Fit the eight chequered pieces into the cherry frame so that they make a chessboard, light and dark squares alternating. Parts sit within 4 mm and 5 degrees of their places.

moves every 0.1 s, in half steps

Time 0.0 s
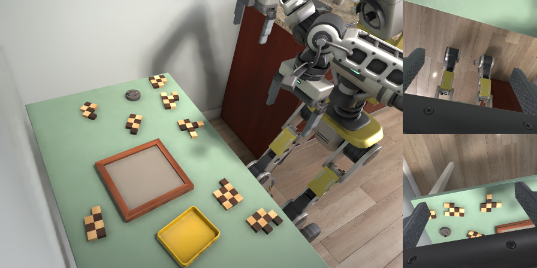C545 R550600460500600500554500416110e560563529 L568614384500600500446500584110e633571354

hold
B504500499
B514500497
B527500494
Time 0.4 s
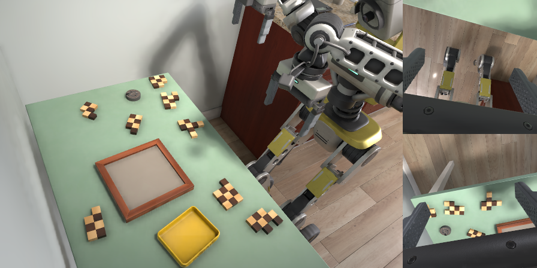C545 R548599459500600500553500416110e559563528 L565613383499600500446500584110e630571352

B541500492
B552499489
B559499488
B563499487
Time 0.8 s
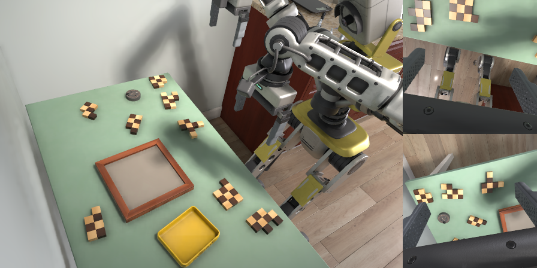C545 R528600450500600500551500414110e544563520 L543614374500600500449500586110e610571342

B563500487
B561499487
B555499488
B546499490
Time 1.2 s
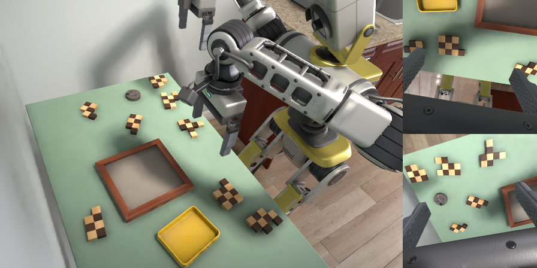C545 R506600441500600500547500412110e524563511 L519614365500600500452500588110e583571330

B534500492
B521500495
hold
hold
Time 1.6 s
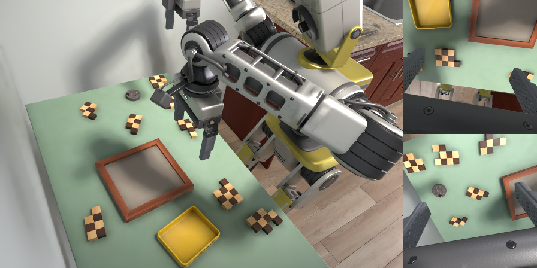C545 R500600439500600500546500411110e516563507 L511614362500600500453500588110e572571326

hold
hold
hold
hold
hold
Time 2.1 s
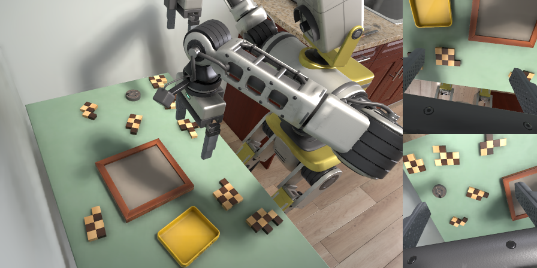C545 R500600439500600500546500411110e516563507 L512614362500600500453500588110e573571326

R500510503500508500464 L506506501500500500464
R499524508500520500500 L513516500500498500500
R497548515500540500500 L524532501500496500500
R496566521500558500500e490538529 L534546501500496500500
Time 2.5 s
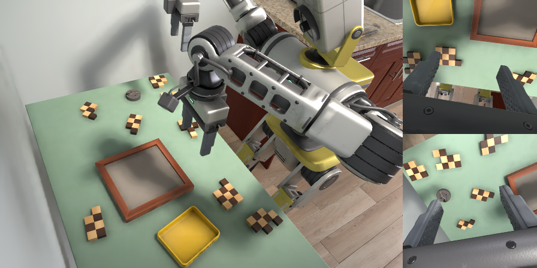C545 R500605441500600500532500405074e516565510 L514617362500600500452500588074e575572324

R496582527500570500500e486550534 L545560502500494500500
R495590529500578500500e486556537 L554570503500492500500
R495594529500582500500e489558534 L558578502500492500500
R495596529500582500500e491564533 L561580503502492499500
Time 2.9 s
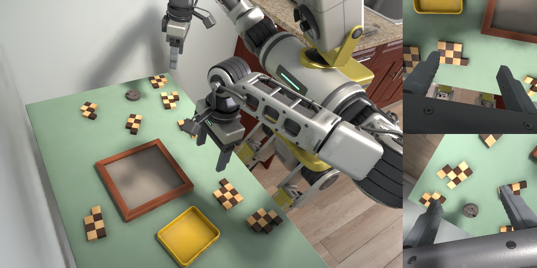C545 R499624447500600500478500402074e513577517 L525631363499600500448500585074e581577317

R495596529500582500500 L561580503502492499500
R495594529500582500500 L559576504500494500500
R495594529500580500500e502560529 L554574503499494498500
R495590529500578500500e503566526 L548568503499494498500
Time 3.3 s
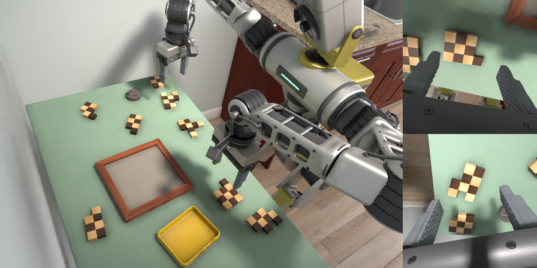C545 R498644453500600500427500432074e513589523 L538648364500600500443500582074e586583311

R496580524500568500500e504554517 L537558501500494500500
R498564517500556500500e504540512 L527548502
R497544510501540502500e502528509 L516534500502498499500
R498526504500524500500e501512504 L506520501
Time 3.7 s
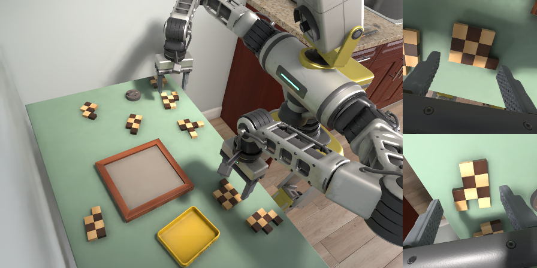C545 R497658457500600500405500467074e514599527 L544659364500600500441500581074e587587309

R501512502500510500500 L500510500500498500500
R500504500 L500504500
hold
hold
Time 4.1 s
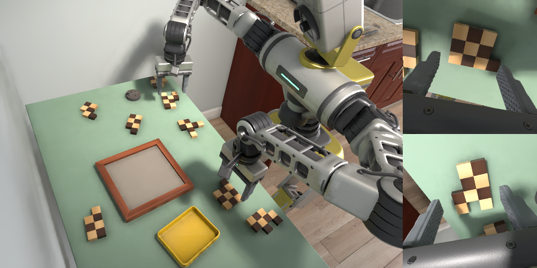C545 R497660457500600500404500472074e514599527 L544660364500600500440500580074e587588309

R499510506
R497520512
R496530514
R497534512
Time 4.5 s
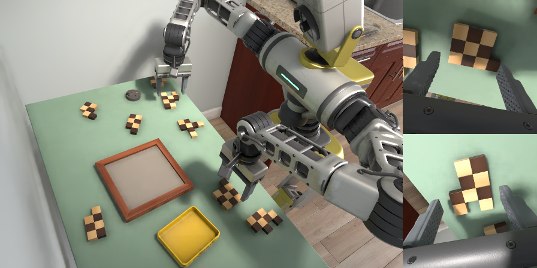C545 R497664459500600500404500472074e515601528 L544660364500600500440500580074e587588309

R499530508
R500522503
R498512501
R500506500500500500460
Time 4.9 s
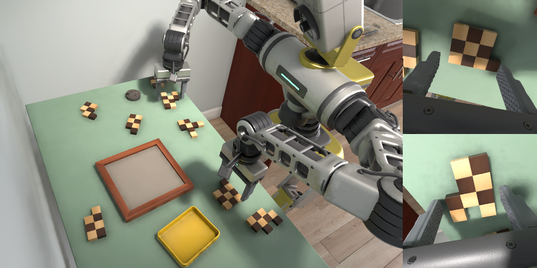C545 R497669460500600500404500472074e515602529 L544660364500600500440500580074e587588309

R500502500500500500460
R500500500500500500460
R500500500500500500490
R500498500500502500490
R500486500500502500490
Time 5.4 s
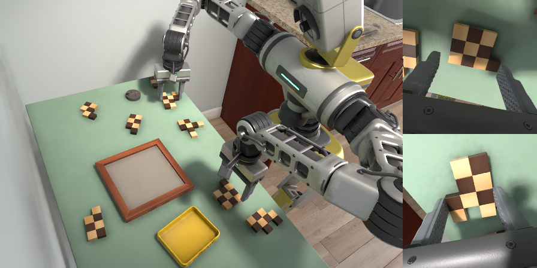C545 R497669460500600500404500472059e515603529 L544660364500600500440500580074e587588309

R498470494500506500500
R491456469500518500500
R481448441500532500500
R472456410500542500500
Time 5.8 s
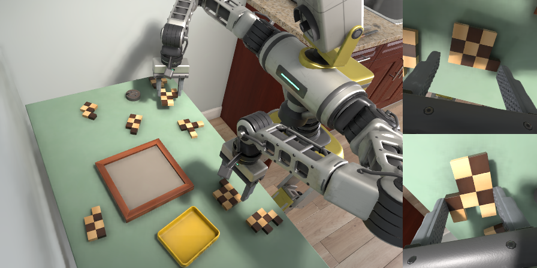C545 R495660454500600500401500485059e511598523 L544660364500600500440500580074e587588309

R467470391500548500500
R465484382500550500500
R462492379498552501500
R462496379498552501500
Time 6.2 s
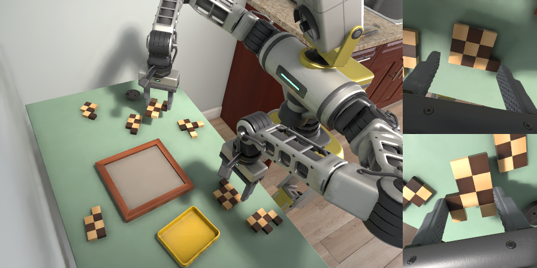C545 R487656430500600501402500521059e497588499 L544660364500600500440500580074e587588309

R462500379498550501500
R461500380498550501500
R461500380498552501500
R462500382498552501500
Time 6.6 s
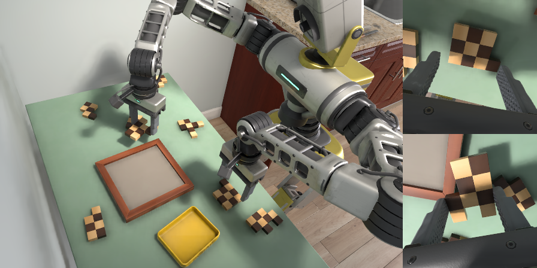C545 R479656404501600500417500555059e493587473 L544660364500600500440500580074e587588309

R463504386498548501500
R467510401500542503500
R473516422501536502500
R480520452500526500500
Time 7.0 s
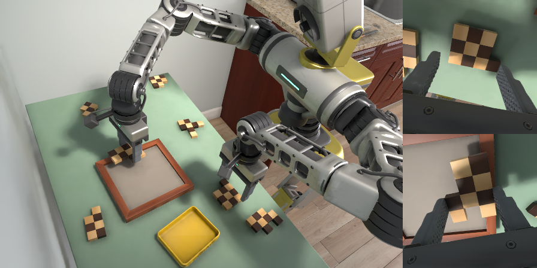C545 R473657383501600501438500579059e495591450 L544660364500600500440500580074e587588309

R487520477498516501500
R493514495
hold
hold
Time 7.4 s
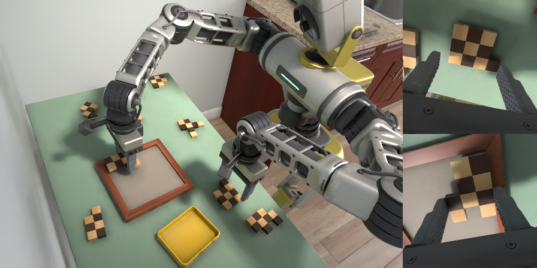C545 R472660380500600500444500583059e496594447 L544660364500600500440500580074e587588309

hold
hold
R498502501 L495510497
R498504501 L491522492
R498508501 L490532490
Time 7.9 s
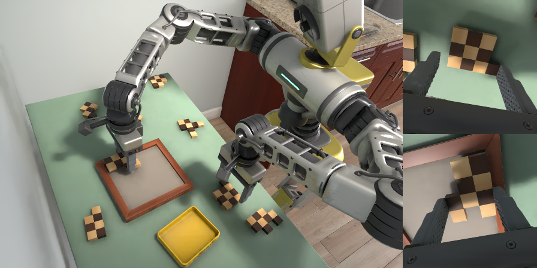C545 R471661380500600500444500583059e496594447 L543662363500600500440500580074e586589309

R498510501 L491534492e490510503
R498514501 L493530495
R500514500 L496520498
R500512500 L500512500
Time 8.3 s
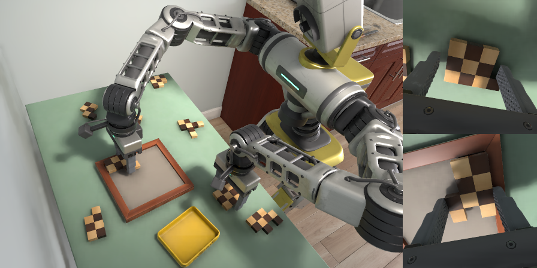C545 R471663380500600500444500583059e495595447 L541668362500600500440500580074e585591309

R500510500
hold
R500502500
hold
hold
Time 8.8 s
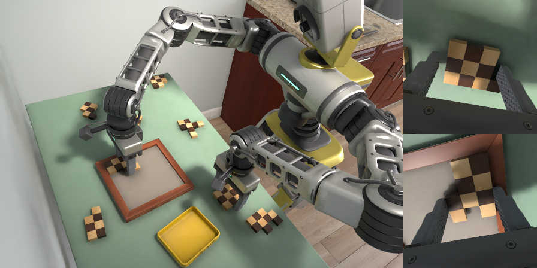C545 R471665380500600500444500583059e495596447 L541669362500600500440500580074e585591309

R500502500 L500500500500500500460
R500506500 L500500500500500500460
L500500500500500500460
R500504500500500500510 L500500500500500500490
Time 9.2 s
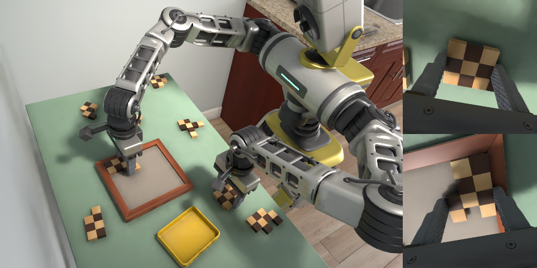C545 R471665380500600500444500583059e495596446 L541669362500600500440500580058e585591309

R500504500500500500508 L499500498500500500490
L497500500500500500490
hold
hold
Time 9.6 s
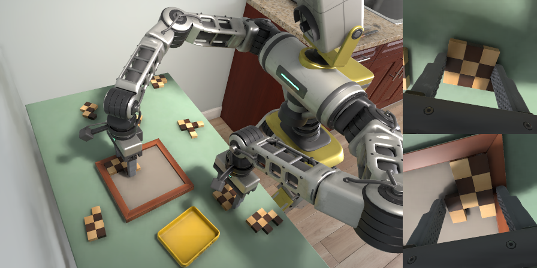C545 R471665380500600500444500583067e495596446 L541669362500600500440500580058e585591309

L500492500
R500500500 L500480500500502500500
R500490500 L489466499500516500500
R501476504 L476458499500532500500
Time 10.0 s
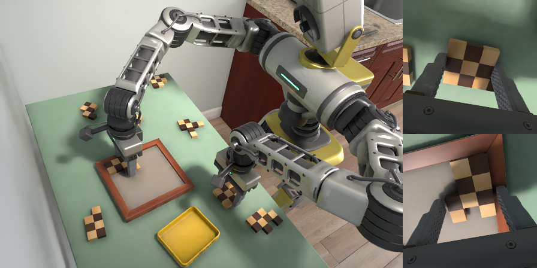C545 R471665380500600500444500583067e495596446 L540665362500600500444500583058e585590309

R502462522500502500500 L453458496499546498500
R504456543500504500508 L434464494499554498500
R506464575e488462581 L419474495500560500500
R509478601500504500500e488464604 L414484495501562502500
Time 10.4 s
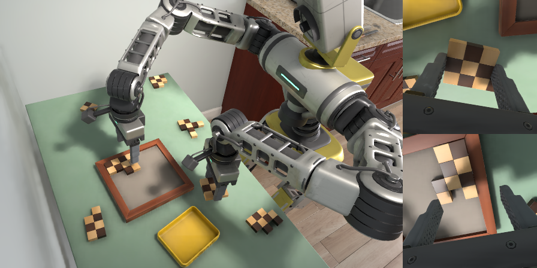C545 R472657389500600500445500584075e494590457 L528657361500600500479500598058e579589313

R511488617500506500500e494472617 L413490493500562500500
R511496619e501484620 L413494493500562500500
R511500622502504499500e508494616 L414498492498562501500
R511500619502506499500e517500614 L413500493500562503500
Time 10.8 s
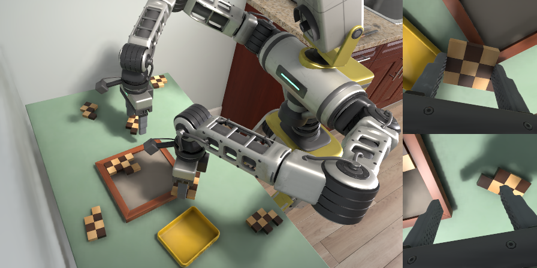C545 R474655414499600500448500585075e494586482 L509656359501600500523500597058e568591320

R511500619502506499500e526506615 L413500493500562503500
R509500621502504499500e534514616 L414500492501560502500
R511502622502504499500e542520610 L417502492500558500500
R511502619502504499500 L425508493498554501500
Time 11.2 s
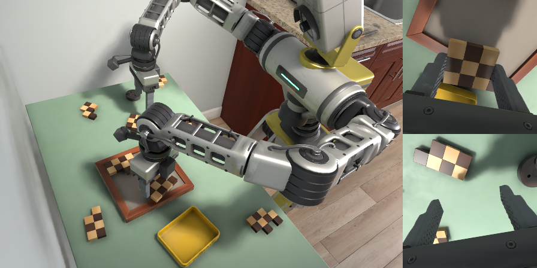C545 R477655439500600500451500587075e501588506 L491656358501600501563499578058e557596330

R511500619502506499500 L439514495498544501500
R512500618 L455518495500534503500
R511502617500504500500 L475518497500524503500
R510504612502504499500 L489514499498516501500
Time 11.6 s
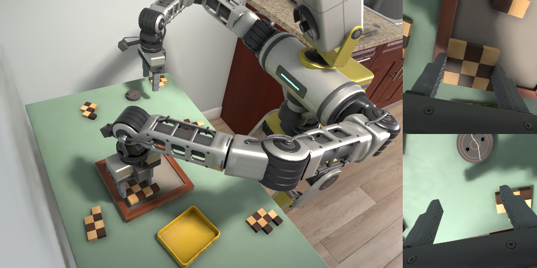C545 R479656464500600499454501589075e514599527 L481659357500600500581500559058e551601338

R508508596503504500500
R504514576503504500500 L499502498
R502520547
R502520524
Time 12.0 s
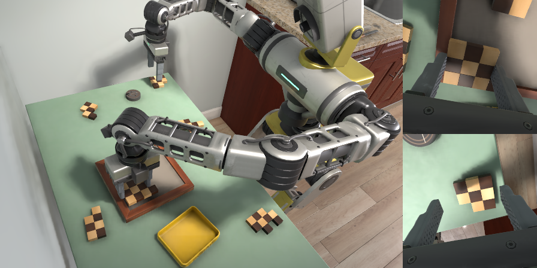C545 R481658480500600500456500590075e526609536 L481660357500600500583500556058e550601339

R501512507
hold
L500500500
hold
R501502502
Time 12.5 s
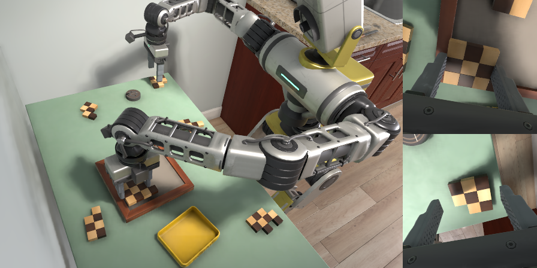C545 R481660481500600500456500590075e526610537 L481660357500600500583500556058e550601339

R505510503 L500502500
R511520504500502500500 L502504499
R514530504 L502506499
R512534506 L503510498
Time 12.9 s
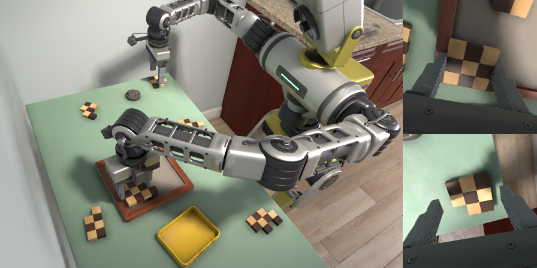C545 R483664482500600501457500590075e528611538 L481661357500600500583500556058e551602339

R508530504 L502512499
R504522502 L500514500
R500512500 L500512500
R500506500 L500510500
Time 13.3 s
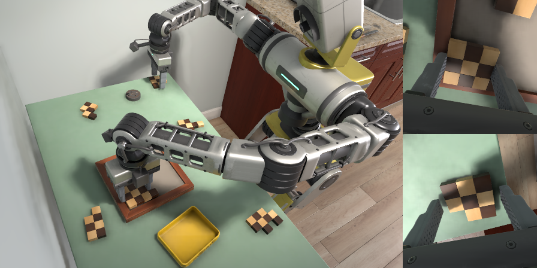C545 R484669482500600501457500590075e529612538 L481664357500600500583500556058e551603339

hold
L500502500
hold
hold
R500500500500500500460 L500502500
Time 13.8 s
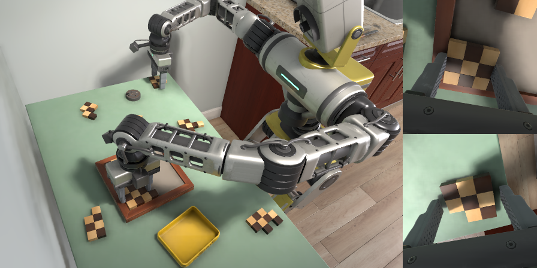C545 R484669482500600500457500590075e529612538 L481665356500600500583500556058e551603338

R500500500500500500460 L499506498
R500500500500500500460
R500500500500500500490 L500502500500500500510
R500500500500500500490 L500500500500500500508
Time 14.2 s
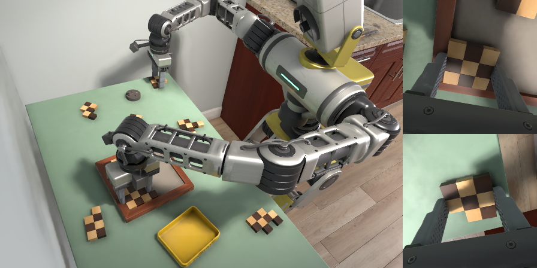C545 R484669482500600500457500590058e529612538 L481665356500600500583500556058e550604339

R500500500500500500490
hold
R500498500
R500488500500498500500
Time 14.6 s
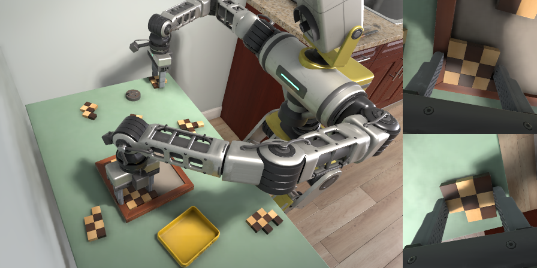C545 R484669482500600501457500590058e529612538 L481665356500600500583500556066e550604339

R499474496500496500500 L500498500
R497458474500484500500 L501486502e503484500
R496450447500470500500 L506472501500500500528
R492456417500460500500 L529460495
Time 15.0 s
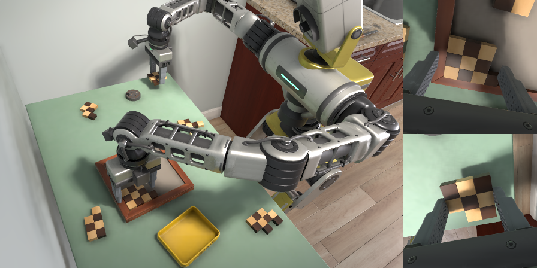C545 R483660475500600501444499583058e524608536 L482661356500600500583500556092e551601338

R489468396500454500500 L561458490500498500500
R490480385500452500500 L593468485
R490490382497452500500 L616482482502496499500
R490496382497452500500 L627492480502496499500e593478415
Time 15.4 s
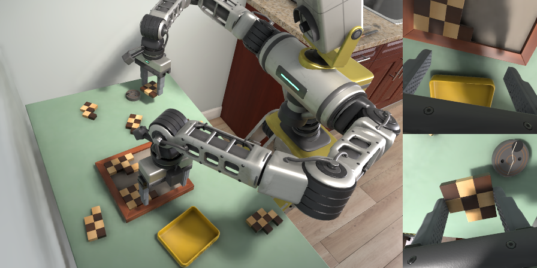C545 R481656451500600500419500558058e508596520 L503656353500600500581500558094e564595322

R490498382500450500500 L629498482e597482425
R488500382498450501500 L630500480502496499500e600490436
R488502382497452500500 L630500480
R488500382497452500500 L630500480500496497500
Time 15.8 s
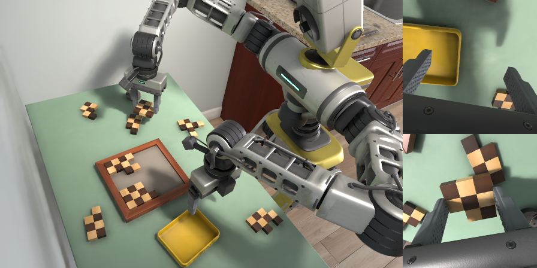C545 R479656425501600500403501525058e496590497 L530655349499600500580501560094e585593308

R488498382498452501500 L629500482
R490500382498452501500 L627502480500496497500
R489500383498452501500 L625504480e622516477
R488500382498452501500 L610510484500498500500
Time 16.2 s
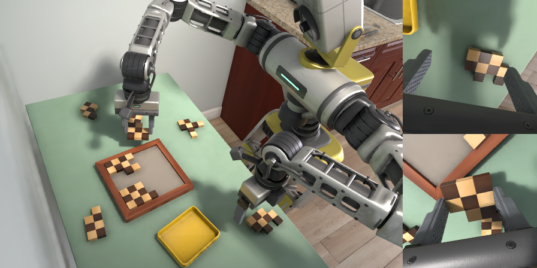C545 R476656400500600500401500490058e492591473 L556656345499600500579501562094e610596301

R486500383498452501500 L588516489500498500500
R487502385500452500500 L557520491
R487504390498454501500 L529520495
R489510406498460501500 L509514498
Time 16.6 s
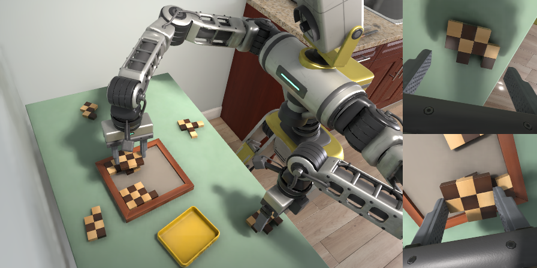C545 R475657376501600500410501457058e495595447 L567660344499600500578501562094e625600301

R489514429500468503500
R492518458500478503500
R494520479498486501500 L500500500
R495512494
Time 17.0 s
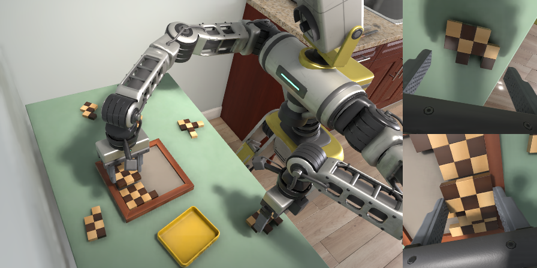C545 R474660368500600500418500443058e500600435 L567660344500600500578500562094e624601301

hold
R498500501
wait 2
L497510505
R498502501 L493522508
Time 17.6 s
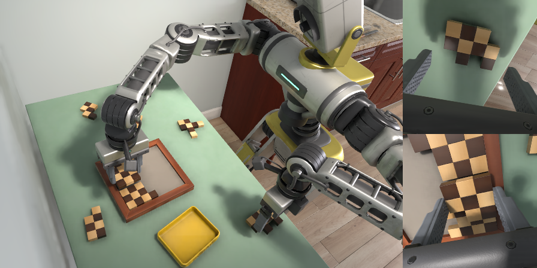C545 R473661368500600500417500444058e500601435 L566661344499600500578500562094e624601301

R497504502 L492530509
R498506504500502500500 L492534509
R500508503 L495530507
R500510500 L498522504
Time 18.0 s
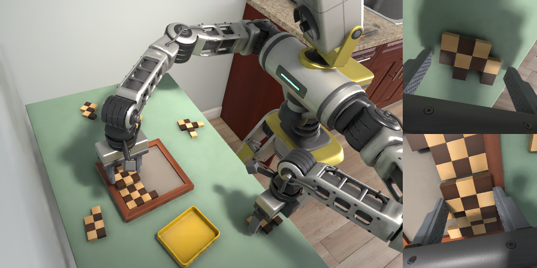C545 R473662368500600499417500444058e500601435 L565667346500600500578500562094e620602300

R500508500 L501512502
R500506500
L500500500
hold
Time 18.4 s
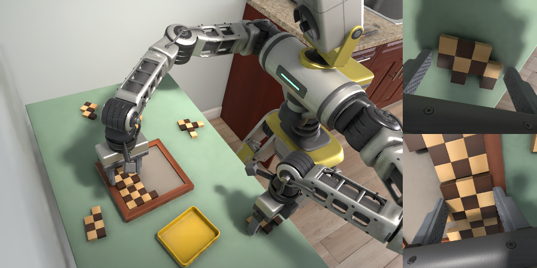C545 R473663368500600500417500444058e500602435 L565669346500600500578500562094e620603300

hold
R500504500 L500500500500498500460
R500508500 L500500500500498500460
R500510500 L500500500500500500460
R502508499 L500500500500502500490
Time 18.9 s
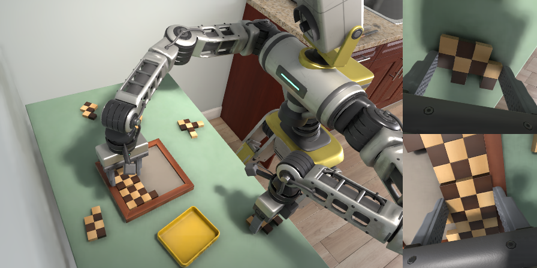C545 R473665368500600500417500444058e500603435 L565669346500600500578500563078e620603300

R502506499 L500500500500500500490
R500504500500500500510 L500498500500500500490
R500502500500500500508 L500490500
L496478501500504500500
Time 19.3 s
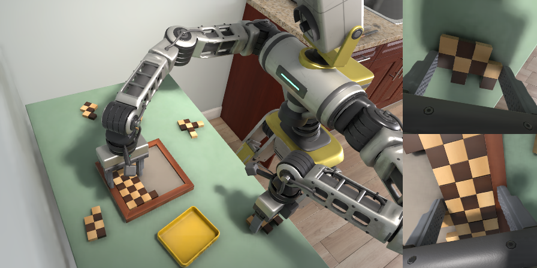C545 R473665368500600499417500444067e500603435 L565668346500600500578500563078e620603300

L481462508500516500500
R500498500 L461452518499530498500e448462503
R498488501 L436456528499542498500
R497474505500498500500 L415466537500550500500
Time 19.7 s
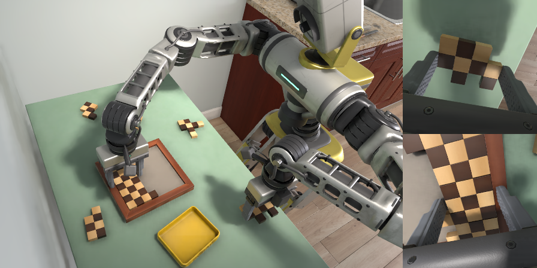C545 R473665368500600500417500444066e500603435 L557659349500600499589500546078e609596301

R489464519500492500500 L404478543503552500500
R479460537500486500508 L403486545501552502500
R463466566500480500500 L403494545500552500500
R450476588500474500500 L400498544500554500500
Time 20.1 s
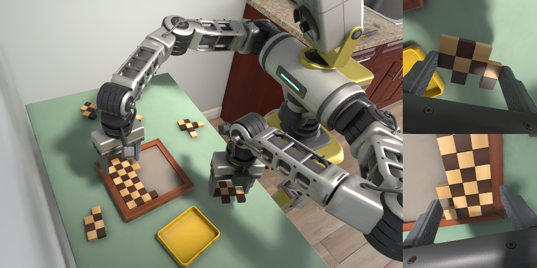C545 R469657376500600500423500437074e496598443 L536656359501600500600499509078e586593308

R442488600500470500500 L400500544501554502500e411500548
R443496602502470499500 L401500543500552503500e417502553
R443500602502470499500 L401502543500552503500e421504561
R443500602500472500500 L400502541500552500500
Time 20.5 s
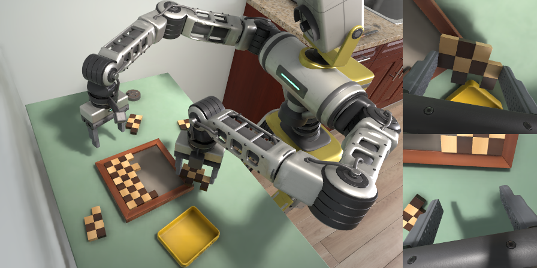C545 R457655397500600500438500421074e491597461 L515656368501600500595499470078e567594319

R441500603500472500500 L400500541500552500500
R443498602500470500500e496496562 L400500541500552503500
R445502601500470500500 L402502540500552503500
R447502594501472502500 L408504538500550503500
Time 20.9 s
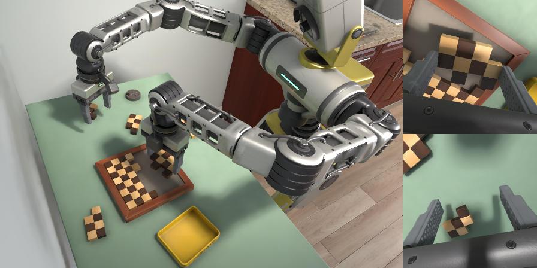C545 R444655419500600499457499410074e490597475 L494656377501600500577499436078e553597336

R454512580501476502500 L423512531500542503500
R465516562500482500500 L441518522498532501500
R479520537500488500500 L463520512498522501500
R489518519500492500500 L483518504500514503500
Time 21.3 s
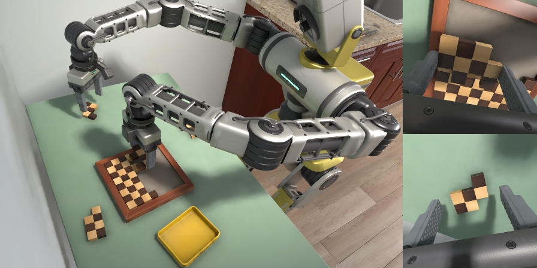C545 R437658433500600499470499405074e490600481 L482659383501600500558499419078e545602351

R497512505 L494512499501506502500
hold
hold
hold
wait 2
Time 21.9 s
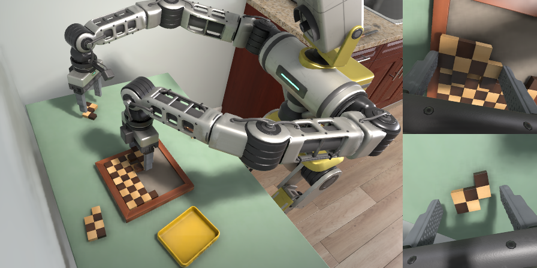C545 R436660434500600499471500404074e490601481 L481660383500600500556500417078e545603351

R496510501 L500500497
R493522503 L500502497
R490532503 L500506497
R490534503 L502508499500498500500
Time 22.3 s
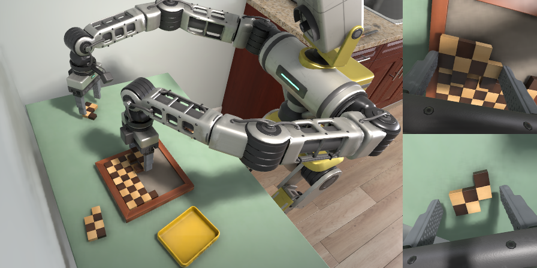C545 R435664434500600499471499404074e490603480 L481661383500600500556500417078e545603351

R493530503 L502508499
R497520502501500502500 L500508500
R500512500 L500508500
L500508500
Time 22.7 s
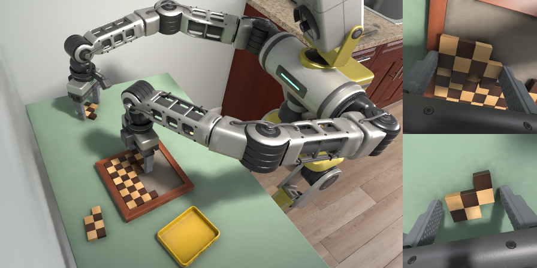C545 R434669434500600500471500404074e490605479 L481663383500600500557500418078e545604350

R500502500
hold
hold
R500500500500500500460 L501504502
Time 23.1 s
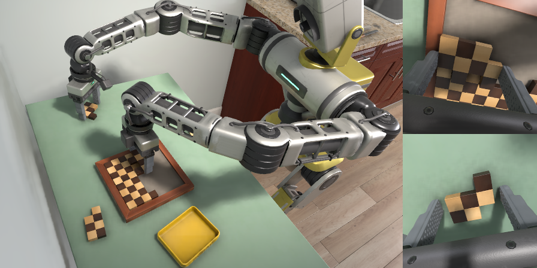C545 R434669434499600500471500404074e490605479 L481663383500600500557500418078e545604350

R500500500500500500460 L501508502
R500500500500500500460 L500510500
R500500500500500500490 L499508498
R500500500500500500490
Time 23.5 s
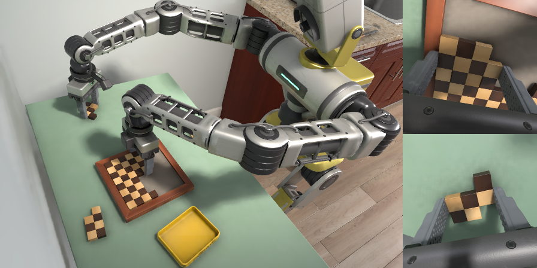C545 R434669434499600500471500404059e490605479 L481665383500600500557500418078e545605350

R500498500500500500490 L499502498500500500510
R500490500 L500502500500500500508
R500480497
R508466491500494500500 L500500500
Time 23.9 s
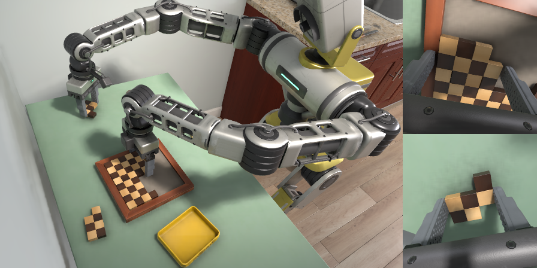C545 R434666434499600500472500404059e490604479 L481665383500600500557500418086e545605350

R520456477500486500500 L500496500
R536456458500480500500 L500488500e500484503
R552464440500476497500 L504476499e500480497
R562474430500474497500 L518460491e510472477
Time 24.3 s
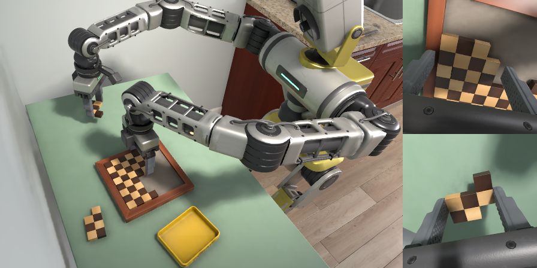C545 R443658424500600500487500401059e490600479 L482662383500600500557500418086e545603350

R565484425500474500500 L538452480
R567492424500474500500 L565458466
R566494422500474500500 L589470457
R566498422500474500500e502490458 L602484449
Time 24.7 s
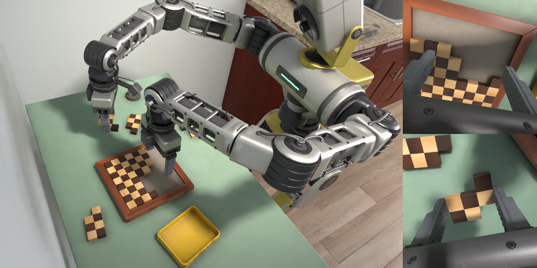C545 R457656408500600501506501400059e490598473 L497654375499600500557500418086e553597335

R566500422499474498500e504490453 L607492448
R565500425499474498500 L605496449
R565500425500474500500 L605500449e582492427
R567500424500474500500 L607502448e589496432
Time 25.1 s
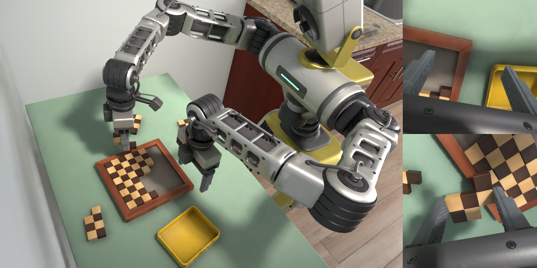C545 R471656392500600500525501403059e491596462 L519653364499600500557501418086e570595317

R567500424500474500500 L607502448e594500438
R567500424499474498500 L604500448e596506447
R565500425499474498500 L599500451e599508454
R561502429500474500500 L584502458e589506467
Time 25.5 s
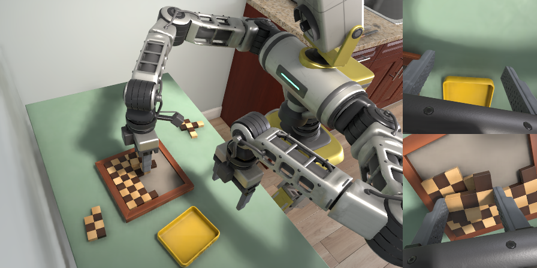C545 R485656375500600500543500410059e495596448 L540653354499600500557501418086e591595305

R556506435498476501500 L568502466
R544512447498482501500 L545500477
R533516461500486500500 L527500486
R520518477499490498500 L513500494499500498500
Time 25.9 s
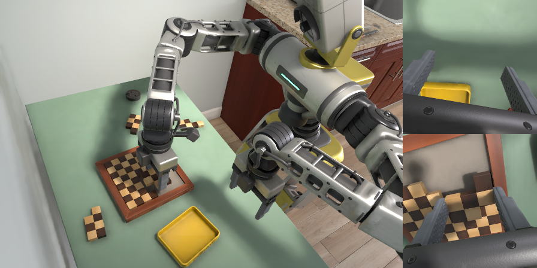C545 R494659365500600501555500416059e499598437 L549653350500600500557500418086e603597302

R507516489499494498500
R500510497
hold
hold
hold
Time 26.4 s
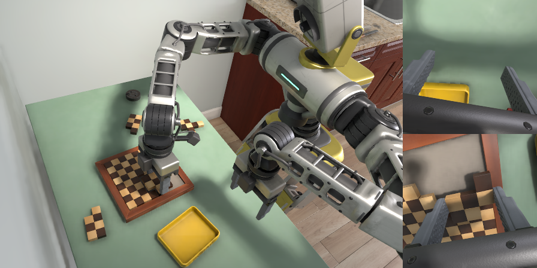C545 R494660364500600500556500417059e500600436 L549653350500600500557500418086e603597302

R500504503
R498508504
R500510503
R500510500
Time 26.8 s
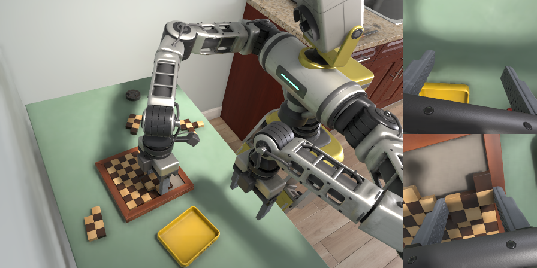C545 R494662365501600500556500417059e499600436 L549653350500600500557500418086e603597302

R500510500
hold
R500502500
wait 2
R500506500
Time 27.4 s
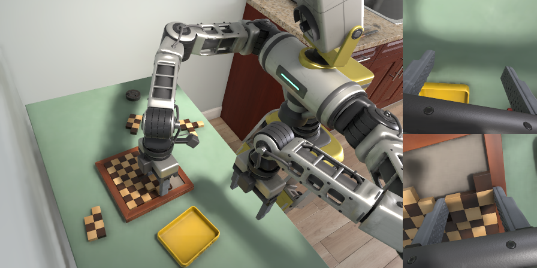C545 R494663365500600500556500417059e499601436 L549653350500600500557500418086e603597302

R500510500
R500510500
R499508498
hold
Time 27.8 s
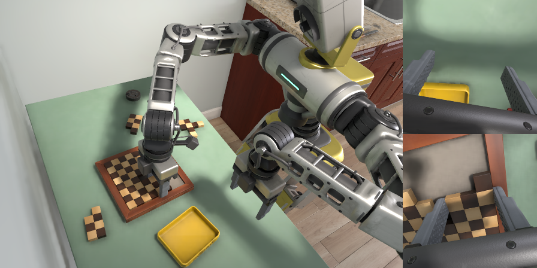C545 R494665365500600500556500417059e499602436 L549653350500600500557500418086e603597302

R500504500501500502510
R501502502501500502508
hold
hold
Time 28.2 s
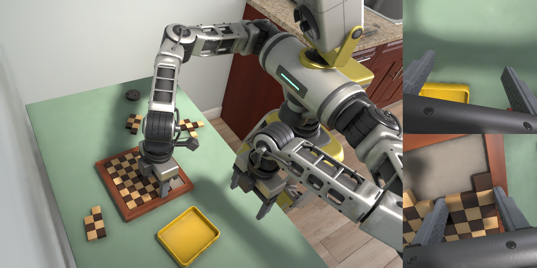C545 R494665365500600500556500417060e499602436 L549653350500600500557500418086e603597302

hold
hold
R500498500
R500488500
R501474502500502500500
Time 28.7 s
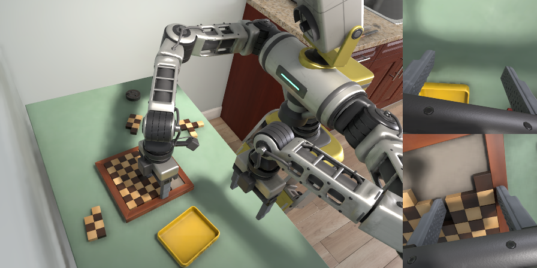C545 R494665365500600501556501417067e499602436 L549653350500600500557500418086e603597302

R509460518500520500500
R518454539500540500488
R530460563500556500500
R539472581500564500500
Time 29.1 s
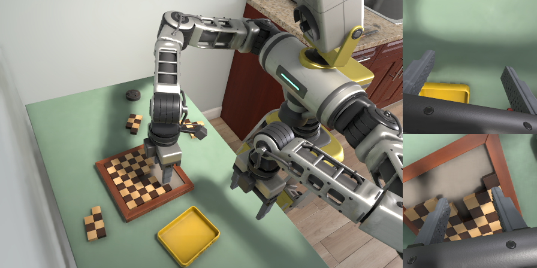C545 R497656372500600500534500406055e496595444 L549653350500600500557500418086e603597302

R545484592500570500500e479466586
R548492595500572500500e485468584
R548496595502570499500e490476580
R546500593500570497500e494480579
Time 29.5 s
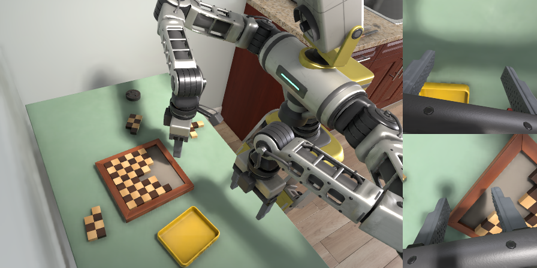C545 R507654392499600500483500401055e493589462 L549653350500600500557500418086e603597302

R546502593500572497500
R548500595502572499500
R546500593502570499500
R543500589502566499500
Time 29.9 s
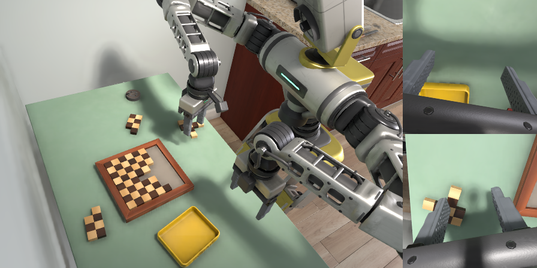C545 R517654412500600499437500423055e493586479 L549653350500600500557500418086e603597302

R538502577502558499500
R531500562502546499500e514490550
R521500542502532499500
R513500526502520499500
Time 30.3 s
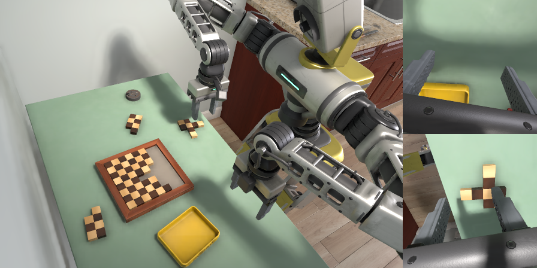C545 R524654425500600500414500449055e496584490 L549653350500600500557500418086e603597302

hold
R501500504501502502500
R500500500
R500500500500500500500
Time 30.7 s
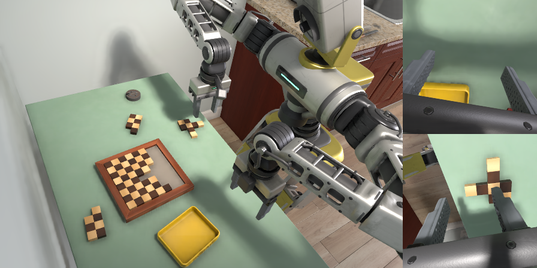C545 R525654427500600500412500452055e496584491 L549653350500600500557500418086e603597302

B501500499
B509500491
B524499477
L496502498 B536499465
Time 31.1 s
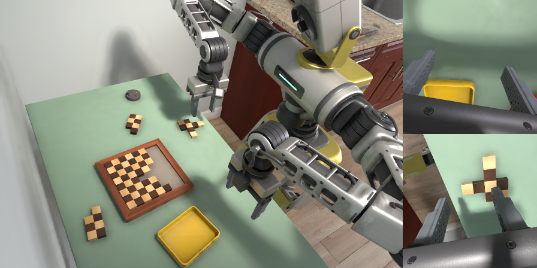C545 R521653427500600500411500455055e494584492 L544653349500600500554500416086e596597300

B538499464
B528500474
hold
hold
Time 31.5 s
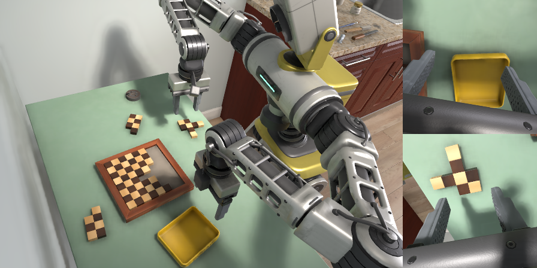C545 R510654428501600500408501462055e489584495 L526654348500600500548500412086e575597295

hold
hold
hold
hold
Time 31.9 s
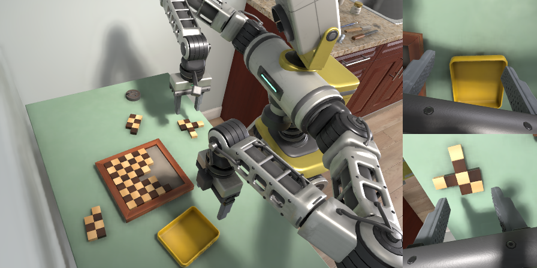C545 R511654428500600500408500462055e489584495 L527653349500600500548500412086e576597296

R500512500 L492500499500490500508
R498526501 L482500497500476500500
R498530501 L466502496500454500500
R500526500 L452502495500434500500
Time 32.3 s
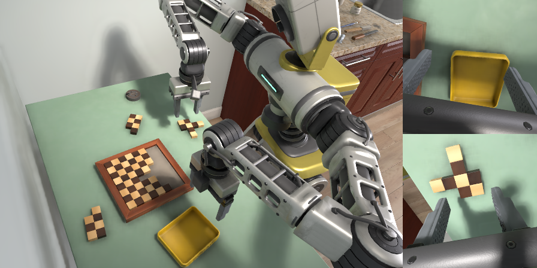C545 R511658428500600500408500462055e488586495 L524653348500600500563500422094e574597296

L441502493500420500500
R500504500 L437502492500412500500e461488518
L434502491500408500500
L434502491498408501500
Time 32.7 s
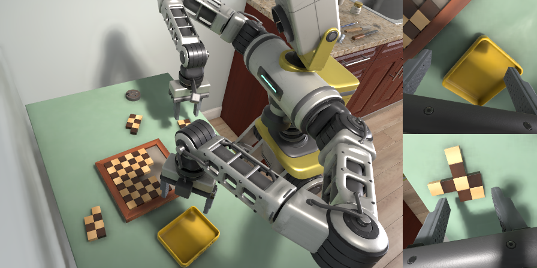C545 R511660428500600500408500462055e488587494 L510654346500600500597500474094e565595300

R500500500 L433502492498408501500
L433502492498408501500e456496525
L433502490500408500500e456494528
L433504490500406500500e457496529
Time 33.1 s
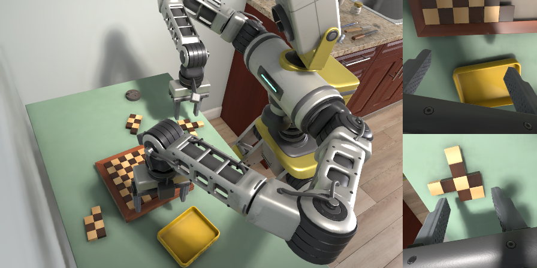C545 R511660428500600500408500462055e488587494 L496654345501600500591499541094e556594305

L434502491498406501500e458496531
L433502492498408501500e459500532
L433502492500408503500e459500535
L434504491500408503500e459500538
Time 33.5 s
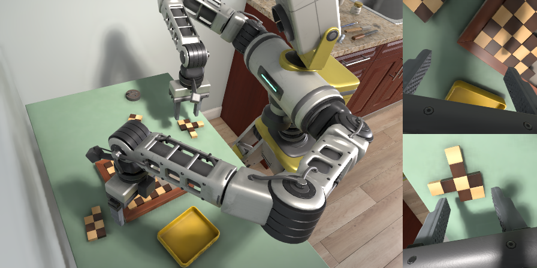C545 R511660428500600500408500462055e488587494 L482655343500600500545500589094e547594313

L434504491498408501500e457506542
L437508492500412500500e457510545
L447514494500422500500e464512542
L459518494498436501500e471514534
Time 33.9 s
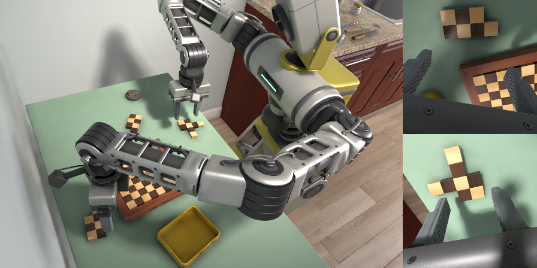C545 R511660428500600500408500462055e488587494 L469657341501600500483500599094e538596322

L476518496498456501500e481514521
L489516499500472503500e492508506
L496508498
L500502500500496500500
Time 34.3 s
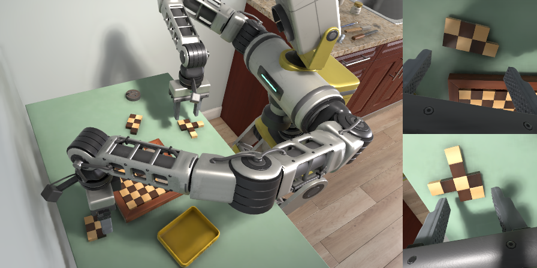C545 R511660428500600500408500462055e488587494 L465660340500600500460500592094e535598324

L500500500
hold
R500502500
R498510504
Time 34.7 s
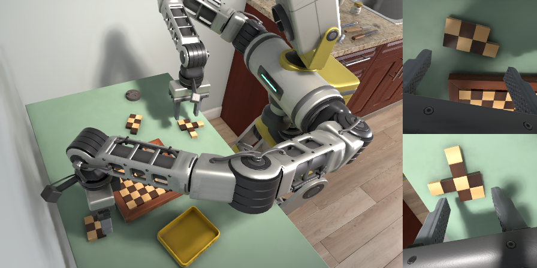C545 R511660428500600500408500462055e488587494 L465660340500600500460500592094e535598325

R496522511
R496530514
R494534512
R496530508
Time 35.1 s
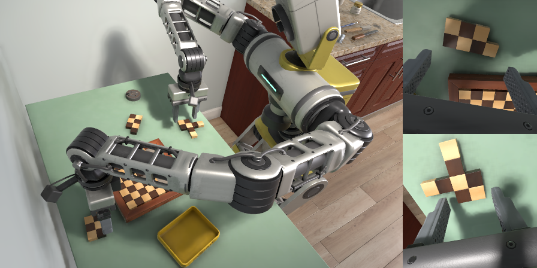C545 R510666431500600500408500462055e487591496 L465660341500600500460500592094e535598325

R497522502
R500512500
R500504500500500500460
R500502500500500500460
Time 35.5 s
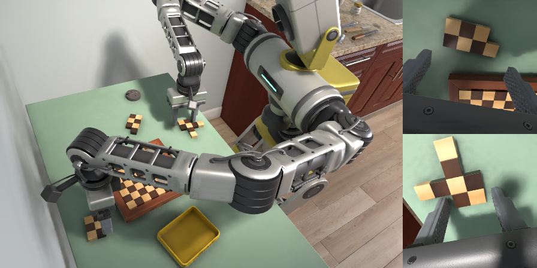C545 R509669431500600500408500462053e487593496 L465660340500600500460500592094e535598325

R500500500500500500460
R499500498500500500490
R499498498500502500490
R500490500500502500490
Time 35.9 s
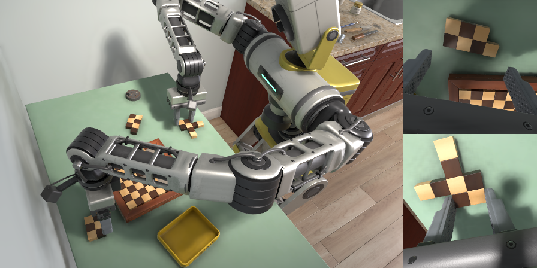C545 R509669431500600500407500462038e487593496 L465660340500600500460500592094e535598325

R500476497498504501500
R495460484498520501500e505470491
R491450466500540500500
R483454440502556499500
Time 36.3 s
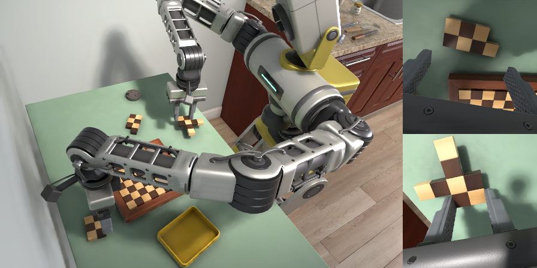C545 R508661427500600500403500476038e487587494 L465660341500600500460500592094e535598325

R478466421502564499500
R475480408500566500500
R475488405498568501500
R472496404498568501500e499486409
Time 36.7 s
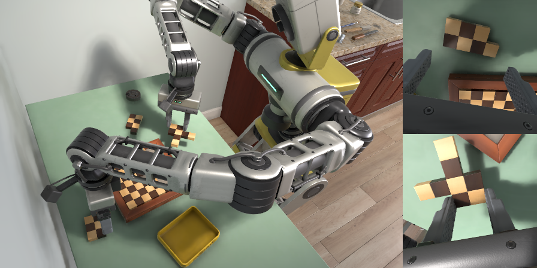C545 R503656409500600500403500524038e485583476 L465660340500600500460500592094e535598325

R472500404500568500500
R474502406500566500500
R476504412498562501500
R480510427498552501500
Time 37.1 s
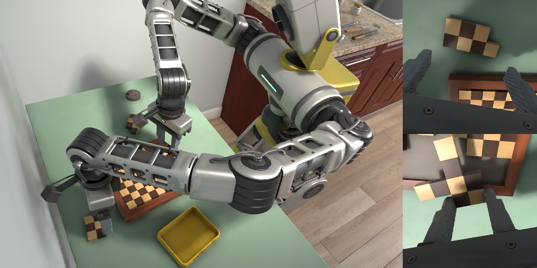C545 R498656389500600500425500567038e486583458 L465660340500600500460500592094e535598325

R483518444498542501500
R489520468500530500500
R496518485500518500500
R499510496
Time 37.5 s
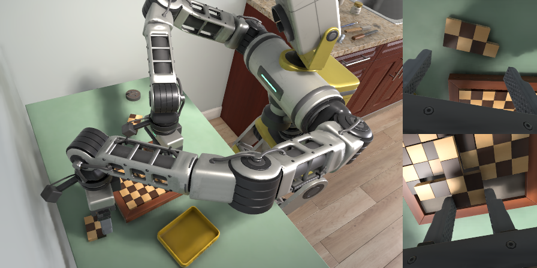C545 R495660381500600500443500582038e487585450 L465660340500600500460500592094e535598325

hold
hold
hold
L496512498
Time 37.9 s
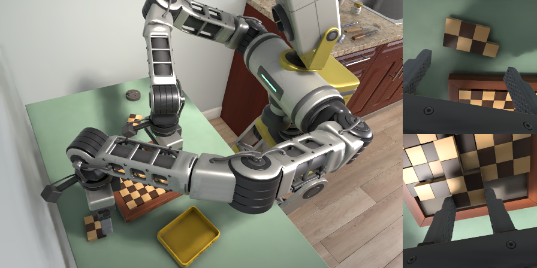C545 R495660381500600500443500583038e487585449 L465660340500600500460500592094e535598325

R501502502 L492522493
R501506502 L489532493
R501508502 L489534493
R500508500 L492530496
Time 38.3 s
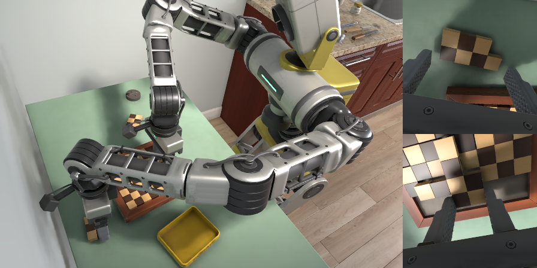C545 R496662381500600500443500582038e487586449 L463667339500600500460500592094e534602326

R500508500 L496520498
R500508500 L500512500
R500506500 L500506500
hold
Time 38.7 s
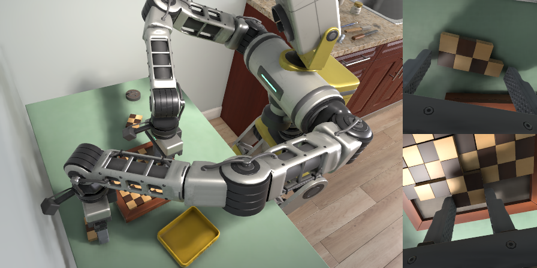C545 R496663381500600500443500582038e487586449 L463669339500600500460500592094e533604327

hold
R500500500
hold
L500500500500500500460
R500504500 L500500500500500500460
R500508500 L500500500500500500460
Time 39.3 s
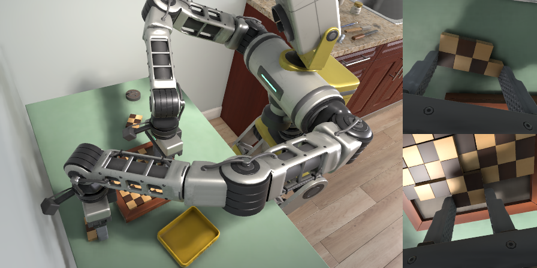C545 R496663381500600500443500582038e486587449 L463669339500600500460500592078e533604327

R500510500 L500500500500500500490
R500508500 L500500500500500500490
R500506500 L500500500500500500490
R500504500500500500510
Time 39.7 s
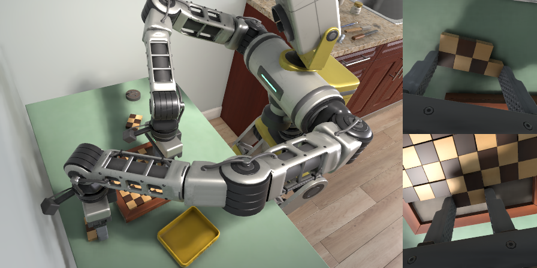C545 R496665381500600500443500582038e486587449 L463669339500600500460500592078e533604327

R500502500500500500508
hold
hold
L500498500
L500492500
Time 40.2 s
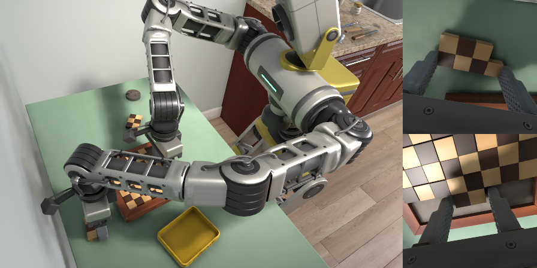C545 R496665381500600500443500582046e486588449 L463669339500600500460500592078e533604327

R500498500 L500484500
R500488500 L505472503
R497474502500498500500 L513462510500498500500
R488464517500486500500 L527458522500496500500e518464481
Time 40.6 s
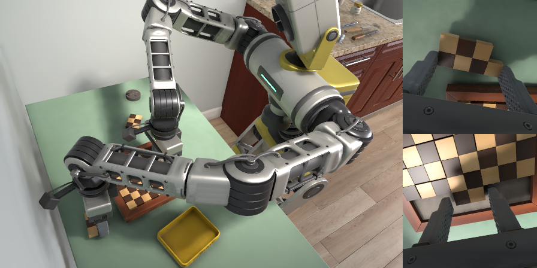C545 R495663381500600500443500582046e486586449 L464663340500600500460500591078e534601325

R476460537500472500508 L540462534500494500500e524460476
R459466564498460501500 L553470547500492500500e529466472
R447478584500452500500 L561478554502492499500e530470473
R441488593500448500500 L565486556502492499500
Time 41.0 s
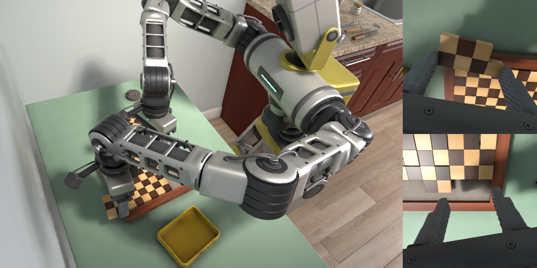C545 R487656393500600500423500564054e484585464 L474657349499600500455500589078e540593320

R440496594500446500500e496508595 L568494556502492499500
R441500593500446500500 L567498559500492500500
R443504589501448502500 L566500557499492498500
R452512577501456502500 L565500556500492497500
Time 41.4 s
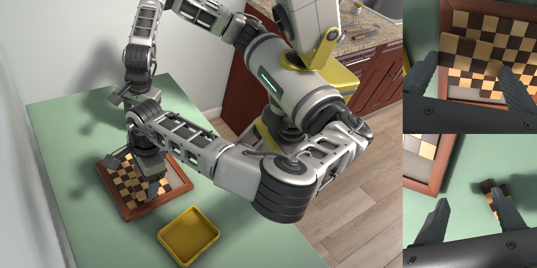C545 R475656413500600499405500530054e485587484 L489656361499600499450500586078e544589317

R462516558500466500500 L564500554502494499500
R478518533502476499500 L558504551502494499500
R490518516502486499500 L551508544500494500500e499488506
R497512505500494500500 L539514533500496500500e498492507
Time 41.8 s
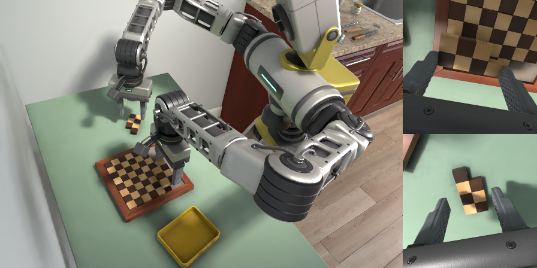C545 R470659422500600500401500512054e485591491 L501657372500600500446500584078e545587317

R498504501 L529518523500496500500
L516518513
L505514506
L501508502
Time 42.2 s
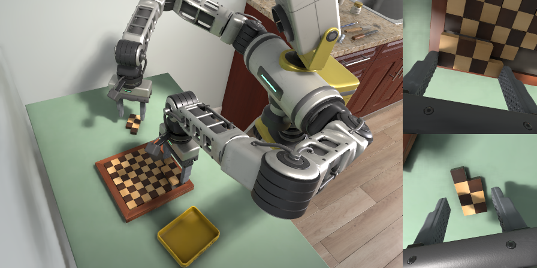C545 R469660422500600500401500511054e485591491 L505660375500600500444500583078e544587317

hold
hold
hold
R502512506 L500500500
R502522512 L500502500500498500500
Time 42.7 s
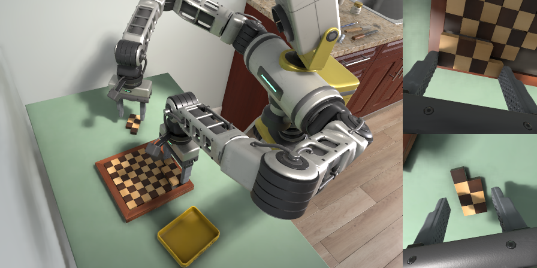C545 R469660422500600500401500511054e485592491 L505661375500600500444500583078e544588317

R501532514 L501504502
R503534513501498502500e499508506 L503506500
R502530509e498508501 L502508499
R501522504500500500500e499506498 L500510500
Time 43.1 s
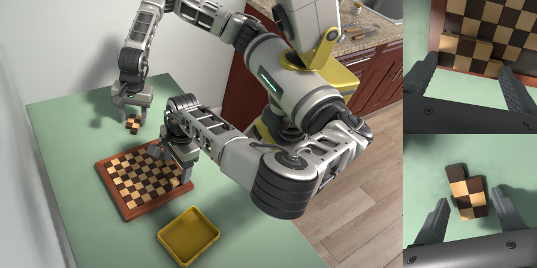C545 R470667425499600500401499510054e485594493 L506662375500600500443500582078e544588317

R501514502 L498510501
R500504500 L498506501
L500502500
hold
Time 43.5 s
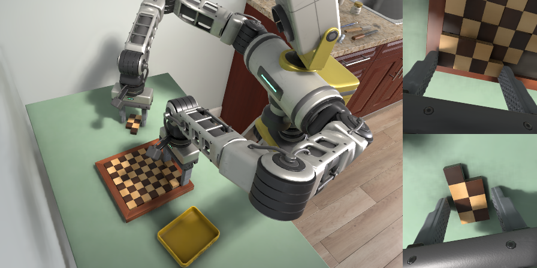C545 R470669425500600500401500510054e485594493 L505663375500600500443500582078e543589317

hold
R500500500500500500460 L500504500
R500500500500500500460 L500508500
R500500500500500500460 L500510500
R500500500500500500490 L500508500
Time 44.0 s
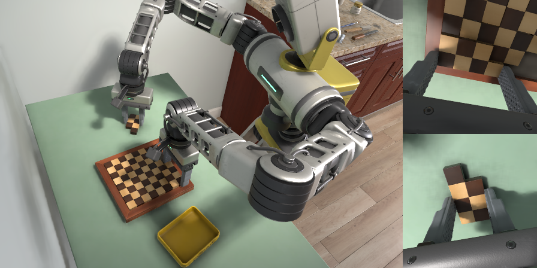C545 R470669425500600500401500510038e485594493 L505665375500600500443500582078e543590317

R500500500500500500490 L500506500
R500500500500500500490 L500504500500500500510
R500494500 L500502500500500500508
R500484500500498500500
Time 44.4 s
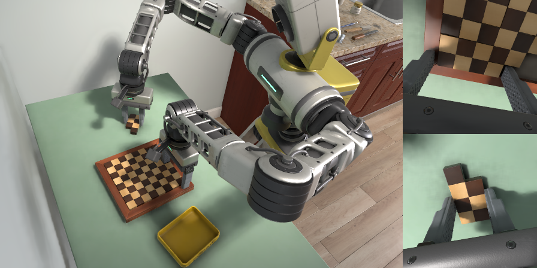C545 R470668425500600500401500510038e485594493 L505665376500600500443500582086e543590317

R503468495500492500500
R509456485500482500500 L500496500
R519454469500474500500 L502486499
R529458453500468500500 L506472501
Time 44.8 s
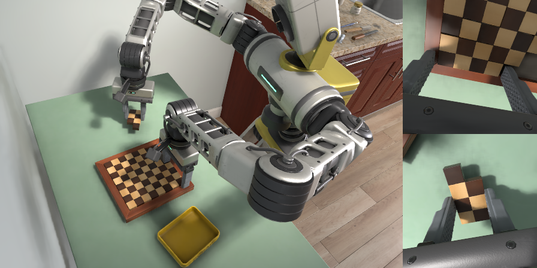C545 R472660422500600500400500499038e486591491 L505664375500600500443500582086e543590317

R537470437500464500500 L527458502
R544482427500462500500 L552450504500500500524
R548492423500462500500e490488426 L585458507e538464480
R547498424500462500500e494490425 L606472510e539468479
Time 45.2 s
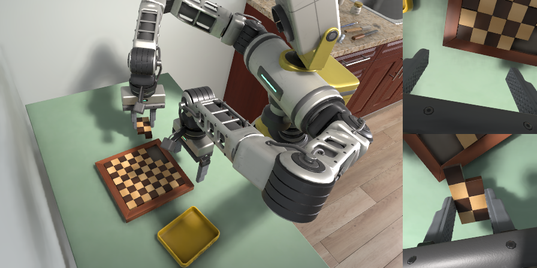C545 R481656407500600500404500472038e483588478 L516655376499600500443500582110e549584314

R543502429499464498500 L604486512e533478481
R538508439499468498500 L586496508e526486487
R529514453500474500500 L561498505
R523518464500478500500 L538500503
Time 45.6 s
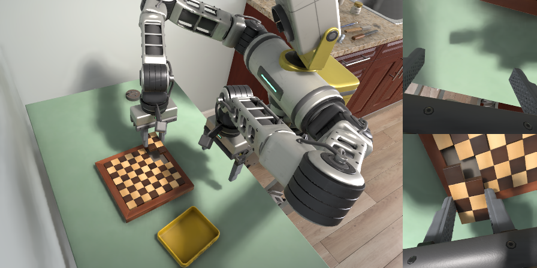C545 R489657394500600500413500450038e483589464 L534653378499600500443500582110e555580311

R513516477500486500500 L517500502
R505514491498492501500
hold
hold
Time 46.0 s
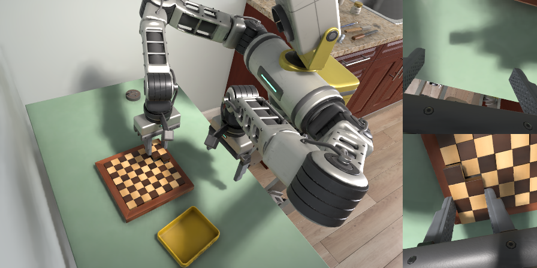C545 R491660391499600500417499443038e483590461 L537653378500600500443500582110e555580311

hold
R500506500
R500510503
R500510503
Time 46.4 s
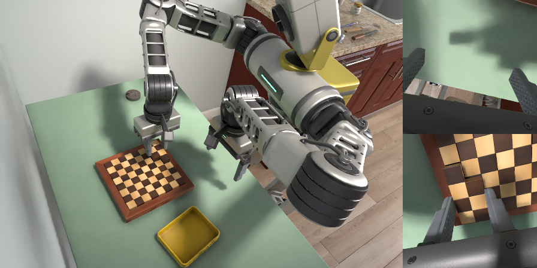C545 R491662391499600500417499444038e483591461 L536653378500600500443500582110e555580311

R500508500
R500508500
R500508500
hold
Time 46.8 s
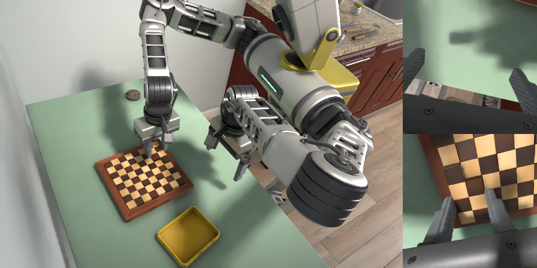C545 R491663391499600500417499444038e483592461 L536653378500600500443500582110e555580311

hold
hold
R500504500
R500506500
R500506500
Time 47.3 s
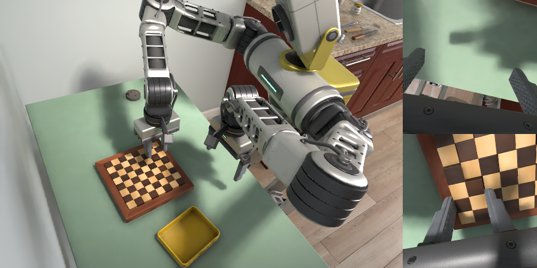C545 R491664391499600500417499444038e482592461 L536653378500600500443500582110e555580311

R500502500500500500510
R500500500500500500508
R500500500
hold
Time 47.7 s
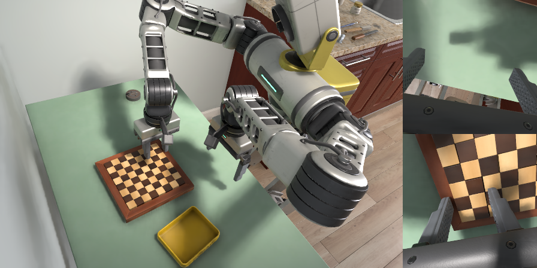C545 R491664391499600500417499444046e482592461 L536653378500600500443500582110e555580311

R500498500
R500490500
R502476499
R499456493
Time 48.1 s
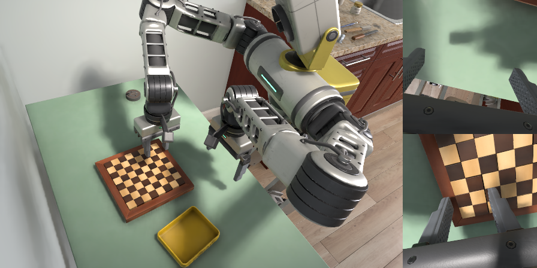C545 R491661391499600500417499444046e483591461 L536653378500600500443500582110e555580311

R498438481500500500540
R498430458502500499540
R496434437502500499540
R494450418500500500531
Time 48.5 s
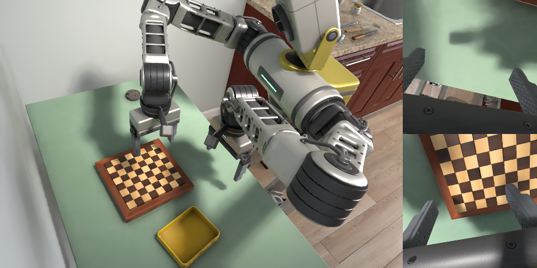C545 R490647381500600500417500444102e485586455 L536653378500600500443500582110e555580311

R492468409
R494484418
R496494434
R498498456 L501500502
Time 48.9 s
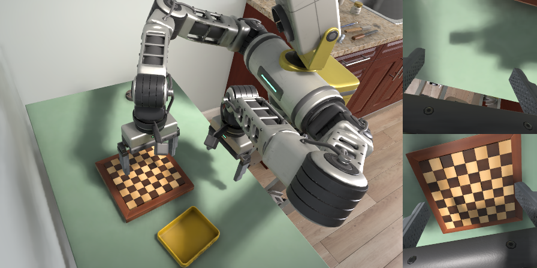C545 R489643365500600500417500444110e491587438 L536653378500600500443500582110e555580311

R498500471
hold
hold
hold
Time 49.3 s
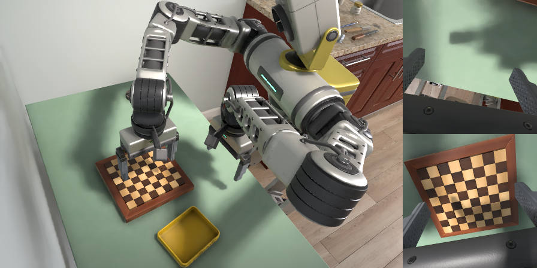C545 R488644363500600500417500444110e492588435 L537653378500600500443500582110e555580311

hold
hold
hold
hold
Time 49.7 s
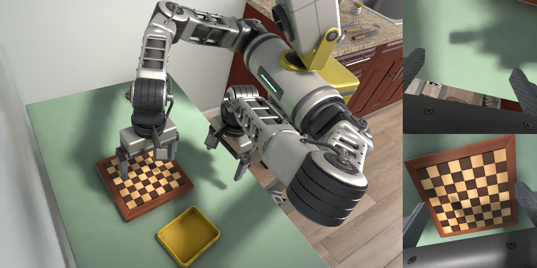C545 R488643363500600500417500444110e492587435 L537653378500600500443500582110e555580311

hold
hold
hold
hold
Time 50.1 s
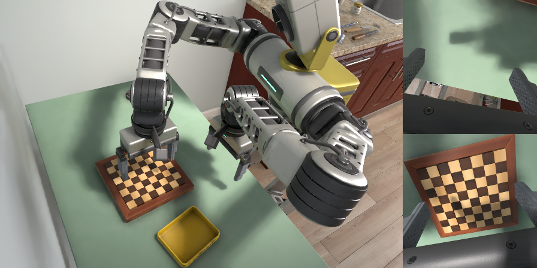C545 R488643363500600500417500444110e492587435 L537653378500600500443500582110e555580311

done
